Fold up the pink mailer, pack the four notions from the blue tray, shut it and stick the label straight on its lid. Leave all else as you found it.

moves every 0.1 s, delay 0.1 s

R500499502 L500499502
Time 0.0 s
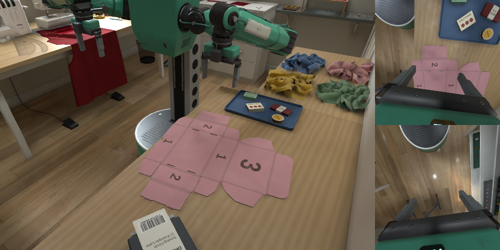C536 R404590499500600500581500441110e348549572 L528600453500600500582500442110e596581506

R500497502 L500497502
R500493501e501495499 L500493502e500491500
R500488501e501489499 L500488501e500486500
R500483502e501484499 L500483502e500481500
R500479502e501482499 L500478502e500476500
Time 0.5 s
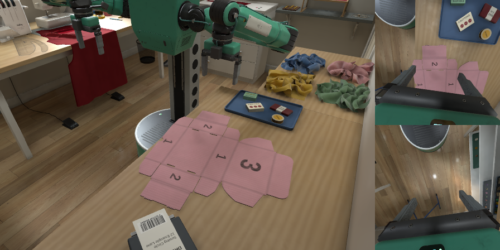C536 R404586499500600500581500441110e348545572 L528595453500600500582500442110e596576506

R499474502e502479499 L500473502e500471500
R499477501e502481499 L500476502e500474500
R500481501e501483498 L500481501e500479500
R500480501e501482498 L500480501e500478500
R500480501e501481499 L500480502e500477500
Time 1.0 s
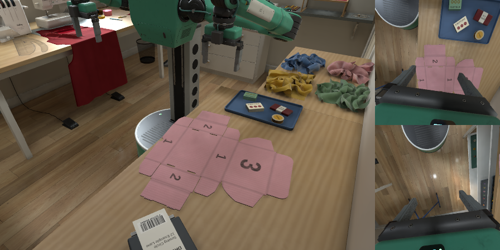C536 R404574499500600500581500441110e349533572 L528583453500600500581500442110e596564505

R500481502e501482499 L501481502e501479501
R500480502e501483499 L500480502e500478500
R499481502e500484499 L500481502e500479500
R499481502e500482499 L500480502e500478500
R500480502e501480499 L500479502e500476500
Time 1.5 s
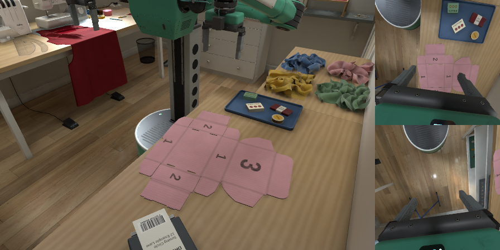C536 R404563499500600500581500441110e348523572 L528573453500600500581500442110e596554506

R500479501e501481498 L500479502e500477500
R500478502e501481498 L500479502e500476500
R500477502e501479499 L500477501e500474500
R500479502e501479499 L500478502e500476500
R499479501e501480499 L500478502e500476500
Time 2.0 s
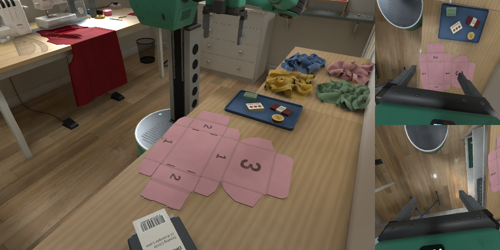C536 R404552499500600500581500441110e349511572 L528561453500600500581500442110e596542506

R499478501e501480499 L500477502e500475500
R500478502e501480499 L500478502e501475500
R500480502e501481498 L500481502e501477501
R500484502e500483498 L500484502e500481500
R500489502e500488498 L500488502e500487500
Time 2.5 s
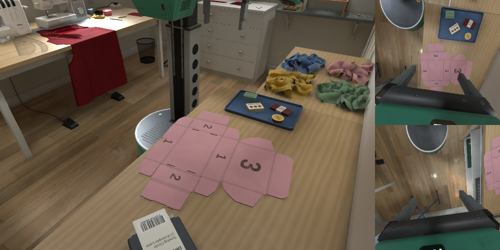C536 R404541499500600500581500441110e348500572 L528550453500600500582500442110e596532506

R500495502e501495499 L500494502e500492500
Le500495500
Re501501499 Le501495500
hold
hold
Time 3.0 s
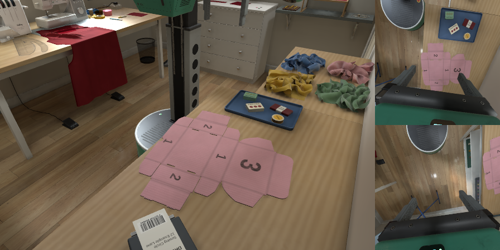C536 R404540499500600500581500441110e348499572 L528549453500600500581500442110e596531506

hold
B502500504
B506499511
B512498520
B518497529
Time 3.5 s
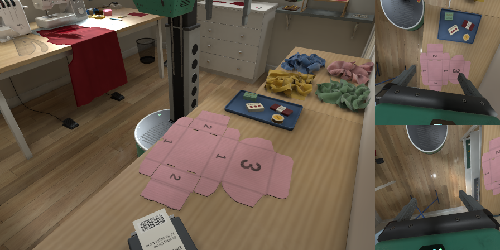C536 R406540495500600500583500444110e348499566 L532549453500600500583500445110e598530508

B523497538
B527496546
R500499501 B531496553
B535496561
B539496567
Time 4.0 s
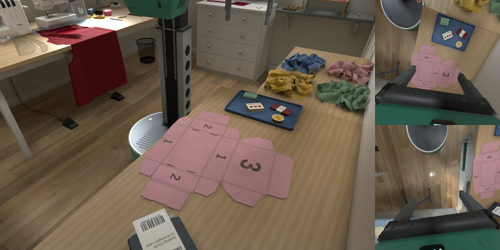C536 R420540472500600500592500460110e350499531 L551549454500600500592500461110e606530520

B542496572
B544495575
B546495577
B547495580
B548496581
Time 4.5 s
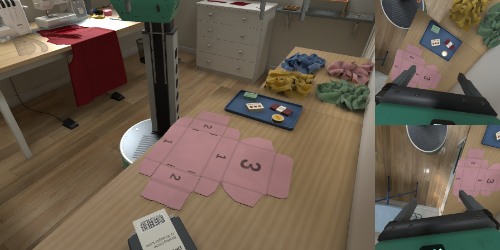C536 R449540442500600500599500488110e365499479 L581549462500600500599500489110e614531541

B547496580
B546495578
B544495576
B542496572
B539496567
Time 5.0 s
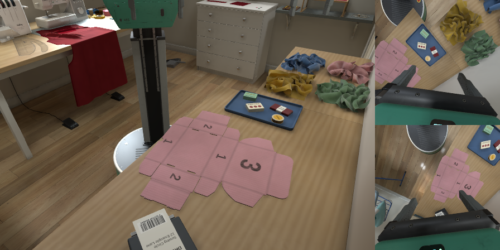C536 R487540421500600500598500518110e396499433 L607549479500600500598500518110e615531565

B537496562
B532496555
B528496548
B523497540
B518497531
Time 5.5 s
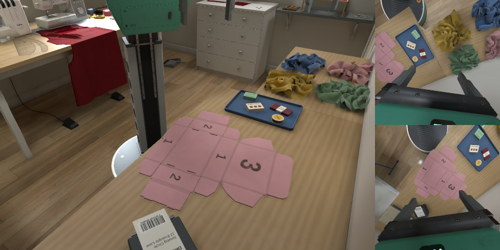C536 R516540414499600500593501537110e424499407 L621549495500600500593500538110e613531580

B513498522
L498499502 B508499513
hold
hold
hold
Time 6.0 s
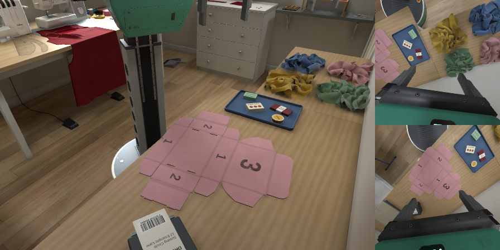C536 R522540414500600500591501541110e431499402 L624549499500600500591500542110e612531584

hold
hold
hold
hold
hold
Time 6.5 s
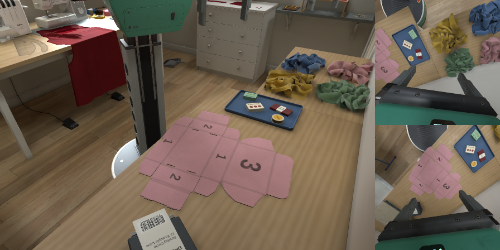C536 R522540413500600500591501541110e431499402 L624549499500600500591500542110e612531584

hold
L498499501
L498502500
L498506499500500501500
L498510497499499502500e500503499
L497513495499499502500e501509496
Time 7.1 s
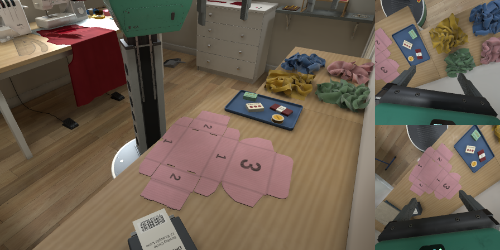C536 R522540414500600500591500541110e431499402 L624551498499600500591501542110e612532583

L495517493499500503500e501510496
L494521491499500503500e501510495
L492524488499500503500e501512494
L489527485498500504500e501516491
L487529482498501505500e501520489
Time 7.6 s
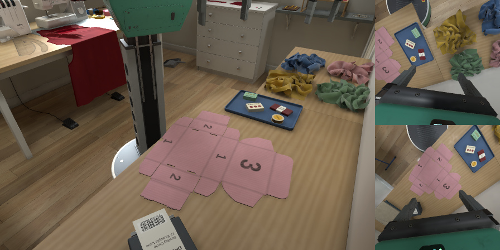C536 R522540414500600500591500541110e431499402 L621563492493600498590507543110e612540580

L484530478498502504500e502520484
L481531474498503504500e502522481
L477531472498503504500e502521477
L473530469498504504500e502520474
L470529467498506503500e502519470
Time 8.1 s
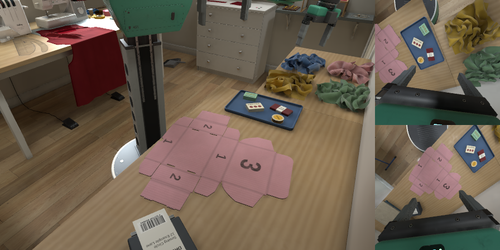C536 R522540414500600500591501541110e431499402 L612581479484599496591516538110e613550569

L467527465499507502500e503515467
L465525465499507501500e503511465
L463523465499507501500e502508463
L463521467499508500500e501506463
L463518469499509498500e501502462
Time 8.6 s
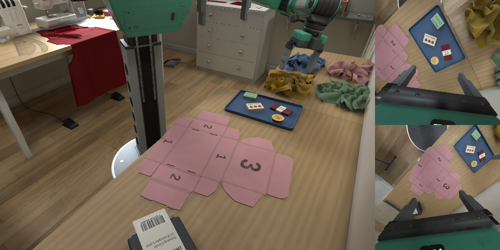C536 R522540413500600500591500541110e431499402 L594596459480598497595520526110e614555550

L464516472499509497500e501498463
L466514475499509497500e500494464
L470512478499508496500e499492465
L473511481499508495500e499490467
L476510484500508495500e498489468
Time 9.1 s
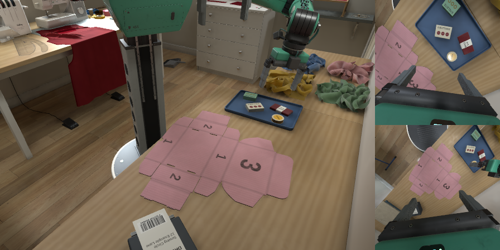C536 R522540414500600500591501541110e431499402 L576605445487599499599514509110e614552531

L481507487500507495500e498488472
L484506489500506495500e498487475
L487505491500506496500e497488477
L490504493500505496500e497489481
L493504496500504496500e498490486
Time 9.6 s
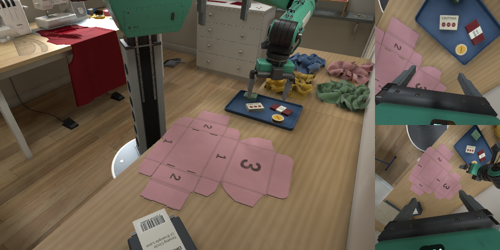C536 R522540414500600500591500541110e431499402 L567609437496600500600504496110e613545519

L495502497500503497500e498492488
L496501498499502498500e498495491
L497500499e499496495
L498499500500500499500e499499496
hold
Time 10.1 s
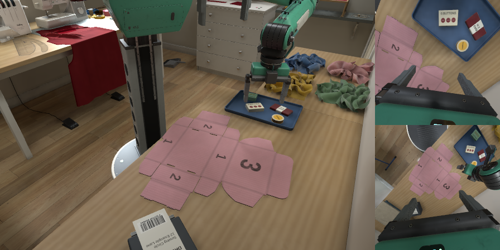C536 R522540414500600500591500541110e431499402 L566611436500600500600500493110e612541515

hold
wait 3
L498498501
hold
L498498501
hold
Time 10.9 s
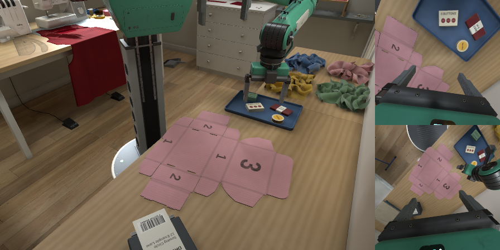C536 R522540414500600500591500541110e431499402 L565610436500600500600500493110e612542515

hold
R493508498500494500460 L493503495500500500460
R486520495500487500460 L484507489500500500460
R476537489500478500460 L472514478500501500460
R467551485500469499460e469531487 L461519468500501500460
R462559483500464499460 L454523463500500499460
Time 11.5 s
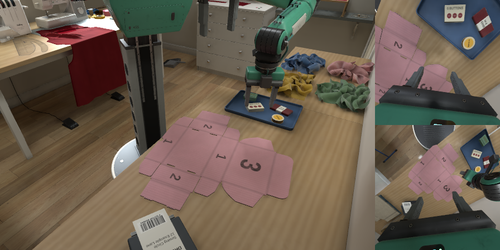C536 R515552410499600499578501563059e421508398 L557615429499600500600501492051e606547503

R461560484500462500460 L453524462499500499460e465517450
R462560485500462500470 L456526464499500500500e464517456
R463559485500462500500 L461528468e463519462
R462561485500461500500 L470531477e468520472
R463561484500461500500 L480530485
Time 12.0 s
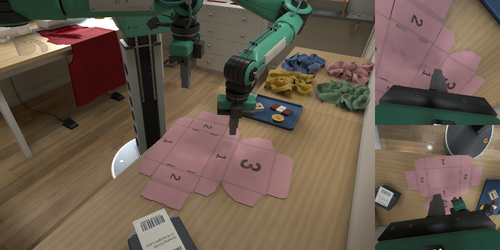C536 R494586401500600500517500599000e400527395 L533630410500600501600500493000e587556481

R463560484499462500500 L491524493
R463561484499461500500e469525506 L498517498
R464560485500463500500e476520506 L501510501
R467559486500465500500 L500507502
R474555489499472500500 L500505501
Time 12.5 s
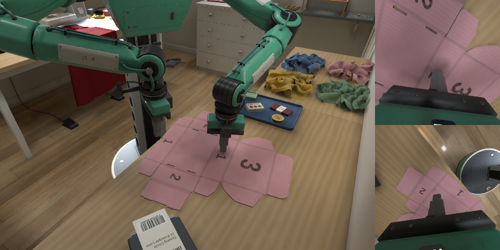C536 R474620392500600500448500585000e384541398 L530641407500600500600500493000e583561479

R482549493499481500500 L500503500
R491536497500490500500
R497522500 L501500501
R500512501
R501507501499500500500
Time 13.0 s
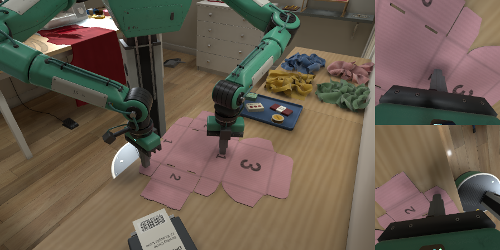C536 R467641389500600501428499570000e383549400 L530642407500600500600500493000e583562479

R501505501
R500503501
R500503501
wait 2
L500501501
L500503501
hold
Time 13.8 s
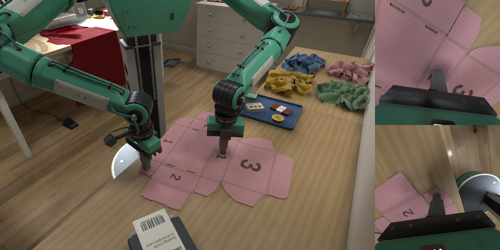C536 R467642389500600500428500570000e383550400 L530642407500600500600500493000e582562479

hold
R499504507500506500500e501501500 L502503492500506500500
R498504514500511500500e499503501 L504504483500511500500
R498504521501515500500e497505502 L505504475500515500500
R499504524501517500500e498507502 L505504472499516499500
R501504524501516500500e500507502 L503504474499515499500
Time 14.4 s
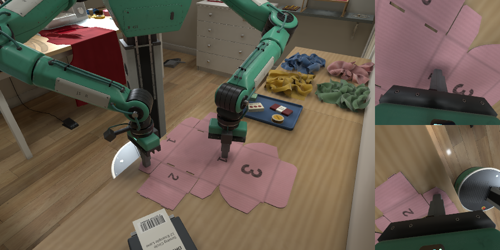C536 R467642395500600499441501581000e382550401 L531642399500600501597500475000e577561474

R502504522501513500500 L502503480500513500500
R502504514501507500500 L502503489500508500500
R501504508 L501503496
R500504505
hold
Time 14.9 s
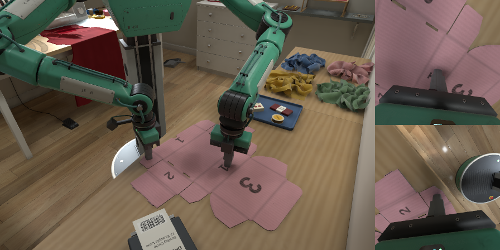C536 R468642400500600499454501589000e382552401 L532642392500600501592500460000e573560470

R500504505501501500500 L500503499499500500500
R502504511501505500500 L500504494499504500500
R504504517501509500500 L500504489500509500500
R507504522502513500500 L499504484500513500500
R509504524502515500500 L498504483499515500500
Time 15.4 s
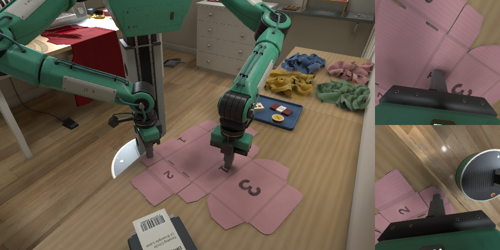C536 R469642404500600499463501593000e383553401 L532642389500600501588501452000e569560468

R510504524501515500500 L497504484499515500500
R510504520501512500500 L497504487499512499500
R507504513501507500500 L498504493499506499500
L499504498500502500500
hold
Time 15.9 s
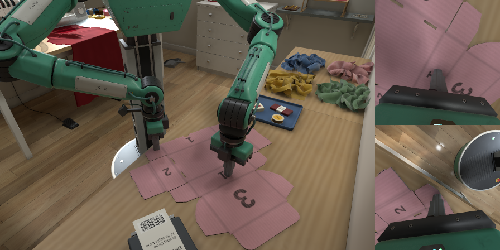C536 R473642412500600499482501598000e387557402 L531643382500600500577500436000e564560464

hold
R500496504 L499496501499500500500
R501489503501500499540 L499489502
R507487495502498496540 L499486511499502501500e513492503
R514490487504495492540e498493498 L496489524499504501500
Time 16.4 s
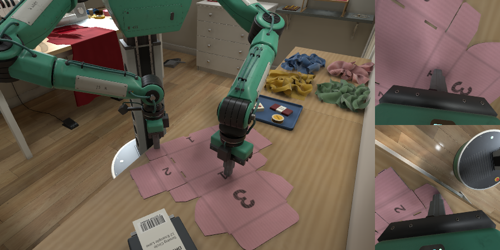C536 R474640412501600500482500598017e386555401 L530640383500600500576500435000e568558466

R527491475506492486533 L494490543499507502500
R540489466508489481500 L489487558498510503500
R549491466508488480500 L482487565499511503500e537496530
R556493471506488480500 L474489566500512502500e526496523
R559497479505489482500 L466492563501512500500e513499513
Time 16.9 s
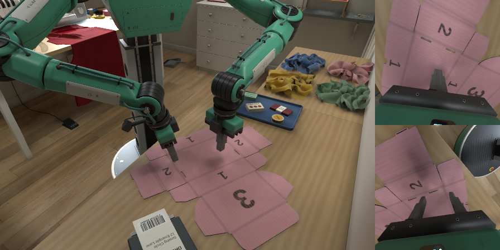C536 R496635395532593517461496592060e391558401 L523633413496600497563500422000e587555480

R559502486504490484500 L459494560502511498500e502502503
R542509493502494489500 L458499551502509498500e492506495
R523515498501497494500 L462505541502508498500e487509491
R509513501 L474514527501505498500
R502509501 L486522514501503499500
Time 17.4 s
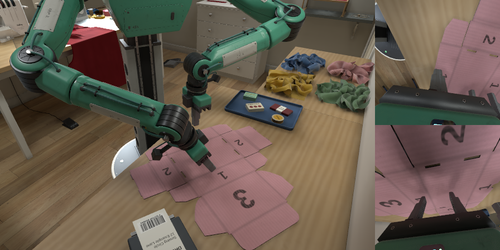C536 R515640390545586526451499587060e406566404 L503635437500600499550500413000e584559478

R500508501 L495520505
R500509502 L500514500
R500509502 L500509500
L500506500
L501506499
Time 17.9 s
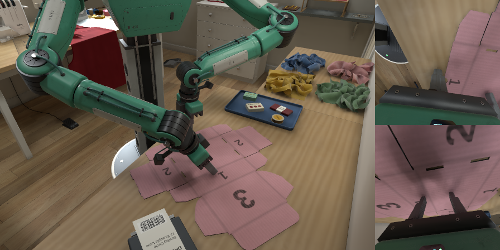C536 R515641390545585525451500587060e406568404 L502642438500600500548500413000e582563479

L501506500
hold
hold
R500511502 L503502497
R500513502 L505500494
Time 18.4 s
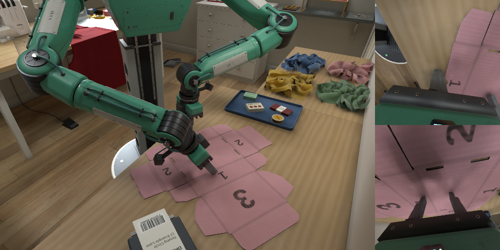C536 R515641390546585525451500587060e406568404 L502643438500600500548500412000e582563479

L507499490
L506499490
L504496494
L503494496497500499500
L503493496489500494500
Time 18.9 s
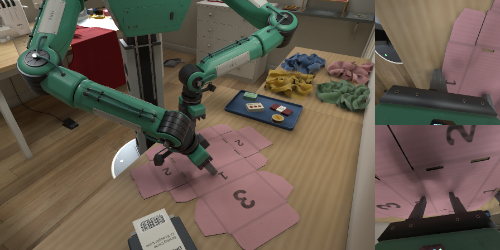C536 R515641390546585525451500587060e406568405 L504642435500600500549500413000e582562479

L503492495480500488500
L503490493473500485500e494495492
L504487491468500484500
L506484487467501486500
L508483483470502491500
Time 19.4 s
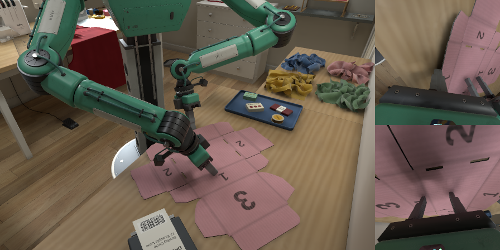C536 R516641389546585525452501588060e407568405 L506637433524585454541448426000e579562476

L512484479478502499500e510494505
L516488475486503507500e521488513
L520496472492505513500e531486523
L524505471495506517500
L524510474496506515500
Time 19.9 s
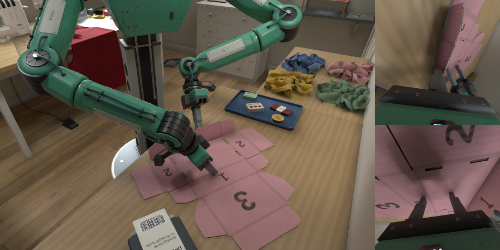C536 R516641389546585525452500588060e407568404 L513632421508574433546437437000e590557485

L522514480497504510500
L515511489
L509504499500500502500
L511494516501500503500
L518488532502501504500e524486529
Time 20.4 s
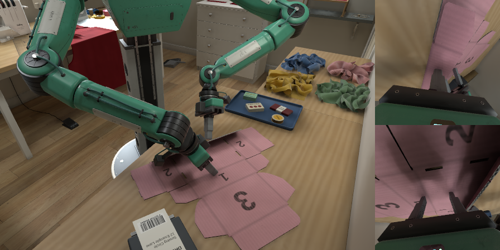C536 R516641389546585525452500588060e406568404 L520635418497572431549441436000e597557494

L525490546506502505500e530477538
L528495550510502506500
L518498532507501504500
L506499512
hold
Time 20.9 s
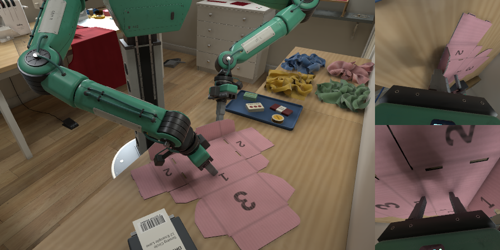C536 R516641389546585525452500588060e406568404 L530632436489578438551451429000e609548509

hold
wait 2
L501500500
L501501499
hold
L501500500
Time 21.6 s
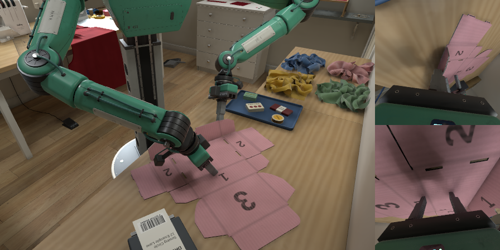C536 R516641389546585525452500588060e406568404 L530632436490578439551451429000e609548509

hold
hold
hold
L519505500504502502500
L536509498507503503500
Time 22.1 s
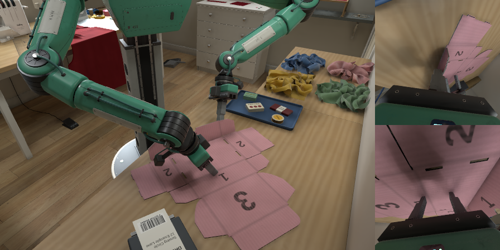C536 R516641389546585525452500588060e406568404 L533633436488580441551454427000e610546511

L528505486509503504500
L509499473511503505500
L494496464512503505500e483468453
L485496464513503506500e479477454
L476499477512502506500e480493464
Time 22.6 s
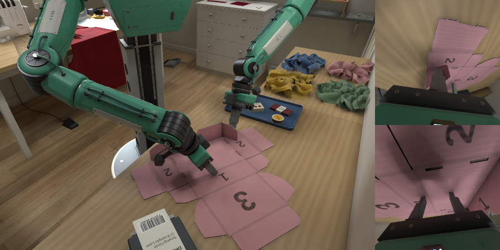C536 R516641389546585525452500588060e406568404 L537634422476588459550475417000e605531496

L469503493510502505500
L467506505509502505500
L469506509507501504500
L481503506504501502500
L493499500
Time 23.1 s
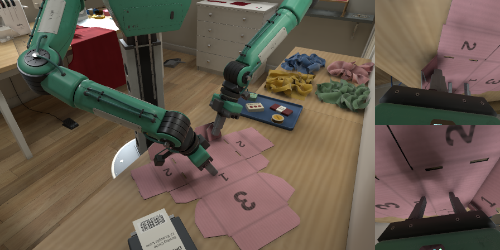C536 R516641389546585525452500588060e406567405 L522636422468591473548491413000e598532486

L498490486
L498481474500499500500
L500478480501498500500
L506478492504494500500e500485499
Re505506502 L523478503509482500500e506481507
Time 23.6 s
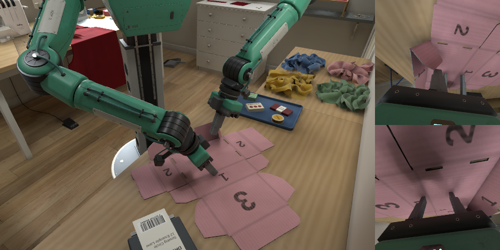C536 R516641389546585525452500588060e406567405 L522627414469592475552494415000e596527483

L538476507515470500500e510479513
L550485511519460500500e512483517
L558495515519453500500e513488520
L562507521518449498500e517504526
L561514524515449496500
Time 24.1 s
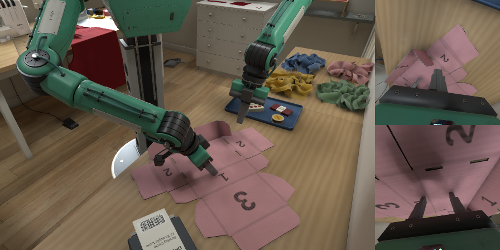C536 R516641389546585525452500588060e406568404 L550621421484598488597513477000e604520494

L558524527513450493500e513515521
L550529526510456492500e510519517
L535533519507469494500
L518533510504483496500
L506526503502492498500
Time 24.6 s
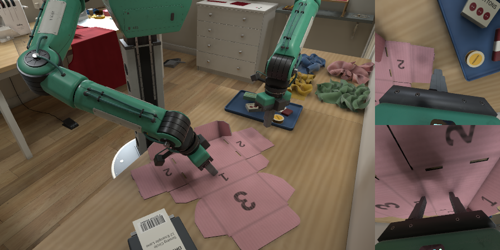C536 R516641389546585525452500588060e406568404 L573637432499600500589501545000e608529501

L500517501
L499510500
L499507500
L500505499
L500505499
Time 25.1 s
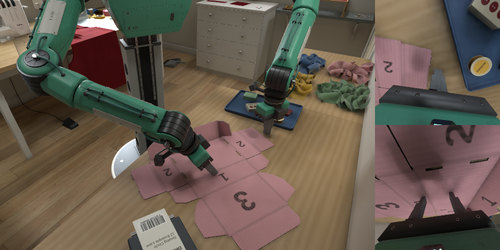C536 R516641389546585525452500588060e406568404 L573643433500600500588500547000e607533499

hold
L500505500
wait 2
L496503497
L493501494
L489501492
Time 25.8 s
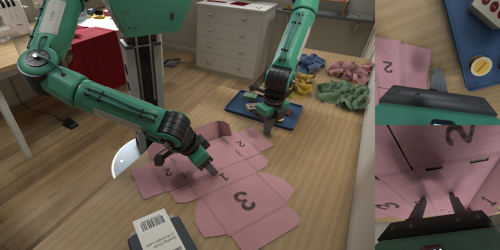C536 R516641389546585525452500588060e406568404 L572643432500600500588500547000e606533498

L491500494e495498491
L493498496
L496494498499501502500
L495492498494501510500
L493490497490500519500
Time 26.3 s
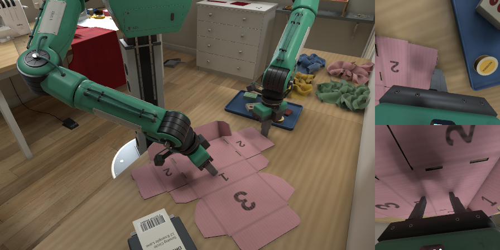C536 R516641389546585525452500588060e406568404 L570641430495600497588506547000e607533500

L490487496487500524500
L487484494486500527500
L483483491486500526500
L479484489487500523500e504521524
L475487487490500518500
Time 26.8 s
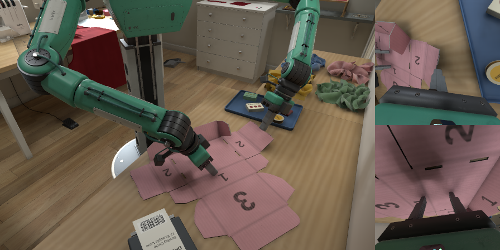C536 R515641389545586525451500587060e406568404 L564634428453585475575553540000e613542519

L477489486493500512500
L479493489
L483496490500500499500
L494499488
L506501485501500498500
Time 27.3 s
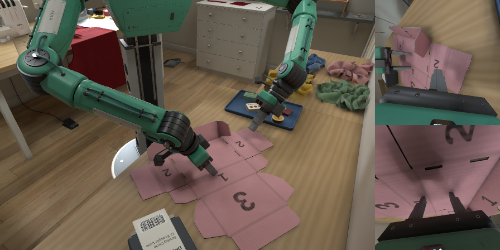C536 R515641389546585525451500587060e406567404 L555631421446579471570561537000e612545515

L519504477502500496500e492499478
L526504469504500492500
L524502468510500482500
L520502474515500472500
L515502480516500468500e468466439
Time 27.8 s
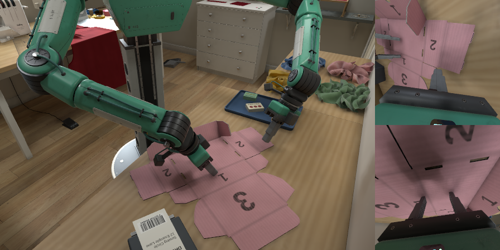C536 R515641389545586525451500587060e406567404 L566632407468593484582536544000e604538495

L510506487515500470500e463476443
L505513492511500478500e468492459
L501520496505499488500e478505476
L501519499502500495500
L500513500
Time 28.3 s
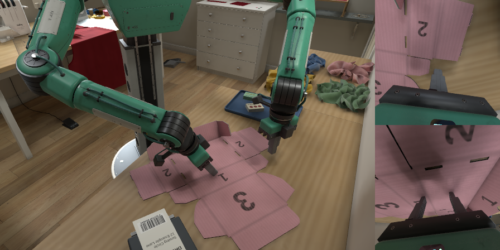C536 R515641389546585525451500587060e406567404 L568640402500600500588500547000e590534477

L499508500500500500500
L499506500
L500506500
L500506501
hold
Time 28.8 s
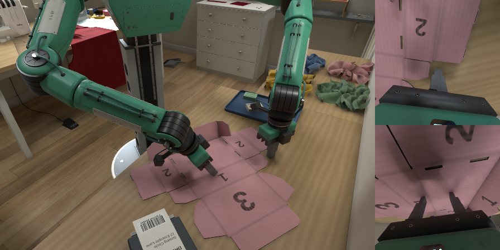C536 R515641389546585525451500587060e406567404 L568643402500600500588500547000e589537477

hold
L500497501
L501490502
L505487507
L509490516
L513489532e521485523
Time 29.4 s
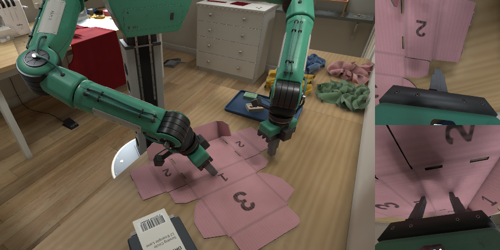C536 R515641389546585525451500587060e406567404 L569639404500600500588500547000e593533480

L514486546e529486535
L508487554e531492543
L500493553e525493539
L495505537
L494517520
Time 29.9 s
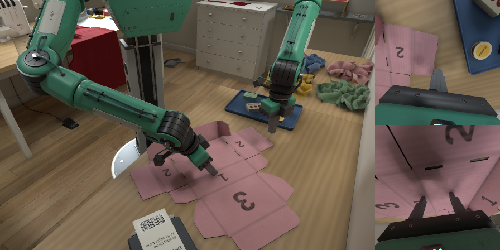C536 R515641389546585525451500587060e406568404 L573634429500600499588500547000e607528499

L496519508
L497516502
L499510499
L500507500
L500506501
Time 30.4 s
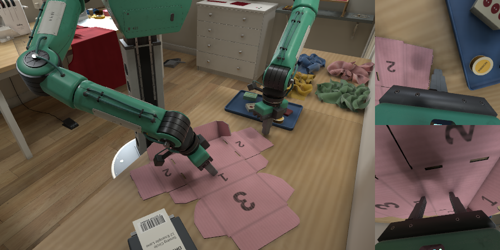C536 R515641389546585525451500587060e406568404 L572642432500600500588500547000e606532498

L500505500
L500505500
hold
hold
L497503498500499500500
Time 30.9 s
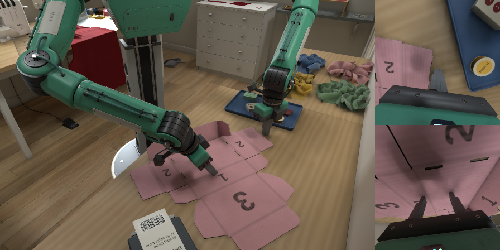C536 R515641389546585525451500587060e406568404 L572643432500600500588500547000e606532498

L495501495
L491501493
L491500493
L494498496
L496495498499500502500
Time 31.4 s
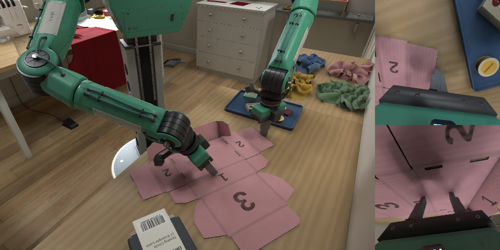C536 R515641389546585525451500587060e406568404 L569643430501600501588499548000e605533496

L495492497494500510500
L493490497489500519500
L491488496487501525500
L488485494486501527500
L483483491486500526500e509520533
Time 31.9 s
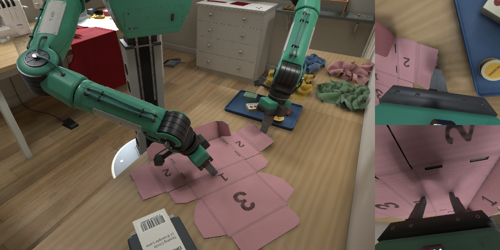C536 R515641389545586525451500587060e406568404 L568637429468593484582536544000e612538513

L479484489487500523500e504521523
L476487487490500517500e500521512
L476490487493500512500e498515502
L477493488497500505500
L481496489500500499500
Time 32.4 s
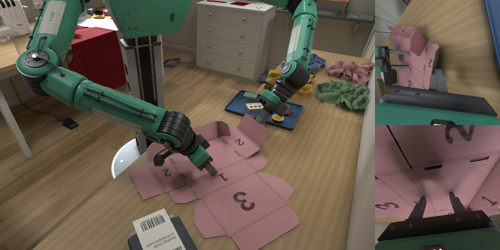C536 R515641389545586525451500587060e406568404 L557631424445578470568563537000e613545518

L491499487501500498500
L505502484501500498500
L519504475502500496500
L527505467504500492500e487498466
L524503467510500482500e482479453
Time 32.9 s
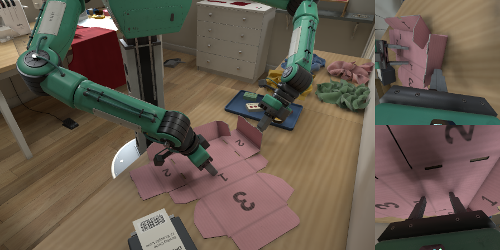C536 R515641389545586525451500587060e406568404 L561632413450583474573556539000e609545507

L520501473515500472500e474467440
L515502479516500468500e467467439
L510506485515499470500e462478443
L506513491510499478500
L503519495505500488500
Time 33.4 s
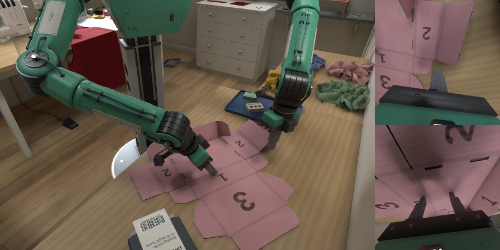C536 R515641389546585525451500587060e406568404 L567636402495600498588505547000e593533480

L502518499502500495500
L500513500
L500508500
L500506500
L501506500
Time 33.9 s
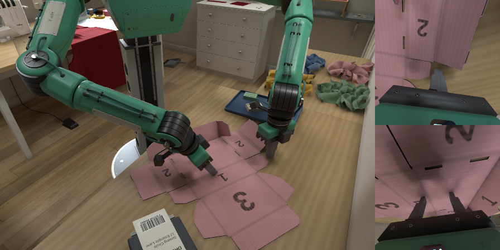C536 R515641389546585525451500587060e406568404 L567643402500600500588500547000e590537477

L500506500
hold
hold
L496503499
L492501498
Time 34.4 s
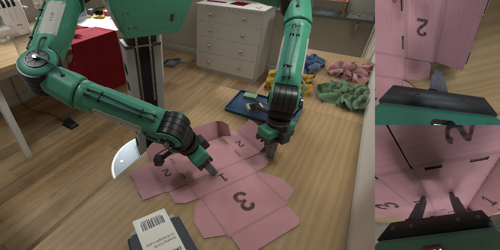C536 R515641389546585525451500587060e406568404 L567643402500600500588500547000e589537476

L489501497
L491500497e493498493
L495498498e495496495
L495495498499500502500e500499500
L494492498495500510500
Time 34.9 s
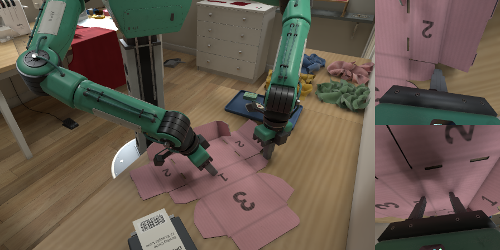C536 R515641389545585525451500587060e406568404 L565642401500600500588500548000e588536475

L492491497490500519500
L489490496486500525500
L485487494485501528500
L479485491486501527500e514529529
L473485488487500524500e506528519
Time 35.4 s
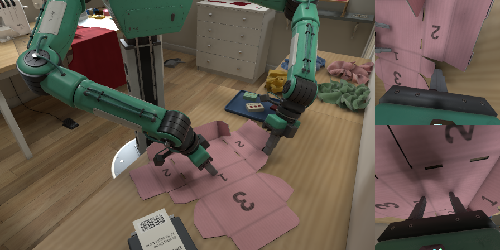C536 R515641389545586525451500587060e406568404 L561636399459589478578546542000e600546492

L470489485492500514500e497518503
L471493484e489506485
L468501482501500497500e482498474
L469511483504500492500e475495465
L473516485506500489500
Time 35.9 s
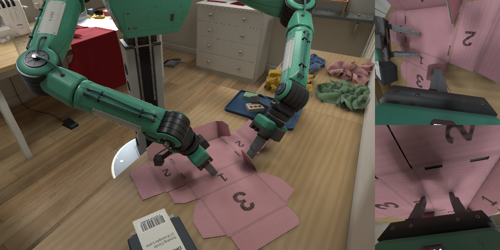C536 R515641389546585525451500587060e406568404 L544635390454585475575553540000e594548484

L478516488507500487500
L488512493505500491500
L494504496502500496500
L492487495
R500511506 L484473491499501499500
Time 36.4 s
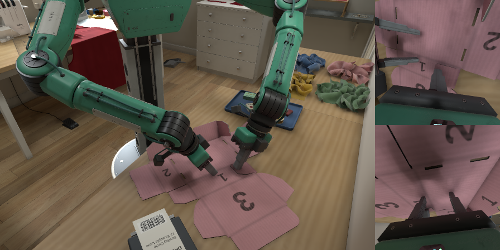C536 R515641389546585525451500587060e406568404 L536638386465592481581539543000e584545474

R500501506 L485477496497507499500e497486494
R499489504500501501460 L491487504493516498500
R494482497501505503500 L492491513486530497500
R487479488502511506460 L489490518480543495500e514507515
R476478476504522512467 L485497521477549493500e511509513
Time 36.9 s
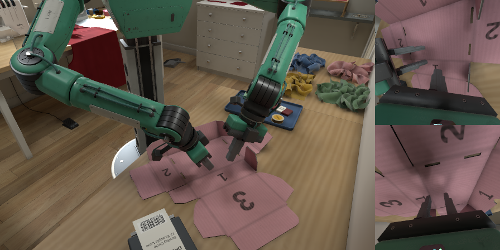C536 R513636387543587523459497591015e403564402 L530630388462590479592539497000e588541476

R467477466506533517500 L482504520476550492540e507513510
R465485464506541518500 L478511520475550491540e505517510
R466495467504546518500 L477516520475547491540e502521508
R467501469503548518500 L481520515481535494539e498521505
R468504470503549518500 L488521510488523496500
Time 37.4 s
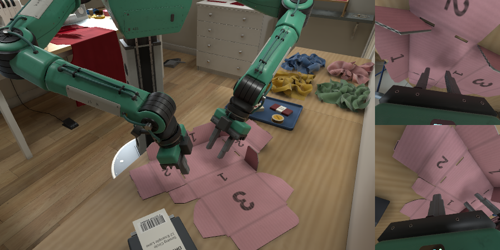C536 R494629369523597505539486591000e397551398 L519636398455586475556505417059e591549481

R471508472502547517500 L494516505495511498500
R475512475502542516500e520498499 L498511502
R484518484501529511500 L500508501
R493523493500516506500 L500509502
R498522499500507503500 L500510502
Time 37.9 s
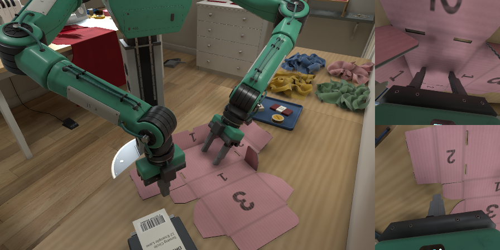C536 R483638358501600500587499549000e405552398 L518641399454585476547500412060e590553482

R501516500
R500511500
R500507500
R500505500
R500505501
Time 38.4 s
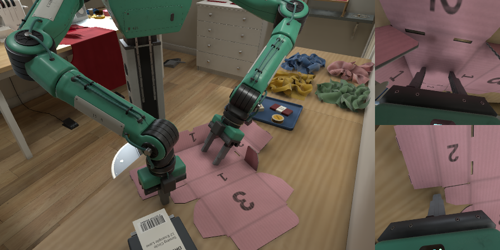C536 R483643358500600500588500547000e407555399 L518641399454585476547500412060e590554482

R500505501
hold
hold
R503502504 L500511502
R506500506 L500512502
R508499507
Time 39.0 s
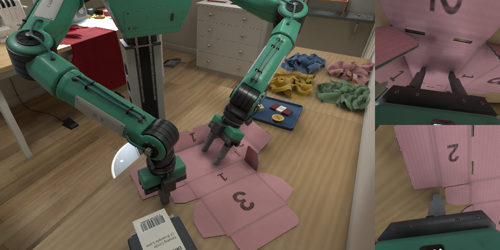C536 R484643358500600500588501547000e408555399 L518641399454585476547500412060e590554482

R507499506
R504496503
R503494503501500498500
R504492503506500490500e488500500
R506492504511500481500
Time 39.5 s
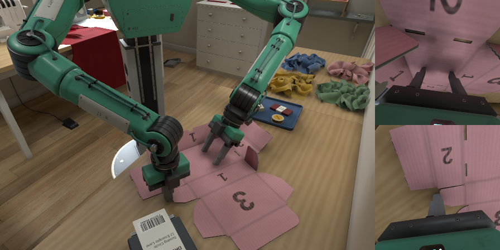C536 R486642360502600501588498547000e406555399 L518641399454585476547500412060e590554482

R509489506514500475500
R512487507515500472500
R517485510514499474500 L499512501500500499500
R522485513512499477500
R529489517507500486500e505511503
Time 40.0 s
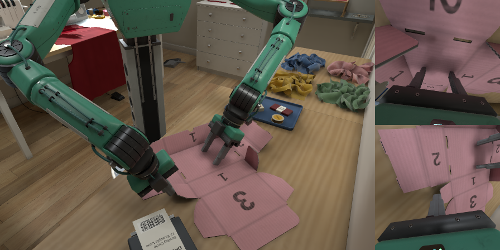C536 R490635362545586524576449541000e394564403 L518641399454585476547500412060e590554482

R530493516
R532501517498500503500
R532511518496500508500
R528516516494500512500
R523517513493500513500
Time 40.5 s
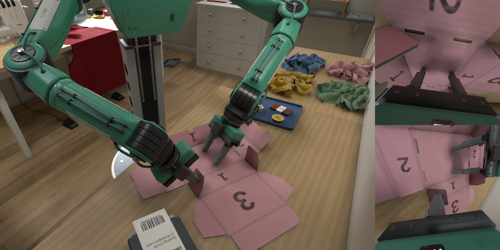C536 R507636371545586524576449541000e407564402 L518641399454585476547500412060e590554482

R513512507495500509500
R506504504498500504500
R509487505e508490497
R514471509499499500500
R506468509497493498500
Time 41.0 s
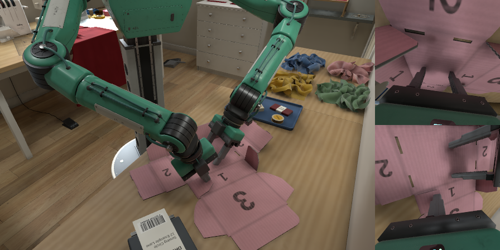C536 R515636375535592518581461544000e414559401 L518641399454585476547500412060e590554482

R490475507495485496500
R477480508492479494500
R470482510490475494500
R467483512489473494500e463489498
R467484512488473494500e464488499
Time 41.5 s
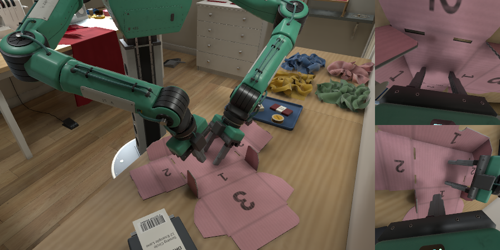C536 R506623381536592517557464574000e397553399 L518641399454585476547500412060e590554482

R465489515488473494500
R462495517488472494500
R460497518487471494500
R458498520486471494500
R450504529484465493500e450493516
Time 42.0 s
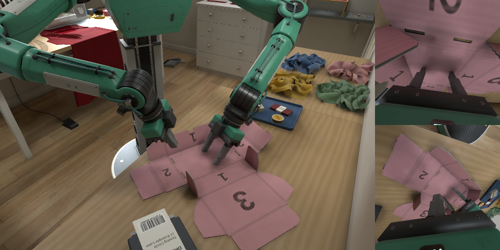C536 R485618390538591514506483598000e373550403 L518641399454585476547500412060e590554482

R444513538483461493500
R457527537487469495500
R476538530492481497500
R492535518497491499500
R501524506
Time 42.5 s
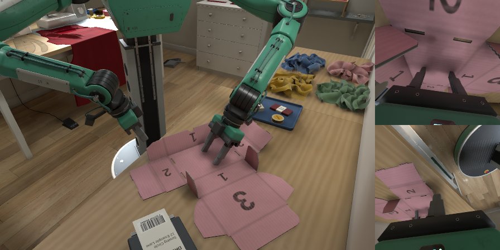C536 R464631408539591513455507589000e356553412 L518641399454585476547500412060e590554482

R511511489
R518499476500500500500
R524492475e525498487
R529490481
R535492488
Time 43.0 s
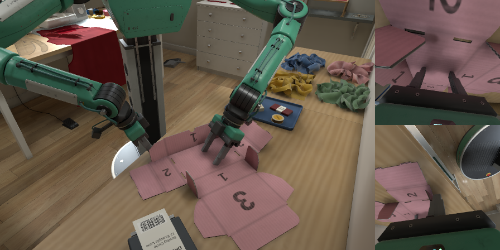C536 R473633400539591513454507589000e366554407 L518641399454585476547500412060e590554482

R537497496
R533502509
R526506521
R518509528
R512510528
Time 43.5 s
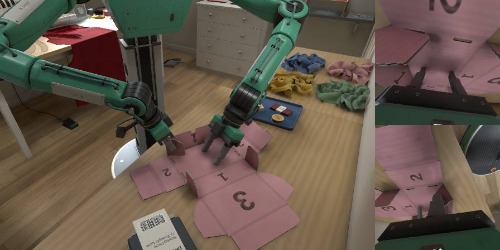C536 R489634403539591513454507589000e380559404 L518641399454585476547500412060e590554482

R506506518e507503499
R504500506
R512487496
R520475490
R516476492
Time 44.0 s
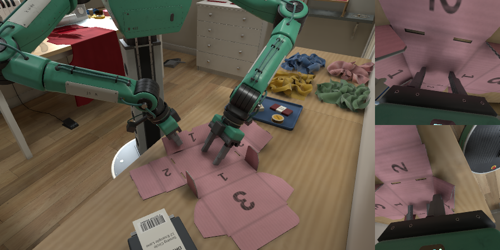C536 R495632408539591513454507589000e385558402 L518641399454585476547500412060e590554482

R506481493499500501540
R501480478499500505540
R501477458500499510540
R502486443501499515540
R502500438502499517540e546486493
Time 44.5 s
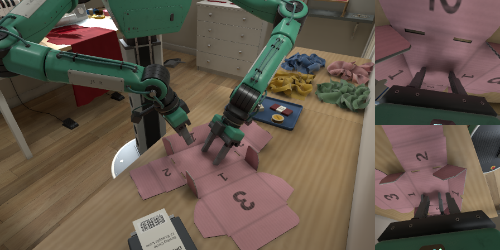C536 R498620394529595513453503588060e394550398 L518641399454585476547500412060e590554482

R502511446502499515540e546493497
R501516459501499511500
R499512479500499506500
hold
hold
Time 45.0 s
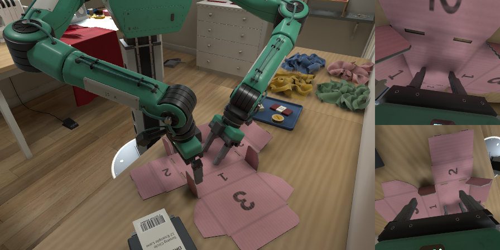C536 R499625372509598517452490587110e410549398 L518641399453585476547500412060e590554482

hold
hold
hold
R500505496500500501500
R500508492500500502500
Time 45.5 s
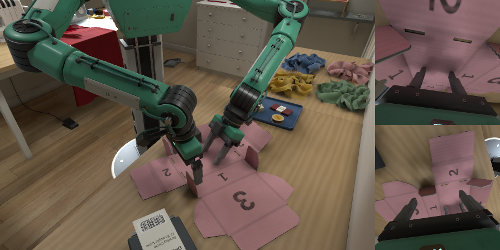C536 R499626371508598516452490587110e411549398 L518641399454585476547500412060e590554482

R500506494
hold
hold
hold
R498503503502500502500
R497505506505499503500
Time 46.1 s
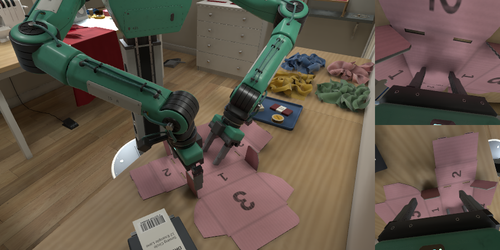C536 R498627370507598516452489587110e413550398 L518641399454585476547500412060e590554482

R496504508505499502500
R495500509
R494495510
R492491513499500500500
R491493516497500499500
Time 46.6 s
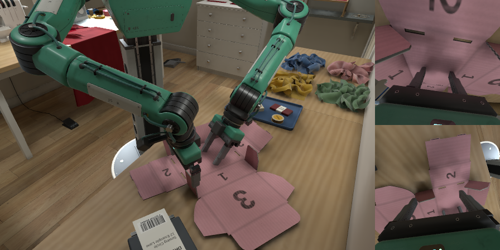C536 R496626375505598520452484586110e409550398 L518641399453585476547500412060e590554482

R490496518496500498500e479494498
R489498520497501498500e479495499
R488500520498500499500e483498500
R488502520501500500500
R489504519
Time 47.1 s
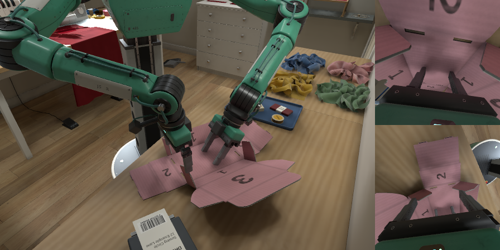C536 R491624384509599512452494587110e398547397 L518641399454585476547500412060e590554482

R491506516501500501500
R493508511499500500497
R497508506499500500500
R499507502500500500487 L499511502
R501508500502500501500 L499505502
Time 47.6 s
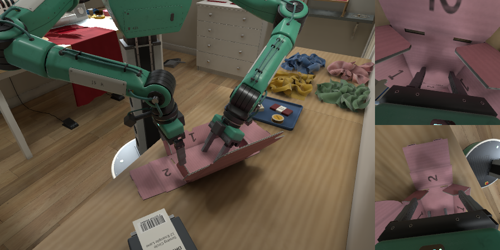C536 R489625389511599509452497588098e394548398 L518641399454585476547500412060e590554482

R501508499503500502478 L499497502500499498500
R501510499 L498491505496498497500
R501510500502500501477 L497484508492497496460e508479501
R501513501501500501500 L499480509494497496460
R501513501499500500484 L502476508497495496460
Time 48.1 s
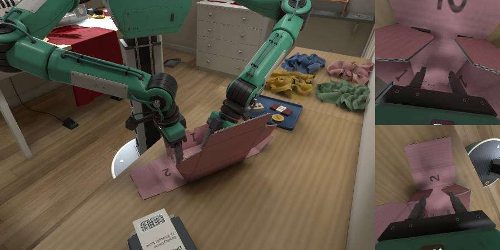C536 R490627387511599511453496588050e396549398 L517637401459585468549492413048e593546483

R501515501498500499500 L512469513501488495463
R500513501497500498496 L524463520505480494500
R500513501 L540471528512470496500e520473522
R499512501 L554482533517461498500e521479528
L560493534520456501500e519486529
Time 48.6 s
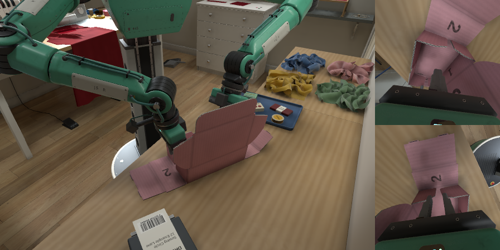C536 R490629387514599506453501588027e395550398 L531621412479592466578495437000e603532493

L560501532520455503500
L558508531519453505500
L555512529517453508500
L546521524513459514500e513511532
L535529517507466520500
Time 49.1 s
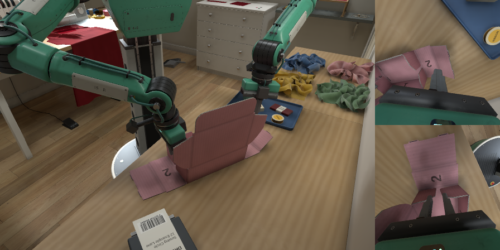C536 R490629387513599506453501588026e395550398 L562623428489598487597514518000e612533511

L516533507500478523500
L500531499494490522500
L494523496493497516500
L494514496494499510500
L495506497497500505500
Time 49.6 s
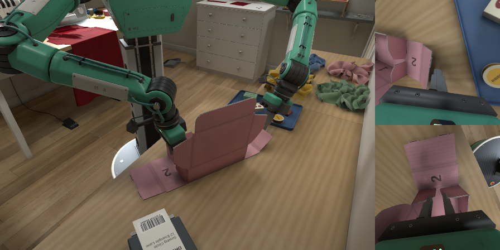C536 R490629387513599506453501588026e395550398 L567638430458588478577547542000e613547521

hold
L499500500
hold
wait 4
L498500499
hold
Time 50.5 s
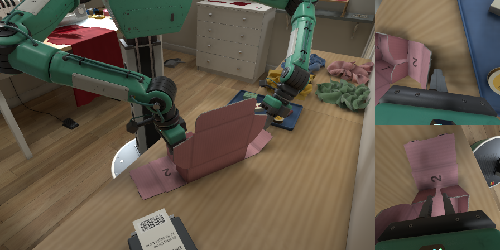C536 R490629387513599506453501588026e395550398 L566639430456587476576550541000e613548521

hold
hold
R499513501500500501496 L498497497499500501500
R500514500 L496495494497500505500
L491492493493500513500
R499511500 L487487492490500518510
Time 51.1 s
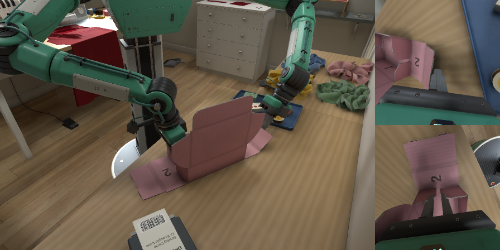C536 R491630387513599506453501588018e395551398 L564638428451583474573556539000e613551523

L482479490493500513500e499507505
L478473487497499505531
L478476487499499499500
L481484489499499495524
L478488487496498494500
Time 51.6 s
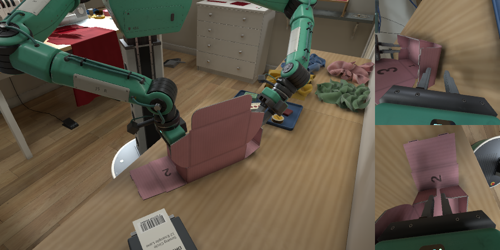C536 R490630387513599506453501588018e395550398 L555627423441573466565568534044e613549522

L474491484493496493500
L472494482494496489500e495480471
L472497481495496487500e491477462
L472503480493496490500
L474511482493496492497
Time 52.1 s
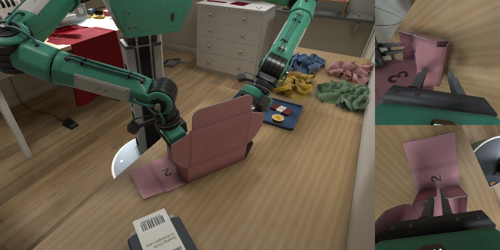C536 R491630387513599506453501588018e396550398 L539624412459578452575558532054e609541507

L483515486496495485500
L494514489499494477492
L501515488499493475500
L503518486497493478484
L507519488496493480500e481516477
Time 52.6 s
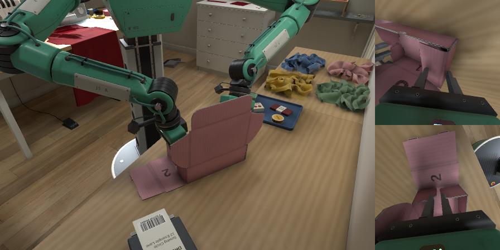C536 R491630387513599506453501588019e396550398 L537630407493584447587531538037e601550495

L509517490497494481490
L513516491499494480495
L512513493500494481500
L510508497501496488500
L508506502501498495479
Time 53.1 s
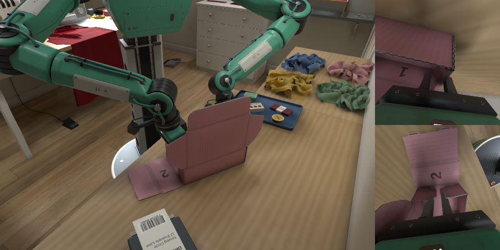C536 R491630387514599506453501588019e396551398 L540637403527579445589502546028e592554484

L509505503
L510505504
hold
L509506503
hold
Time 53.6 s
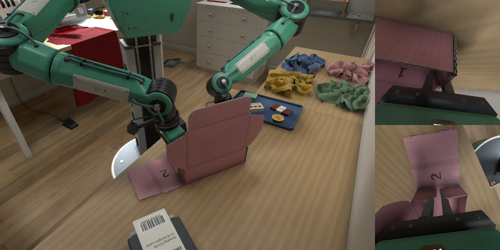C536 R491630387514599506453501588019e396551398 L541637403527578443589503546017e593555486

hold
hold
hold
R498498501 L503510501502498499497
R497488501501501501515e499491498 L500515501e493505494
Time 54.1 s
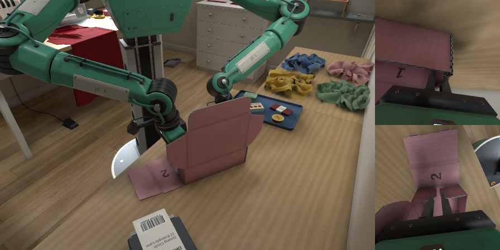C536 R491630387513599506453501588020e395550398 L542637403528578444589502546010e592555485

R494486500500506501500 L500518501
R489487497500515500472 L500519501502499500503
R479490494501528501500 L501519502501499500497
R470491489501539502500 L501519502
R464497484501547504500 L501518502
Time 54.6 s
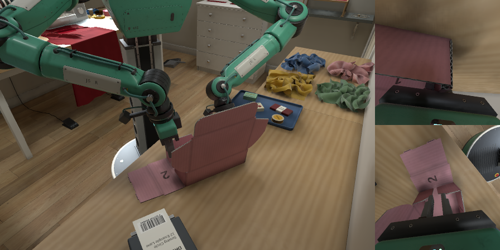C536 R484623385513599503483500598000e386546399 L541640403528579446588501547010e591556484

R462504482502550506500e478498504
R463509481503550507500e483500504
R462511479503550507500e486502504
R462518479503547505500e486505505
R464524480502541503500
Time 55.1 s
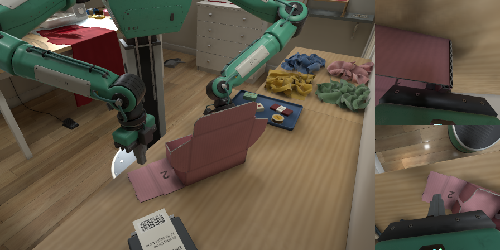C536 R463627375502600499569499572000e375547402 L541641403528580448588500547009e591556484

R477528487501526502500
R490530494500513501500
R499524499500505500500
R501515500
R501509500
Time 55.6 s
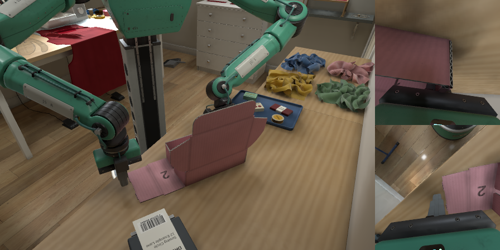C536 R454641371500600500590500544000e374553404 L541641403528581448588500547009e591556484

R501507500
R501506500
R500505500
R500505500
hold
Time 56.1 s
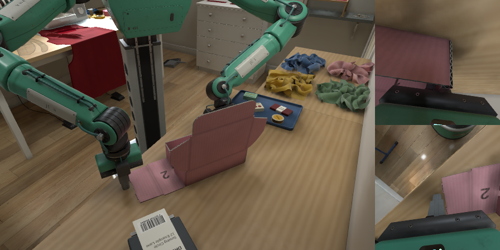C536 R454643371500600500590500544000e375554404 L541641403528581448588500547009e591556484

hold
R504502498500499500500 L501512500
R508500497500498500500 L501509500
R511500499 L501508500
R509499503
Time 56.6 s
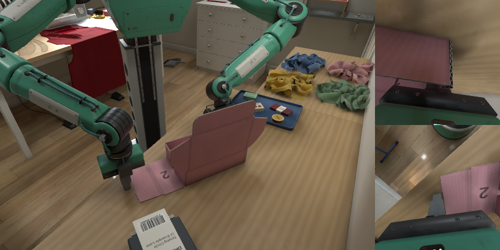C536 R456643370500600500589500546000e377554403 L541641403528581448588500547009e591556484

R506497504
R503494503501500498500
R504492503505500490500e489498503
R506490504510500481500e479500507
R508487505513499475500
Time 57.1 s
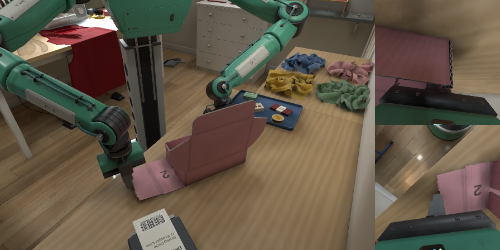C536 R457640371513599507588485544000e372554405 L541641403528581448588500547009e591556484

R511485507514499474500
R516483509513500474500
R521484511512500477500
R524487513509500482500
R523489512507500487510
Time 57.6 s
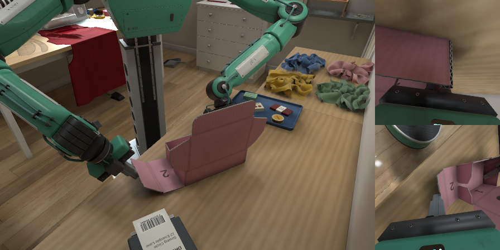C536 R466632375552581527572441537000e364560410 L541641403528581448588500547009e591556484

R512490507505500490500
R502490501504500491525
R504488502500501495500
R512485506496501500524
R522484510493502500500e502490495 L502508501497499498500
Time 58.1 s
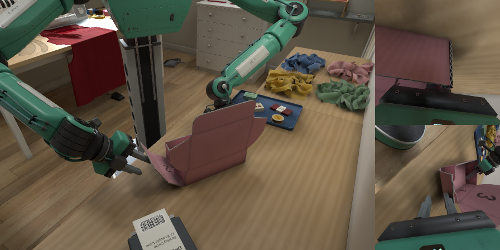C536 R471626377561574528565433535053e362562412 L541641403527581448588500547009e591556484

R526487512492503498500
R517492508494502498500
hold
R501499501
hold
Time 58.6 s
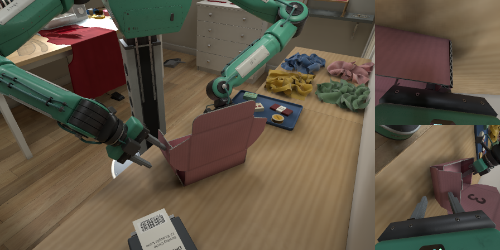C536 R478623380563575520565434538054e363559410 L541641403527581448588500547009e591555484

R503500502500501500500
R515499506496503499500
R528499512492504497503
R534505516491504493500
R534512515492504492497e515511498
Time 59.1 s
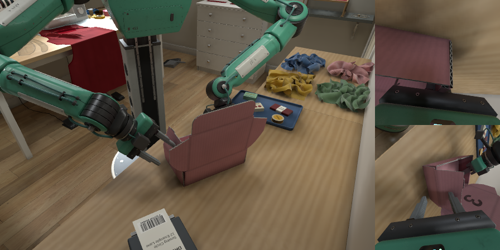C536 R488623384568573510564435541057e366562410 L541641403527581448588500547009e591555484

R523514509489504502500e520496490
R514512503484505513500
R509512498481507518492
R507516494479508518500
R507519491479508515484 L501508500
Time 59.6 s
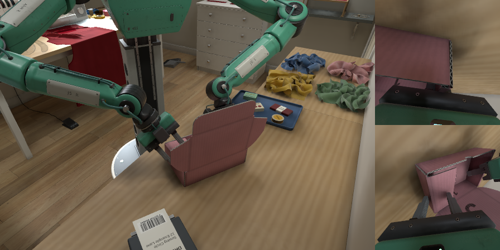C536 R494629385551583479579464550046e377560405 L541641403528581448588500548009e591556484

R505520487480507511500
R505518487483505508493
R502519486484506510500
R500515487486506510500
R498509491491504506500
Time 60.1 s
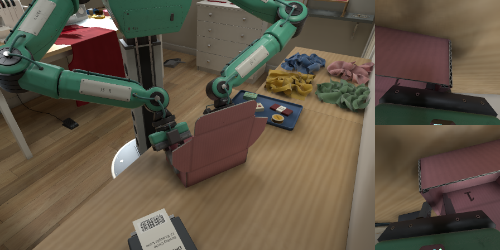C536 R496637378530580447589497546028e390568405 L542641404529581449587500548009e591556484

R496505496497501502479
R493503497
R493503497
hold
hold
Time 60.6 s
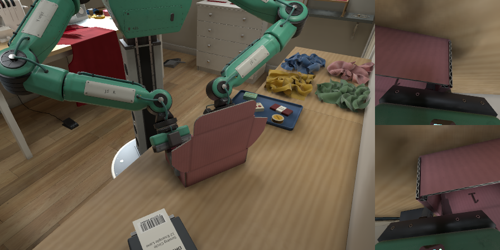C536 R495637377530578445589498546016e390568405 L542641403528581448588500548009e591556484

hold
hold
hold
R499504500
hold
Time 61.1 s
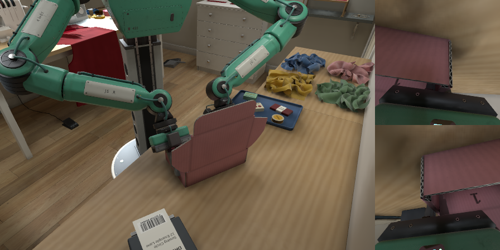C536 R494637377529578445589500546009e390568405 L542641403528581448588500548009e591556484

R498507500e503500500
R498512500e503502501
R498517500501501500503
R498520500501501500497 L500508500497501498521
R498519500501501501497 L500504500
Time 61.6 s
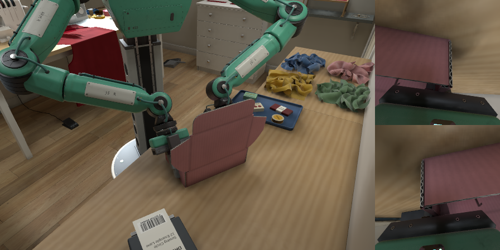C536 R494640377529579445589500546010e390569406 L541641403528581448588500548019e591556484

R498518499500501500497 L501499500
R498519499 L501498501
L501498501
L498490506e504495502
L493477515e507489503
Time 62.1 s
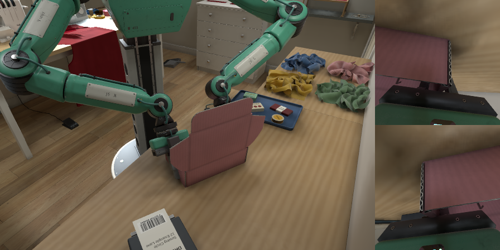C536 R494641377528580447589500546010e391569405 L541638405529579446588500547030e592555484

L494472516500500500500e509485504
L499474511502500501531e509485505
L508473514505499503500e514480511
L517468523506498504500e522473521
L530474535506497504500
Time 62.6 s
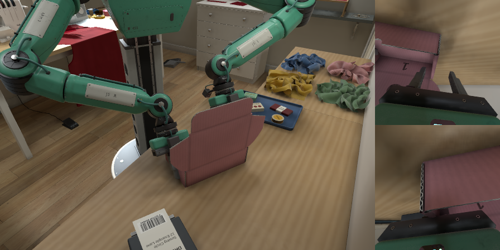C536 R494641377528580447589500546009e391569405 L543622415527583451587501548061e600544491

L542487544506495504500
L551498549506493503500e532488560
L554503550505493503500e527488564
L555505551505492503500e523489569
L556507553505492503500e517489571
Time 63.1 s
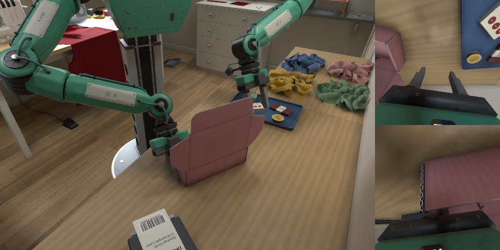C536 R494641377528580447589500546009e391569405 L570620441526589462581501558061e615537524

L555507552505493503500e511489571
L554507551505493503500e505490569
L545511542504493503500e500495555
L534517531503495502500e498498535
L520519517502497501500
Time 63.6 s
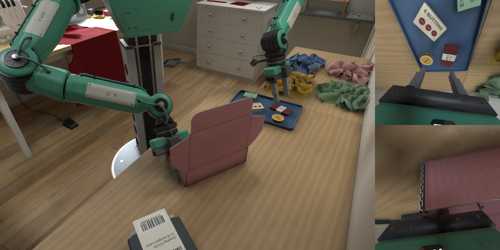C536 R494641377528580447589500546009e391569405 L596626466525593472574501568061e618533556

L508516506
L500510501
hold
hold
R499507498498501499521 L499504501
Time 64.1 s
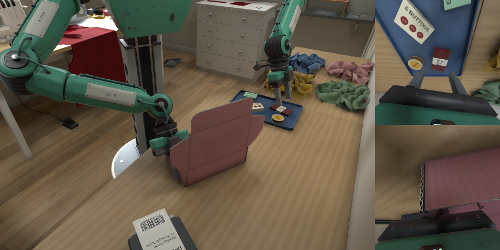C536 R494641377528580447589500546009e391569405 L598630468525593473573500569061e618534556

R499498498e499499500 L499509503
R499496498 L498517503
R498495501 L497522504
R493485511498500499500 L497518503
R489473517 L498511502
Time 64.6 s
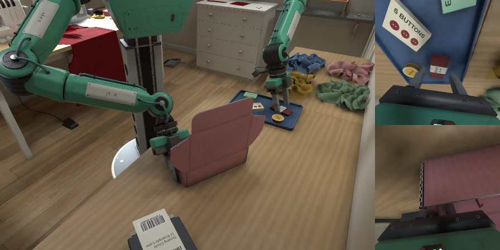C536 R493638379528579446589500545030e389567405 L598639469525593473572500569061e618537554

R488471514501500500500 L498504501
R487474508503499501506e489483495 L499501500500499500496
R477467504507496503500e478473495
R465461501511493505500e464464497 L499499500500500500496
R452465495513490505500e451462504 L498499501
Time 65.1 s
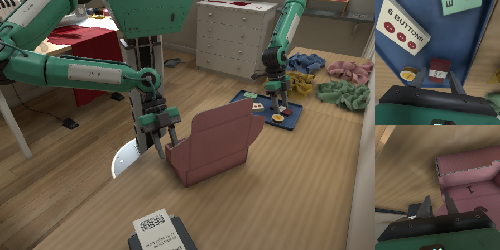C536 R482620383527585455587499550036e376555403 L598641469525593473572500569053e618538553

R445475490515488504500e447465511 L499499501500500499496
R454485490513489503500e458474512
R469491492508492502500e474484509 L499500500500500500496
R485496496504496501500
L500500501500500500496
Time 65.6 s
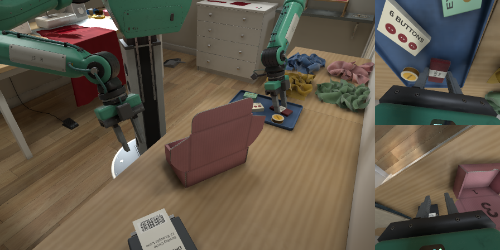C536 R463612379529593476577492563036e357543409 L598641469526593473572500569045e618538553

R499500500
L500499501500500500496
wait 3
R499500501
L499499501
hold
hold
L499493501
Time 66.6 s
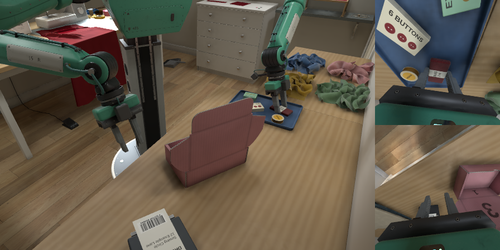C536 R462612379528593476578492563036e357543409 L598641469526593473572500569044e618538553

L498485500
L491476494500501500500
L482471486
L470475475500503500500e502497471
L459482466500504500500e501500453
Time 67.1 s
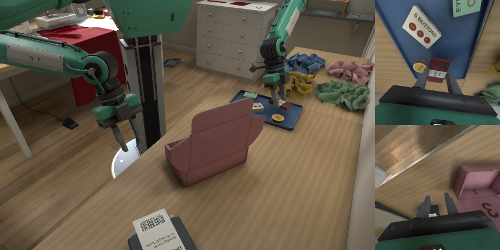C536 R462612379528593476578492563036e357543409 L590629463525593472574500567044e618535550

L451488460500504499500e497506439
L445491456500504499500e492509431
L443493454500505500500e486508428
R498499502 L444493454499505500500e481507431
L444494455499505500500e475508433
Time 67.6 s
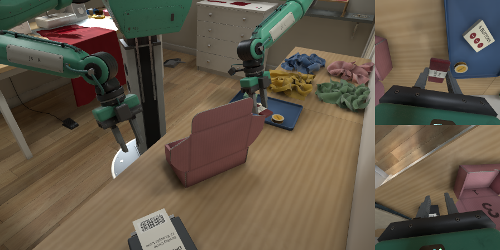C536 R462612379528593476578492563036e357543409 L561624439523593471579500561044e612539513

R499499501 L445494455500505500500e470508436
L444493454500505500500e465506438
L444493455499505500500e462505443
L445493455499505500500e458504447
L445493455499505500500e454504450
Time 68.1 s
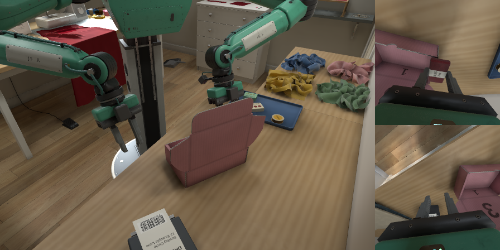C536 R462612379528593476578492563036e357543409 L530621413521593469584499554044e592542480

L448495457499505500500e454505457
L451499460499505501500e454507463
L460507468500504501500e459511472
L473517477e468514482
L487527488499501500500e479517491
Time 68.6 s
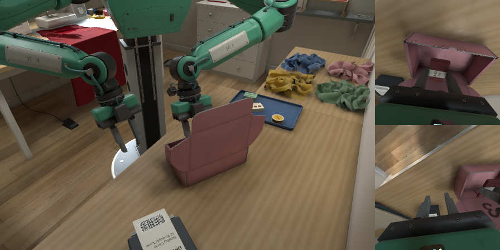C536 R462612379528593476578492563036e357543409 L506624393518593468588500548044e569546463

L497534496499501500500
L501534499
L501528501
L501518502
L501509501499500500515
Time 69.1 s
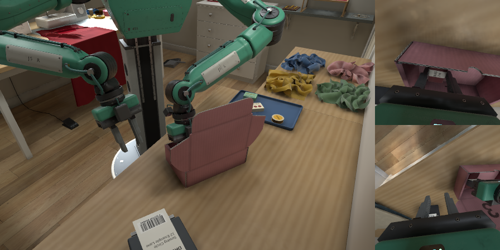C536 R462612379528593476578492563036e357543409 L505640392518593467588500547044e564556463

L501504501
L501501502500500500500
hold
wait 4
L502498501
hold
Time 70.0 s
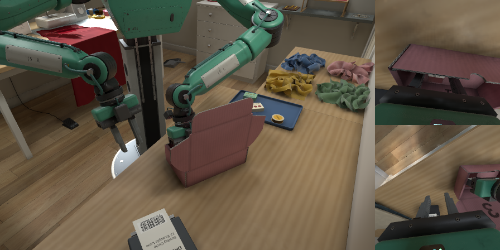C536 R462612379528593476578492563036e357543409 L505641392518593467588500547059e564556463

hold
hold
L500490502e501493498
L500479503e504487498
L502465505500499500500e508482499
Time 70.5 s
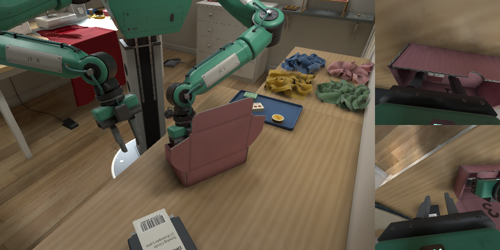C536 R462612379528593476578492563036e357543409 L505638392518593467588500547059e566553462

L505456510500497500500e513477501
L516462522500492500500e521481508
L527473535500486500500e529487516
L538488548500480500500e534496524
L546498556500476500500e539501532
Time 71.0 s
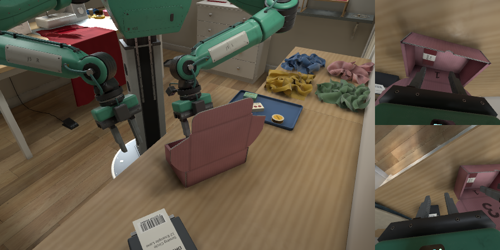C536 R462612379528593476577492563036e357543409 L513620404523593470580500560059e579545469

L550502560501474501500e540504538
L550503562501474501500e539504542
L549503562500474500500e537503545
L549502561500474499500
L550503561501474500500
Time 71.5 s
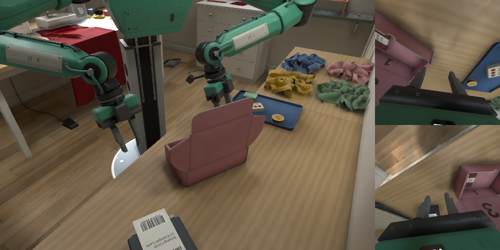C536 R462612379528593476578492563036e357543409 L540621435533593483543501590059e601546493

L550503561501474500500e531499558
L550503561501474500500e528494561
L547505558501475500500e523495562
L538511548501479500500e515499552
L526516534500486500500
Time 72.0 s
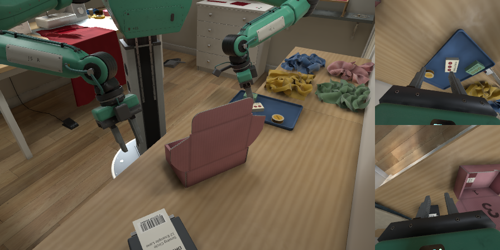C536 R462612379528593476577492563036e357543409 L567623467537593501498500600059e615545525

L513516518500493500500
L505513506500497499500
L500508502
L499502501
hold
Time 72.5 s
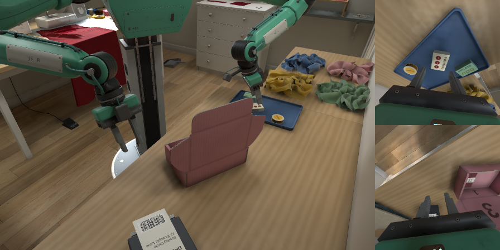C536 R462612379528593476578492563036e357543409 L572630473537593504488500599059e615547530

hold
hold
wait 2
R500499501 L499500500
hold
hold
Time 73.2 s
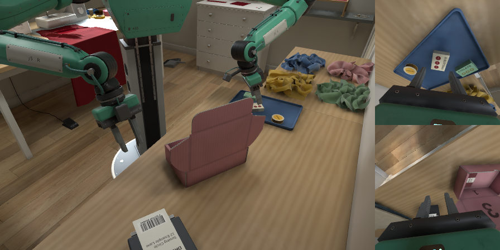C536 R462612379528593476578492563036e357543409 L572630473537593504488500599059e615547530

hold
L500503501
L500509502
L500517502500499500500
L500522501
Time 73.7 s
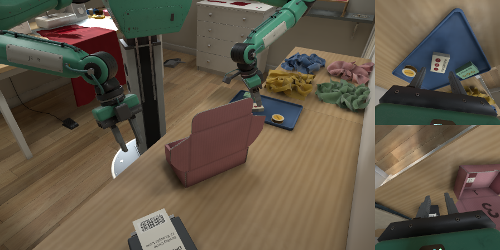C536 R462612379528593476578492563036e357543409 L572634474537593505487500599059e615549530

L499519501e497507493
L499512501
L500504500500500500500
L500501501500500500496
hold
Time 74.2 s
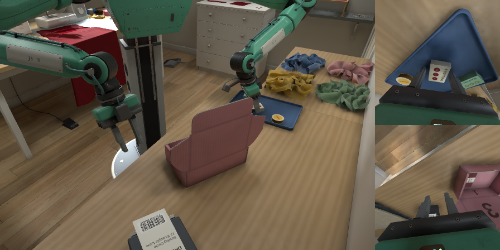C536 R462612379528593476578492563036e357543409 L572641474537593505487500599055e614551528

L499499501500500500496
hold
L500499500500500500496
hold
L500499501500500500496
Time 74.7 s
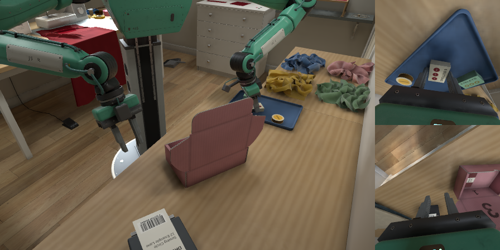C536 R462612379528593476578492563036e357543409 L572641473537593505487500599047e614551528

hold
L499499501500500500496
hold
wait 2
L499491500
L498482498500501500500
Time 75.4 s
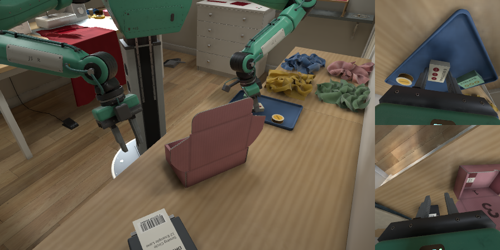C536 R462612379528593476578492563036e357543409 L572639473537593505487500599044e614551528

L493474489500506500500
L485469478500512500500
L474474462500519500500e492491461
L464482449500525500500e485495447
L459487440500529500500e480497443
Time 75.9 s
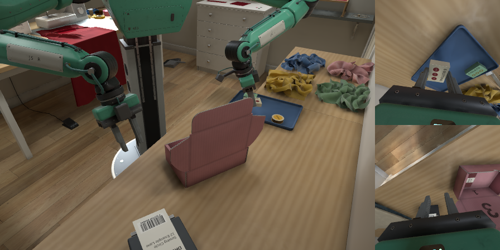C536 R462612379528593476578492563036e357543409 L561626457537593495515500599044e611547513

L457490438499531500500e476497445
L457490436499532500500e473493446
L457490437499532500500e471493451
L456490436499532500500e470493455
L459493439499530500500e469495460
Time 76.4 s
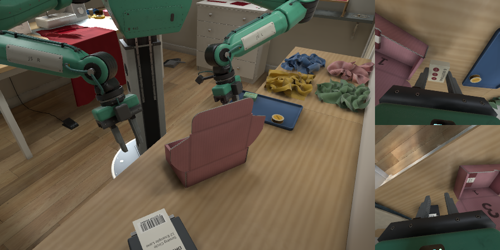C536 R462612379528593476578492563036e357543409 L537621421528593475568499573044e595543485

L466501449500526500500e472499468
L473510459499521500500e476504476
L484524475499513501500e482513486
L493534488499506501500e487519493
L499536496
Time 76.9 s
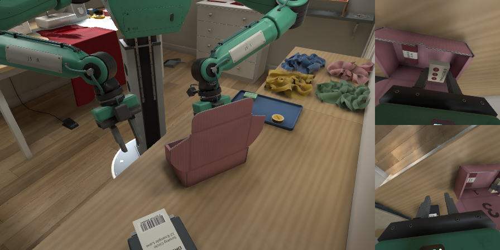C536 R462612379528593476578492563036e357543409 L524630402518593467588500547044e583547473

L501532500500501500500
L501522502
L500512502500500500515
hold
L501501502
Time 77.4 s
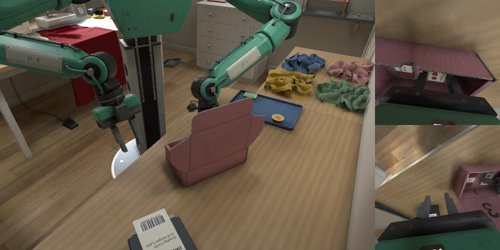C536 R462612379528593476578492563036e357543409 L524641402518593467589499546059e581553473

hold
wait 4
L501498502
hold
hold
hold
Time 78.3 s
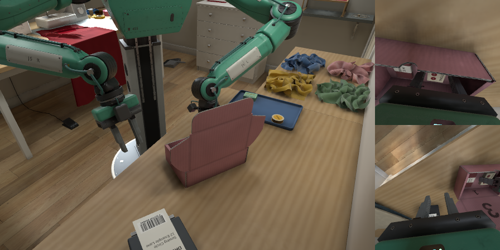C536 R462612379528593476578492563036e357543409 L524641402518593467589499547059e581553473

L500491502
L500480503
L502465505e510479502
L506455510500502500512e516471506
L517459521500507500500e527472519
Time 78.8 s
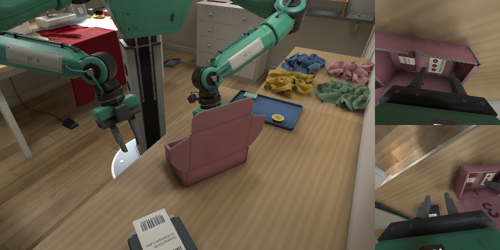C536 R462612379528593476577492563036e357543409 L525627404517593467589500545059e586545475

L529472534500511500500e538479536
L541486547500515501500e544484552
L547494556500518501500e546484565
L545499562501519500500
L539501566501519500500
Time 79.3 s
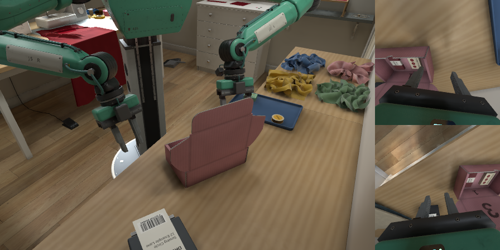C536 R462612379528593476577492563036e357543409 L546619429507593463598500518071e609535505

L532502568500519500500
L528503570500519500500e520489585
L526503573500519500500e511488589
L523503572500519500500e501493592
L522505573501520500500e491498598
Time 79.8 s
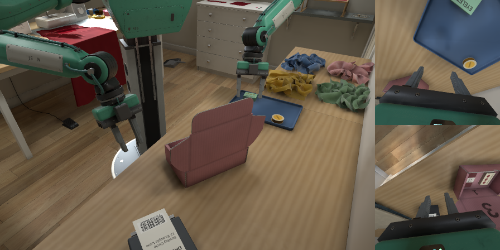C536 R462612379528593476577492563036e357543409 L562621468493592462598500481071e618530554

L522506570501519500500
L518511557500515500500
L512516539500510500500
L507518521501506500500
L502515508
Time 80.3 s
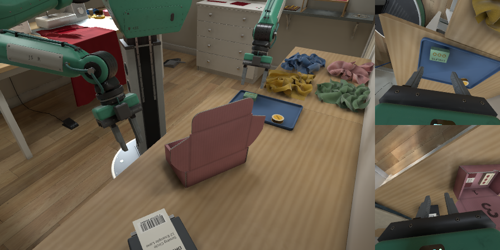C536 R462612379528593476578492563036e357543409 L571628494484593466591500458071e610529587

L500508502
L500502501500500499500
L499499501
hold
hold
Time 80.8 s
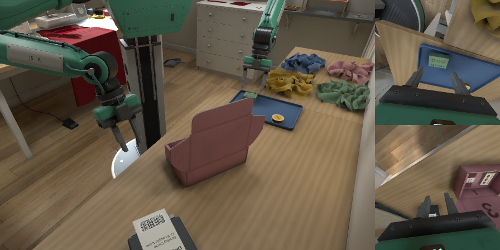C536 R462612379528593476578492563036e357543409 L571630495484593466590500457071e611530586

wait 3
L499499500
hold
L499499500
hold
hold
L499503502
L500509503500499500500
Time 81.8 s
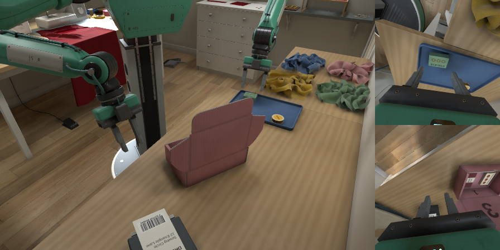C536 R462612379528593476578492563036e357543409 L571630494484593466590500457071e611530585

L501517503
L500523503
L500519502
L499512501
L499505501
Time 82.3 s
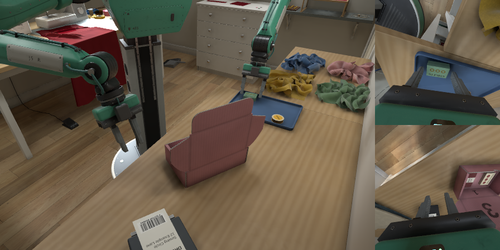C536 R462612379528593476578492563036e357543409 L572640495484593466591500458071e613532579

L499500501500499500496
hold
L499499500500500500496
hold
L499499500500500500496
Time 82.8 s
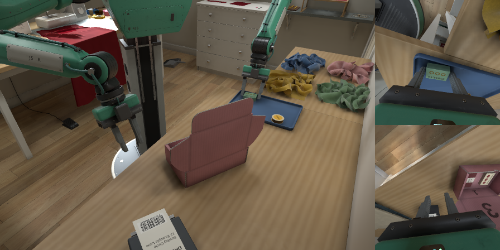C536 R462612379528593476578492563036e357543409 L572641495484593466591500459063e613532579

L499499501
L499499501500500500496
hold
L500499501500500500496
hold
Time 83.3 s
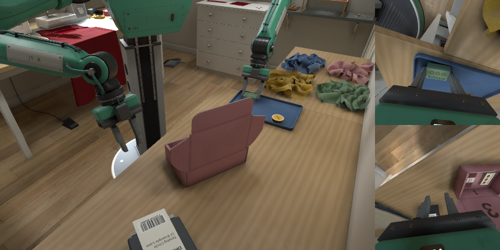C536 R462612379528593476578492563036e357543409 L572641495484593466591500459055e613532579

L499499500499500500496
hold
hold
hold
L499492500
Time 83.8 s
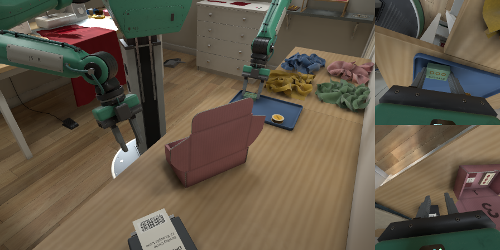C536 R462612379528593476578492563036e357543409 L572640495484593466591500459054e613532579

L498483498
L492474490500497499500
L485470478500494500500
L475475462501491500500e511511462
L467484450501488500500e515518433
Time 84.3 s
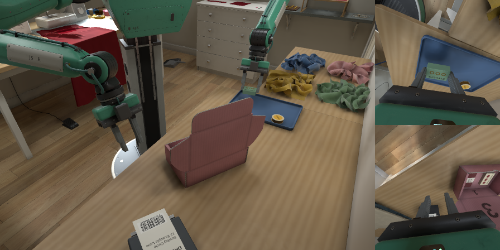C536 R462612379528593476578492563036e357543409 L565628486487593465594500466054e615532574

L461490441500485500500
L460492437499484500500
L458493436499483500500e494524404
L457493436500483500500e484520403
L458493437500483500500
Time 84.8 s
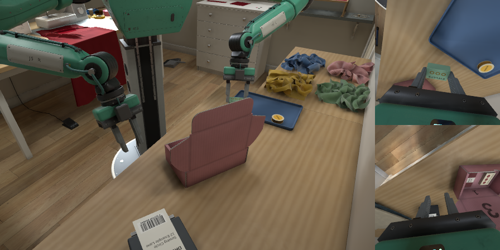C536 R462612379528593476578492563036e357543409 L543624451498593463600500496054e615544524

L457492435499483499500
L458493436499484499500e460514422
L458493435499484500500e454510427
L458493436499484500500e449509435
L459494437499484500500e445509442
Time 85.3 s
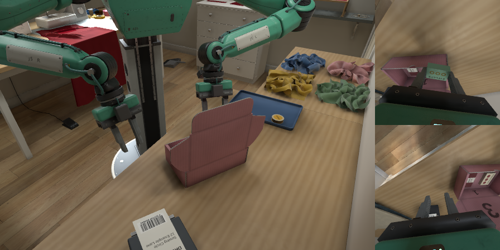C536 R462612379528593476578492563036e357543409 L520621415511593464596500528054e591552483

L463499443499486500500e446508452
L471506454499488500500e453509465
L481518468499492500500e463513478
L491528481499496500500e475515489
L498532492499498501500
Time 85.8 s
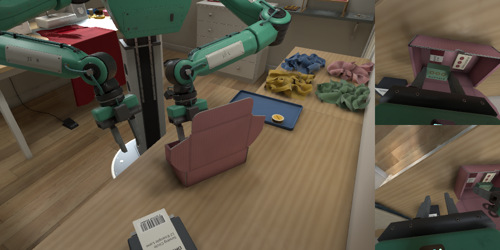C536 R462612379528593476578492563036e357543409 L505627392518593467589499546054e568558465

L502531499
L502522501
L501512501500501500515
L501504501
hold
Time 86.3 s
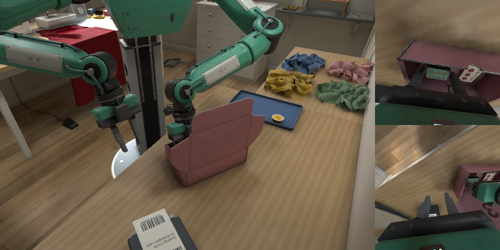C536 R462612379528593476578492563036e357543409 L505638392517593467589500546069e565563466

hold
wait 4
L501499502
hold
L501499502
hold
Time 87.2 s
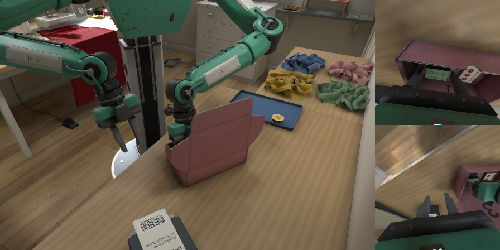C536 R462612379528593476578492563036e357543409 L505638392517593467589500546069e566563467

hold
L500491502
L501481503
L504469505e510483499
L509462510500502500496e517478502
L523467519500505500500e531480514
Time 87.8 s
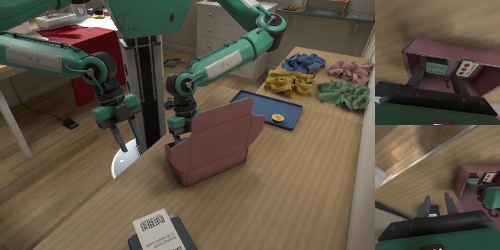C536 R462612379528593476578492563036e357543409 L506628393517593467589500546069e571557467

L537479529500508500500e543485527
L550490536500511500497e551488540
L558498541500513500500e555489552
L561502544501514500500e552490560
L560502544501514500500e546486563
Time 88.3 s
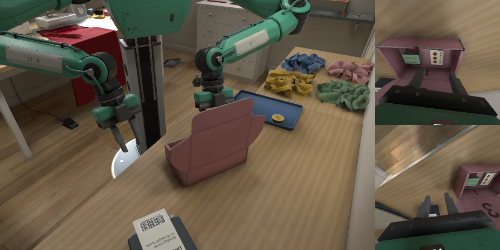C536 R462612379528593476577492563036e357543409 L531621411510593464596500528062e599550491

L560502543500513500500e540484566
L561502543500513500500e534485570
L560502542501513500500e527484570
L559502542501513500500e520483569
L559502542500513500500e513483566
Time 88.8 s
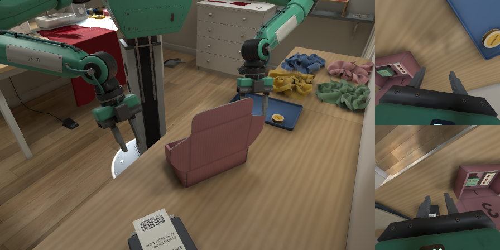C536 R462612379528593476578492563036e357543409 L564622433501593463600500503062e616540530

L556504540500513500500
L545510531500510500500
L531516522500507499500
L516516511500504499500
L505513504
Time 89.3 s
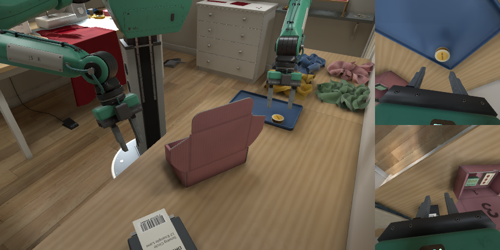C536 R462612379528593476578492563036e357543409 L589627450494593463599500484062e618537551

L499507501
hold
hold
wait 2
L499499500
L498499499
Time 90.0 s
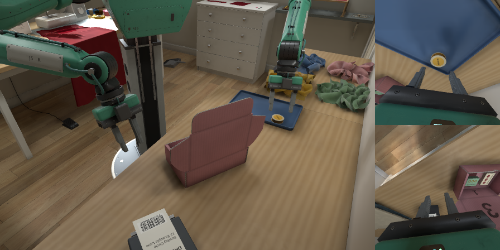C536 R462612379528593476578492563036e357543409 L589630451494593463599500484062e618538550

hold
hold
hold
L500503502
L500509503
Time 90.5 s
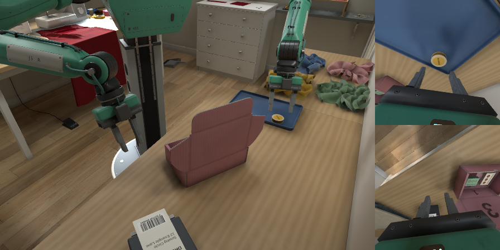C536 R462612379528593476578492563036e357543409 L589631450494593463599500484062e618538550

L499517503
L499523503
L499519501
L499511501
L499504501
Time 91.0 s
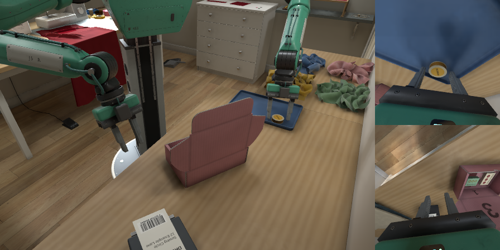C536 R462612379528593476578492563036e357543409 L589640451494593463599500484062e618542547

L499501501500500500496
hold
L499499501500500500496
hold
L500499501500500500496
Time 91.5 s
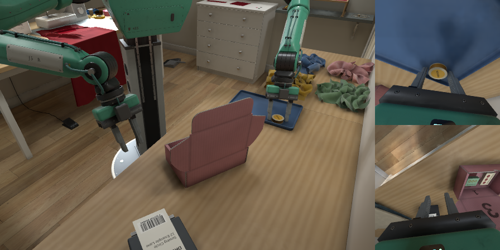C536 R462612379528593476578492563036e357543409 L589641451494593463599500484054e618542547

hold
L499499500500500500496
hold
L499499501500500500496
L500499501e501496497
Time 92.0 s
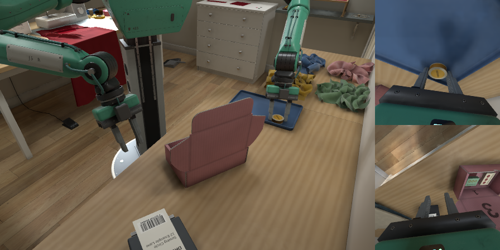C536 R462612379528593476578492563036e357543409 L589641451494593463599500484045e618542547

L500499501500500500496
hold
hold
L499491500
L497483499
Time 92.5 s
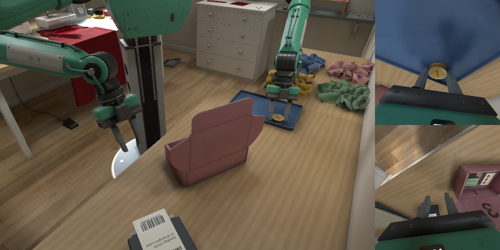C536 R462612379528593476578492563036e357543409 L589639451494593463599500484045e618541547

L490475494500497500500
L481470487500494500500
L468473477500491500500
L456479467500488499500
L447485460500485499500e492511439
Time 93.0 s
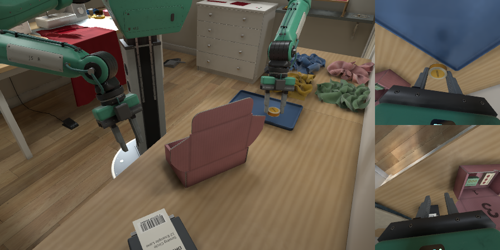C536 R462612379528593476578492563036e357543409 L576626441499593463600500497045e617541537

L443489457500484500500e485512429
L442490457500484500500e477515426
L441491457499483500500e470517427
L440490457499483500500e463516428
L443491458499483500500e458513432
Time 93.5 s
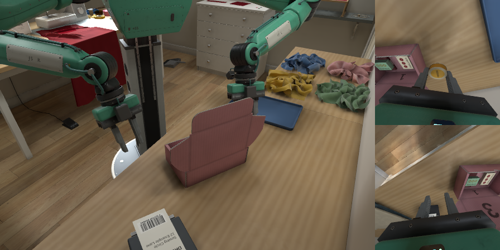C536 R462612379528593476578492563036e357543409 L544621417511593464596500528045e603548498

L450498463499485500500e457513443
L459505469499488500500e460514456
L473517480500493500500e469516472
L485526489500496500500e479518486
L495529496e488516495
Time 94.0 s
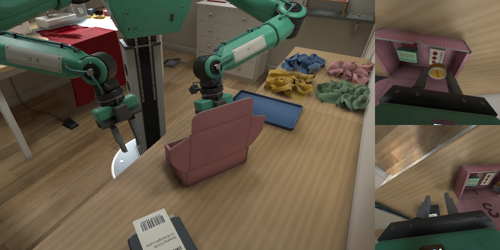C536 R462612379528593476578492563036e357543409 L524628402518593467589499546045e585556478

L500527500
L501518501
L500510502500500501515
L500503501
L501501501499500500500
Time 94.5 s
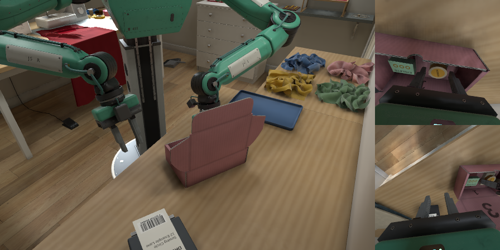C536 R462612379528593476578492563036e357543409 L524637402517593467588500547060e583561478

hold
hold
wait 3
L501499502
hold
hold
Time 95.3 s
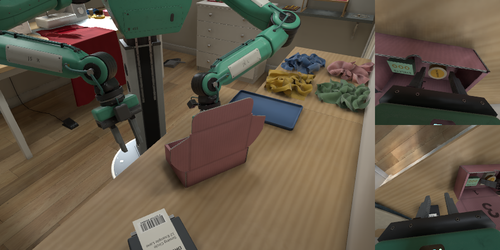C536 R462612379528593476578492563036e357543409 L524637402518593467588500547060e583561478

hold
R506501506498502500500 L500492502
R514505513496504499500 L501482503
R525511523492506498500 L505470505500502501500
R535515530488509497500 L511462507500504501460e517477507
R539519531487510496500 L525464513501508503460e529475521
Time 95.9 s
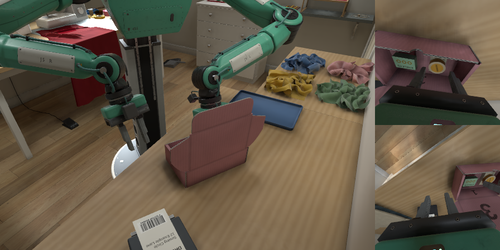C536 R470616386528590466582496557036e366550406 L525628403516593466589501545060e588555480

R536522525489509496500 L540471519501514505460e539477538
R527525514492506497500 L552479522501519506469e544480553
R518526503495504499500 L556485519501522508500e538482555
R510521498 L549490507501524508500
R504513497500500499471 L538493492502524508500
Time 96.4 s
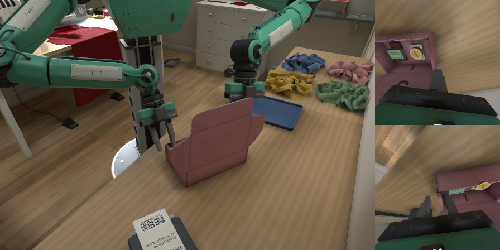C536 R485629393526582449588500547036e382564405 L550615412495594466598511514000e608544505

R499507497 L525495476503523507500
R498502498500500500500 L515496467502521507500
L507497473501516505500
R499500500500500500496 L503498483501510503500
L501498493500505501500
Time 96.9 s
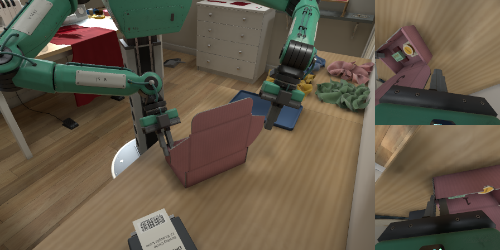C536 R486632392527582449588500547009e382565406 L561613399471593475595524479000e605545499

hold
L499499501500500500500
hold
hold
hold
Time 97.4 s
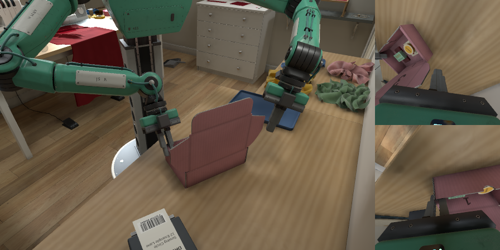C536 R486632392527582450588500547009e382565406 L561613398470592477594525476000e604546499

hold
hold
L499499500
hold
L499499501
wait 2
L491498508498500499500
L483498516496498498500e506497510
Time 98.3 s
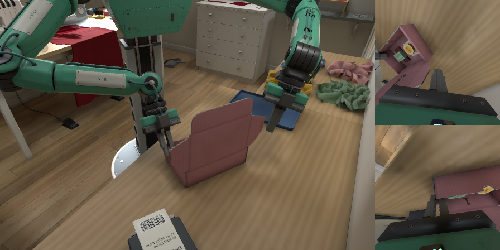C536 R486632392527582450588500547009e382565406 L560613398470592476594524476000e605546499

L481499521494491500500e510498519
L479501521492483504500e510504523
L474503518490477508500e508511524
L470502511488473512500e504518520
L471498497487472514500
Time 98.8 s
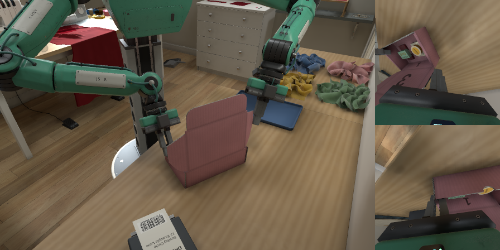C536 R486632392527582449588500547009e382565406 L549614408475586455596528500000e610549511

L474497485487473513500
L476498479488478506500
L478499477488484498500
L484499474489489492500
L491499471491492489500e478517472
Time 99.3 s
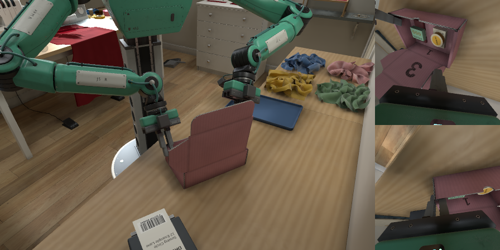C536 R485632392526582449589500546009e382565406 L537613399490570429586541529000e601566506

L495499472494495491500e482508474
L496499476496498495500e486505480
L498499487498499497500e492503489
L499499500e498501498
L497498520e505502510
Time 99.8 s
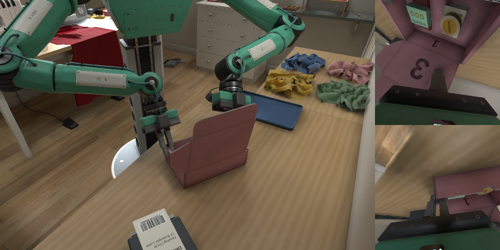C536 R485632392526582449589500546009e382565406 L534613388503564424589533532000e595568498

L494498537500500501520e510503520
L494498536503501503500
L493500529508502504533
L493503534514501502500
L493507543517500499500e505489500
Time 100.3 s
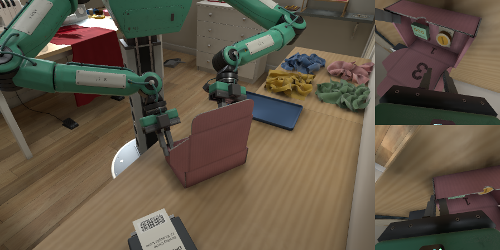C536 R486632392527582449588500547009e382565406 L531613404500570429588534533036e600567505

L497518541516496489500e497495489
R500500501500500500521 L503527531513493480500
R500499501 L506532516509493481500
R499498500 L507531504505495487500
R500497501 L506524499503498493500
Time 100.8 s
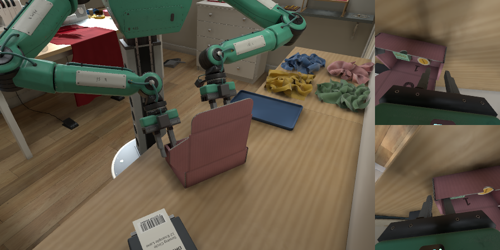C536 R486632392527582450588500547030e382565406 L532626419523582448589504546036e595570498

R500496501 L504515497501499498471e496503496
R498491502501499499500 L502508498
R495485500503498499500e491487497
R488477491506493500500e480475496 L499500501500501500496
R482471480510486502500e472463496
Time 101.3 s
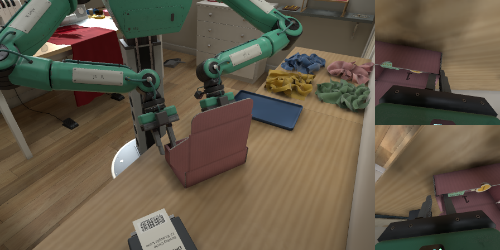C536 R484627392529583453587498550030e377559405 L534632418527582450588500548009e594571498

R479474466513480504500
R481481456514476504470
R491485454513474503500 L499500501500500500500
R504487457512474502500
R518490466510475501500
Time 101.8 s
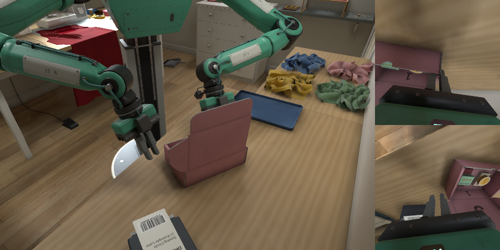C536 R476616371536593488560487579000e371543402 L533632418527582450588500547009e594571497

R526493474508477500500
R523495483506483499500
R516497490504490499500
R508498496501495500500
R502498500500498500500
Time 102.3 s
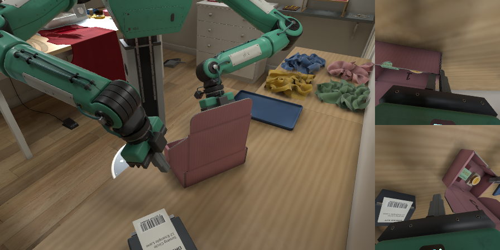C536 R486614359537592512533475591000e387546398 L533632418527582450588500547009e594571497

hold
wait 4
R500499501
hold
hold
R497497512498501499500
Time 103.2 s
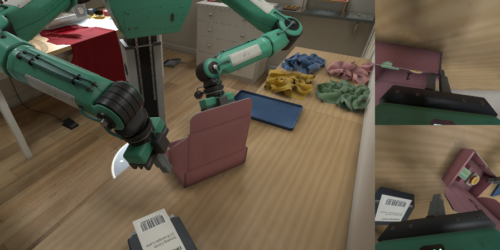C536 R487613359536592512532475591000e387546398 L533632418527582450588500547009e594571497

R494496524497503498500
R492498529497510495500
R494501530498517491500e467500509
R499502531501523487500
R507501530504527484500
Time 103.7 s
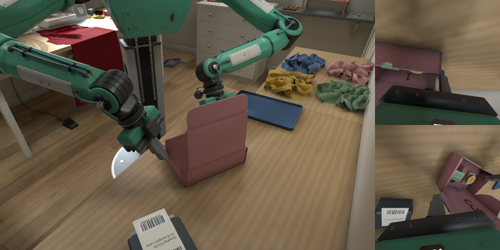C536 R484613373549587498551474582000e371545403 L533632418527582450588500547009e594571498

R518499521505528483500
R526498512503527483500
R531499508498522487500
R531499506492516491500
R530499499488511495500
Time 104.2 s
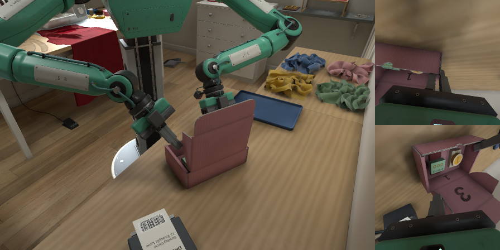C536 R497613380564571471572458556000e371558406 L533632418528582450588500548009e593571497

R529499492486508499500
R527499489489505500500
R522500490493503500500
R512500495
R501499502
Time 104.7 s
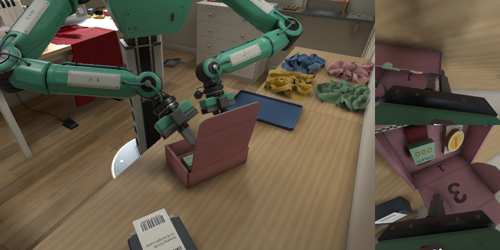C536 R509613375562564455576466556000e383567406 L533632418528582450588500548009e593571497

R485498513e486499503
R472497525500500500530e474497506 L500500501500501500521
R473496527502499503500 L500499501
R480494525505497508540
R479486530507495516533 L500498500
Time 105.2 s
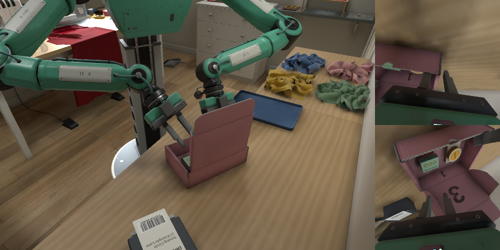C536 R499611386559569458577468556048e374563407 L533631418527582450588500548030e594571498

R474478537508493524500 L501497501
R479466533504489531500e525455479 L500492503500501501500
R491455523499485534500e546449476 L502485505500502504500
R511448513495480531500e557447478 L511477506501504512500
R529448504494477524500 L520474506502506521494
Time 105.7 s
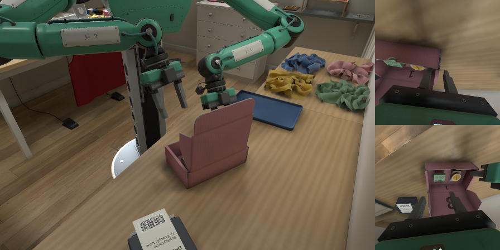C536 R493592399524592469569506572062e390540397 L535625419518584450589507544030e599567502

R536456496496479516500 L528481502503507527500
R536466491498482510500 L533489496504508531500e523489549
R532477485501485507500 L533495484505509532476e508508536
R529487476503489505500 L530502470506508532500e491527510
R525496471504492504500 L523508461508508530500e479533482
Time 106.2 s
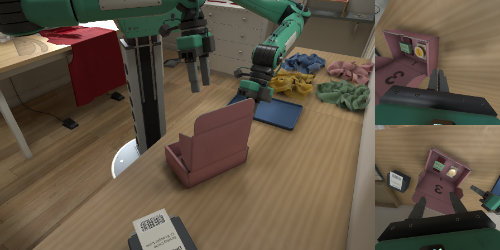C536 R512576392514596474540519590062e412527395 L552621413463583459578552535000e607566521

R522501470505494504500 L510512457509508526500
R521501471505495504500 L499512455509507522500
R516501476504496503500 L486512458508506517500
R510500484502498502500 L474511461507505513500
R504499492501499501500 L463509468505504508500
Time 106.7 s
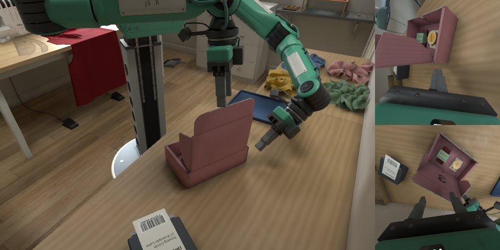C536 R522577378508598484531513594062e425527397 L550628389428566478556574537000e587576494

R501499498 L457506475503502504500
L462505483501500502500
L474503490500500501500
R499499501 L487502495
hold
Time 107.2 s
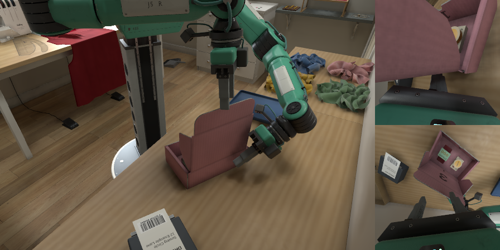C536 R523577377508598484530513594062e426527397 L534631380424562481553576537000e575578482

hold
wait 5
R498499501
hold
hold
R502499499501499500500 L499498503e501497499
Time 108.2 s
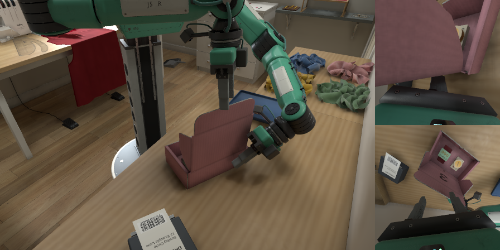C536 R522577377508598484530513594062e425527397 L534631380424562481553576537000e575578482

R504499496502498501500 L498498505500499500500
R506500495503498502500 L498499508500498500500
R506501494503498502510 L498500510500498500500
R503506495501498500500 L498499509500498500500
R499509497499499499500 L498498506
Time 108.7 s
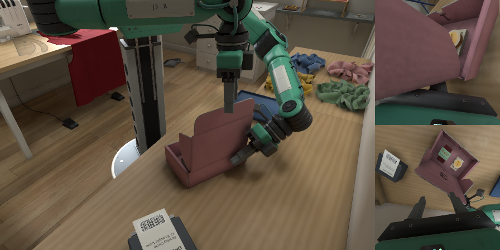C536 R525578374506599489527509596072e430528398 L534631384425562479552576539000e579580487

R494507504497500498500
R491503510496500498500e489499497
R489503515496500498500
R487504518496500498500 L499499501
R487506518495500498500
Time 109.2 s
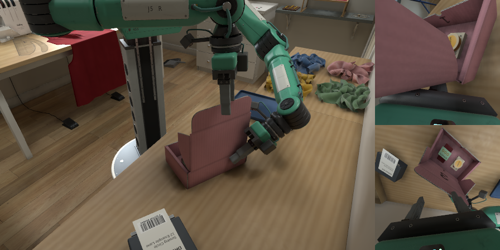C536 R522579379511598483527513595072e423528396 L533631385425562479552576539000e580580488

R488509517495499499500
R493513512492494499500
R499518506490486500500
R509528498500474509500
R517537492511464519500
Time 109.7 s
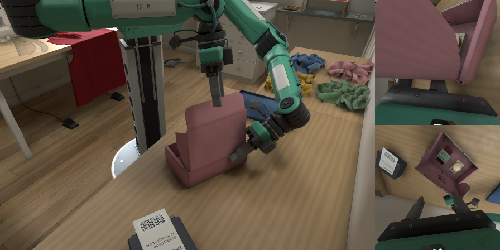C536 R519582386517596476512522597072e420531396 L533630385425563478552576539000e580580488

R520531493515459519500
R515521502514462513478 L499500502500500500500
R501514514507475506500e516507506
R491508521499488500500e494503499
R490505515e490500497
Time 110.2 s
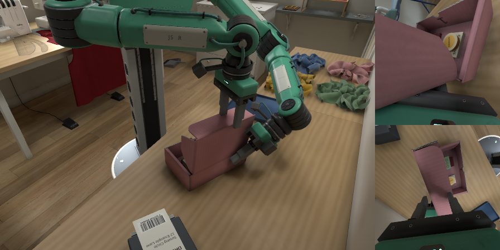C536 R526595387499600502452497588051e433535399 L534631384425562479551576540000e579579488

R495503506e497501499
Re501502500
hold
R500501501
hold
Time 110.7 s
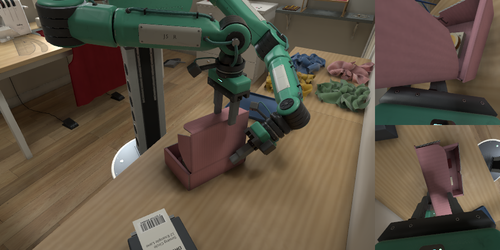C536 R524596389500600501450499587051e432534399 L533631384425562479552576540000e580580488

hold
R490516515511497507500 L500499501
R482529528519495512493
R482529527503496502500
R485521521483499489495
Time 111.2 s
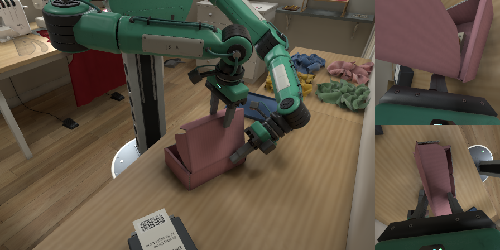C536 R520603396490598515447482583045e431540399 L533631385425562478552576539000e580580488

R486520518476500484500
R488520515478500485493
R492520511479500486500
R494520509480500487500
R495519508485500489500
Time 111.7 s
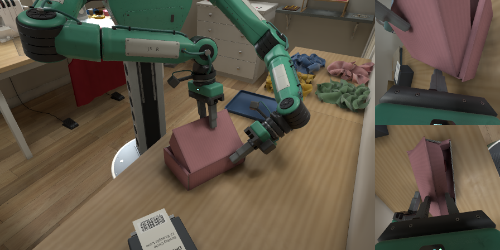C536 R515614404516595474448531580038e417544397 L533631385425562478552576539000e580580488

R495518507489500492500e494511502
R496514505493500495500e497508502
R498507503
hold
hold
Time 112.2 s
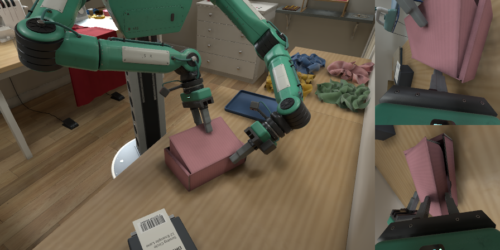C536 R513620406526588460453548574038e415548398 L533631384425562478552576539000e580580488

R499499501500500500500
hold
hold
hold
hold
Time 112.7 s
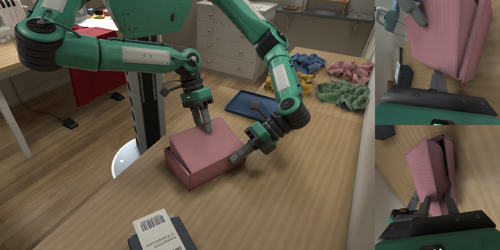C536 R513620406526588459453548574038e415548398 L533631384425562478552576539000e580580488

R500505501498500499490
R500510503499500499514
R496512508509500506500
R492509512519500513523
R495507508519500513500
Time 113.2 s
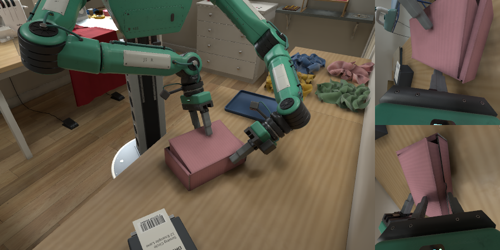C536 R512625409518594471449535579057e416549398 L533631385425562478552576539000e580580488

R499508504515500509500
R500509501510500506500
R500509500507500504500
hold
hold
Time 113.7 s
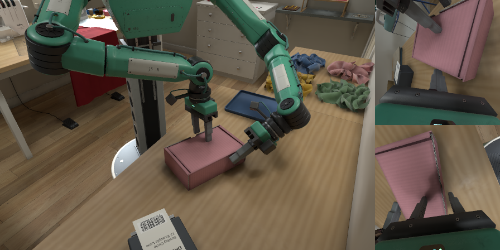C536 R512629410508599488447514583056e419551399 L533631385425562478552576539000e580580488

R499501501
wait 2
R499495501 L505493501499501497500
R499488500501500500484 L512486503497502494500
R498483498502500498500 L521476506493504490500
R495480495502499496516e485491496 L526470509489508486526
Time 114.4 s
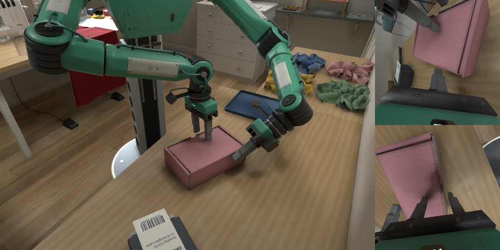C536 R511626410508599489447514584040e417549398 L537627385428566478557574536000e585576490

R489470485501499493500e473484494 L520469514484515484500
R483459472500500491500e460479493 L510471519480522483500
R477454456496502492500 L499476524477528482500
R472454444491503494524 L492478527474533482500
R470459436487504495500 L490479529473535483500e515490518
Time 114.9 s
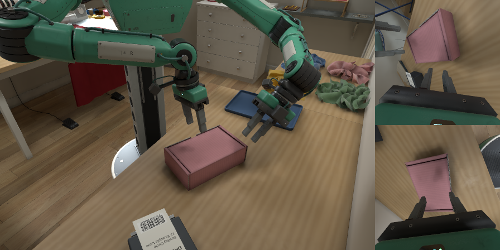C536 R503606394521597486450523583070e397538396 L544612395443578475582555483026e597569500

R469470433486504496500 L490480529475534483500e515489518
R468480429485505496500 L490480527476533483500e513491517
R466489426484505495500 L491482525477531485500e511493516
R467495427484505495500 L493487519483523489500
R469500432485504496500 L495492512490514493500
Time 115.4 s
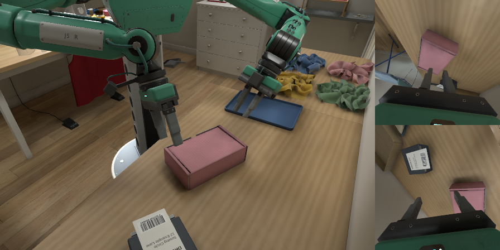C536 R485594355527587459459549577084e379533398 L539602409451582470561508421026e604564510

R477502450489503497500 L497496506495507497500
R485502469493502498500e497503501
R494500487496501499500e500499500
hold
hold
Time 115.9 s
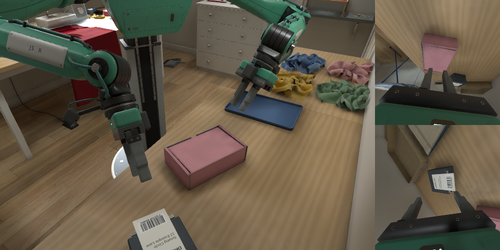C536 R476595335528579445465561571084e375534400 L538601411452582469554500416026e605563511

R500499501 L500499501
hold
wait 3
R500499502
R501499502
hold
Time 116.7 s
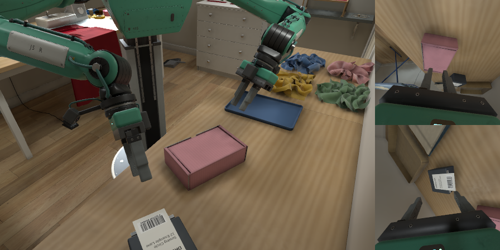C536 R476595336528579445465561571084e376534400 L538601411452582469554500416026e605563511

hold
hold
R500505500
R500513500
R501526499
R502535497
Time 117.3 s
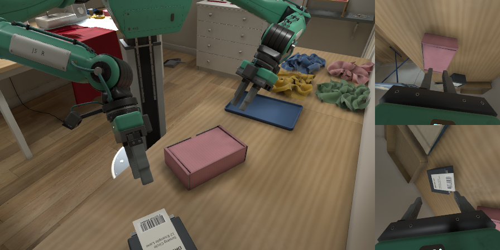C536 R476599335528579445465561571084e377537400 L538601411452582469554500416026e605563511

R503537495
R504535493
R505530491
R506523490e519511498
R505514492
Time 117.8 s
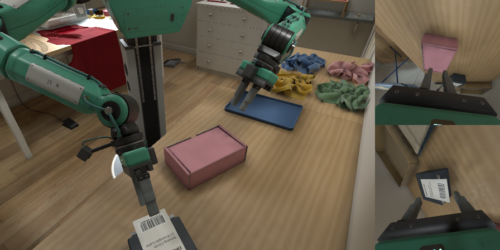C536 R479618331528579445464561571084e384546399 L538601411452582469554500416026e605563511

R503508495
R501503498
R500499500500500500460
R500498501500500500460
R499499501499500500460
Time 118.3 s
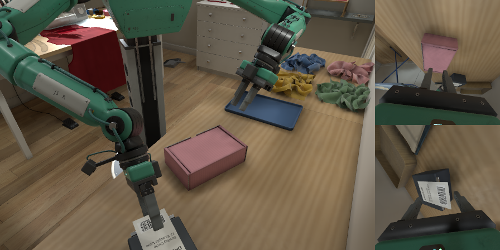C536 R480621328528579445464561571068e386547399 L538601411452582469554500416026e605563511

R499499501499500500460
R500499501500500500461
hold
R500500501
hold
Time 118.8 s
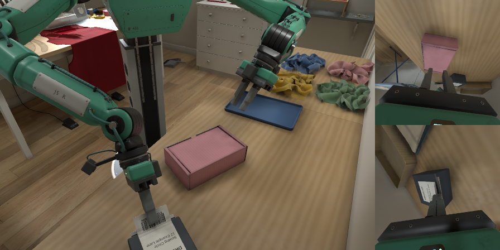C536 R480622328528579445464561570000e386547399 L538601411452582469554500416026e605563511

hold
hold
hold
R500495500
R501489499
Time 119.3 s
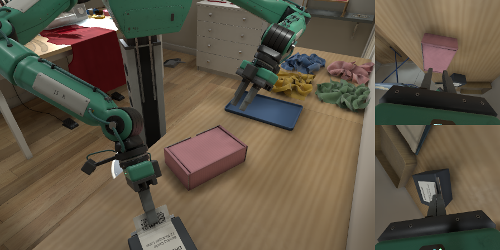C536 R480621328528579445464561570000e386547399 L538601411452582469554500416026e605563511

R502479496
R503470495
R503460496500499500500
R504455501500497500500e498478497
R507455511500492500500e495479498
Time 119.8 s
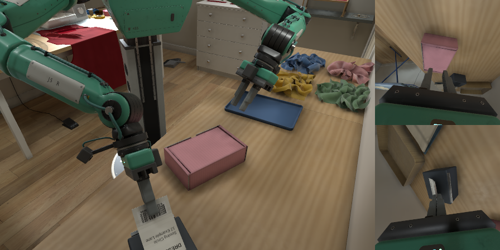C536 R481606326528579446464561570000e385539398 L538601411452582469554500416026e605563511

R510462523500485500500e490482500
R517472536500475499500
R522482549500467500500
R527492560500460500500
R531498568500455499500
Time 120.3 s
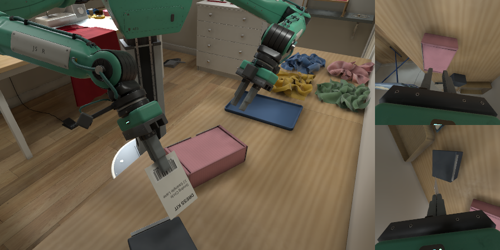C536 R490591345548579463437561548000e378533399 L538601411452582469554500416026e605563511

R532502570500453499500
R532502571500452500500e517512497
R532503571500453500500e529514495
R532503568500455499500e537518495
R526510558501461499500e537521497
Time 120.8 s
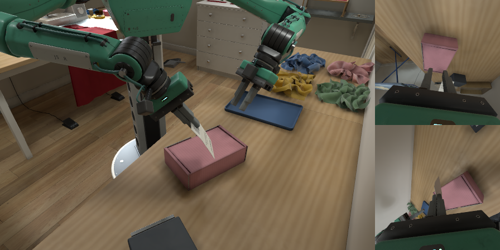C536 R508592382560579513423561482000e388539397 L538601411452582469554500416026e605563511

R518514542501472500500e532518499
R509515523500485500500e521513500
R503513510500494500500
R499507502
hold
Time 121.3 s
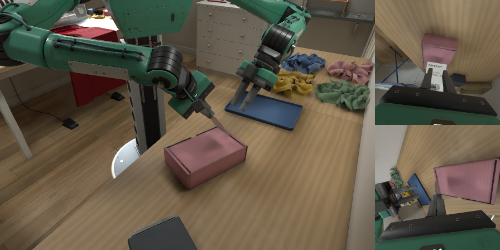C536 R515599397551579534434561457000e397545397 L538601411452582469554500416026e605563511

hold
hold
hold
hold
R498500500
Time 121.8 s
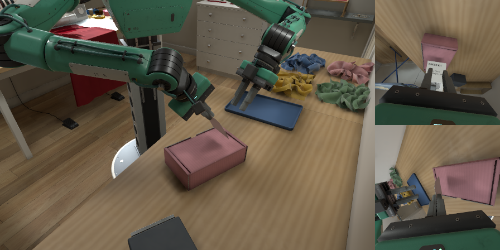C536 R515599397551579534434561457000e397545397 L538601411452582469554500416026e605563511

hold
hold
hold
R499502501 L496501499
R499506502 L493503498
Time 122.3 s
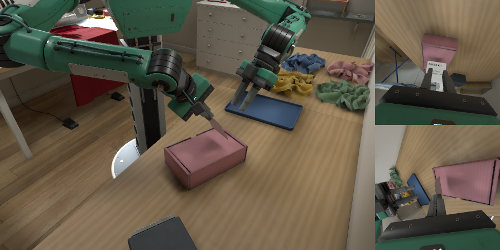C536 R515600396551579534434561457000e396545397 L538601411452582469554500416026e604563511

R498512502 L491505497
R498516502 L491504497
R498514501500501499500 L492504497
R498510501 L492505497
R495508498 L488510494
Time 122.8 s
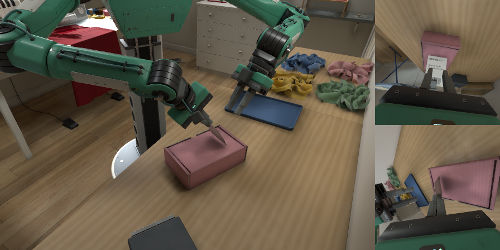C536 R514607397552579534434562458000e396550398 L534604409452582469554500416026e602565508

R492509496 L483515491
R490512494e497503501 L481519489
R489514494e497503501 L480520489
R489517494e496509503 L481519489
R489521495 L480519489
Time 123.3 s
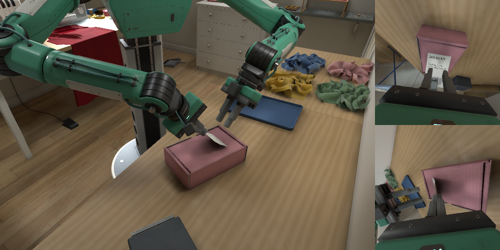C536 R510614394552579534434562458000e393552399 L525613403452582469554500416026e595571500

R492520496 L481518489
R495516498 L483517490
R497512500 L487515492
R498510500 L490514495
L494511498
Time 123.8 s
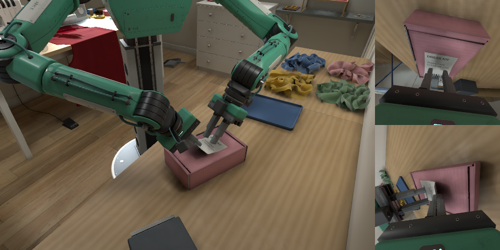C536 R507623392552578534434562458000e392558401 L516623397452582469554500416026e588576495

L497508500
hold
L500503501
R500499501
hold
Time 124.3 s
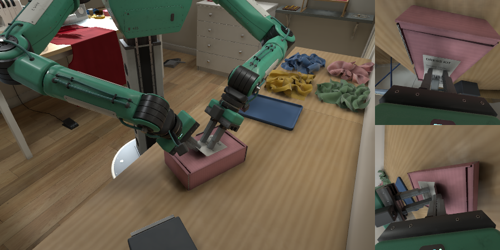C536 R507624392552579533434562457000e392558401 L515626397452582469554500416026e587577494

hold
hold
hold
hold
R501499501
hold
hold
R501499501500500500516
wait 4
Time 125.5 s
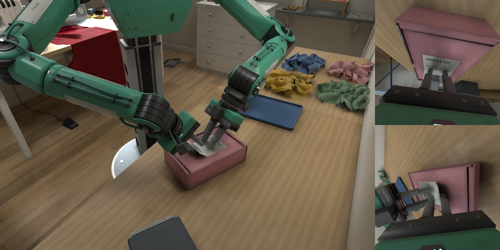C536 R507624392552579533434562457016e392558401 L515626397452582469554500416026e587577494

hold
R498496500
R495492498
R491487495
R489483493e492489498
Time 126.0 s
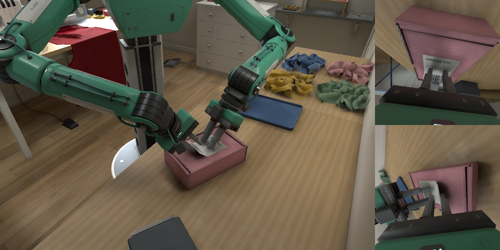C536 R505621391552579533434562457016e390556401 L515626397452582469554500416026e587577494

R493485496500500500484
R503493502
R509506506
R509517505
R506520504
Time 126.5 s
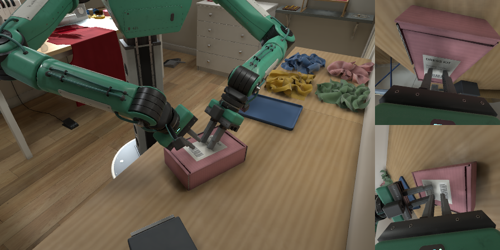C536 R506621391552579533434562457016e391556400 L515626397452582469554500416026e587577494

R503517503
R500510502
R500505501
R499503500 L502503502
R498503499 L505503505
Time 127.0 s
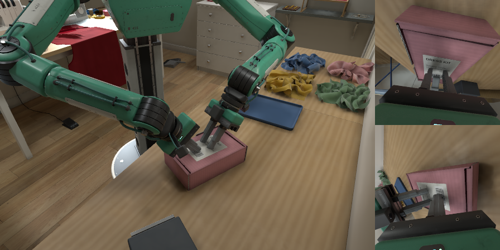C536 R507626392552578533434562457000e393559401 L515626397452582468554500416026e587577495

R496503498 L510503508
R494502497 L515503510
R493503496 L516503511
R492503496 L516503511
R493503496 L513503509
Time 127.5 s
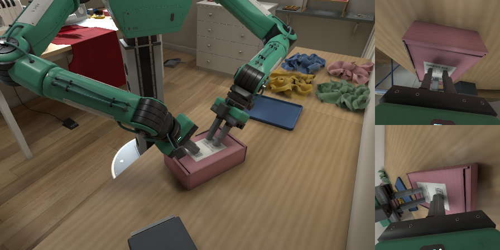C536 R505626390553578534435563457000e391559402 L521626401451581468554499416026e591577500

R495503498 L508503505
R496503499
L503503502
hold
R496499499e501495498 L503500502e502496498
R494493498 L504494503
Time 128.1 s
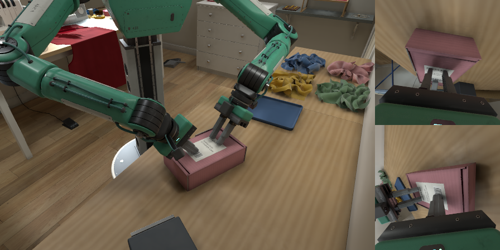C536 R505626390553578533435563457000e391558401 L523626402451581468554500416026e592576501

R486482494 L511482510
R474468489 L521467520
R459460483500500500540e466478501 L532460531500500500524
R448459479500500500540e460477504 L541459540
R442462477500499500540e458479508 L545463544
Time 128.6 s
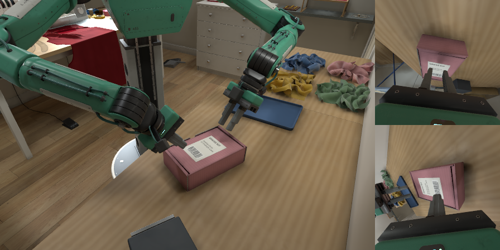C536 R490612383552579533434562458010e375549402 L534612411452582469554500416046e604567514

R443466477500499500529e462483510 L545466543
R452472480e471486509 L538472536
R466481487 L527480526
R481489492 L515490515
L507496506
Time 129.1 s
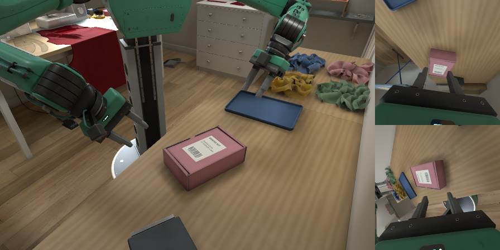C536 R466597374552579533434562457050e360542407 L554597430452582468554499416050e613557534

hold
hold
hold
R499499502
L499499501
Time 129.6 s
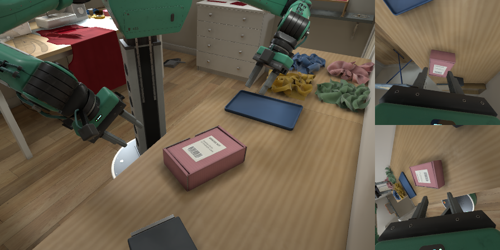C536 R465597373552579533434562457050e360542407 L555597430452582469554500416050e613557534

hold
hold
hold
hold
hold
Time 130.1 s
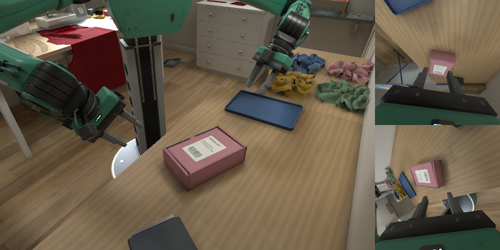C536 R465597373552579533434562457050e360542407 L554597430452582469554500416050e613557534

hold
hold
hold
hold
hold
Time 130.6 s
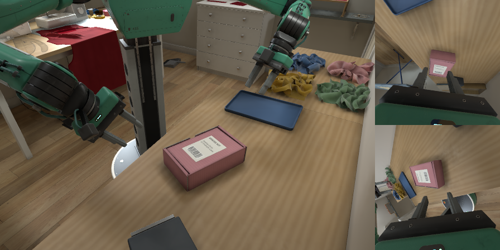C536 R465597373552579533434562457050e360542407 L554597430452582469554500416050e613557534

done
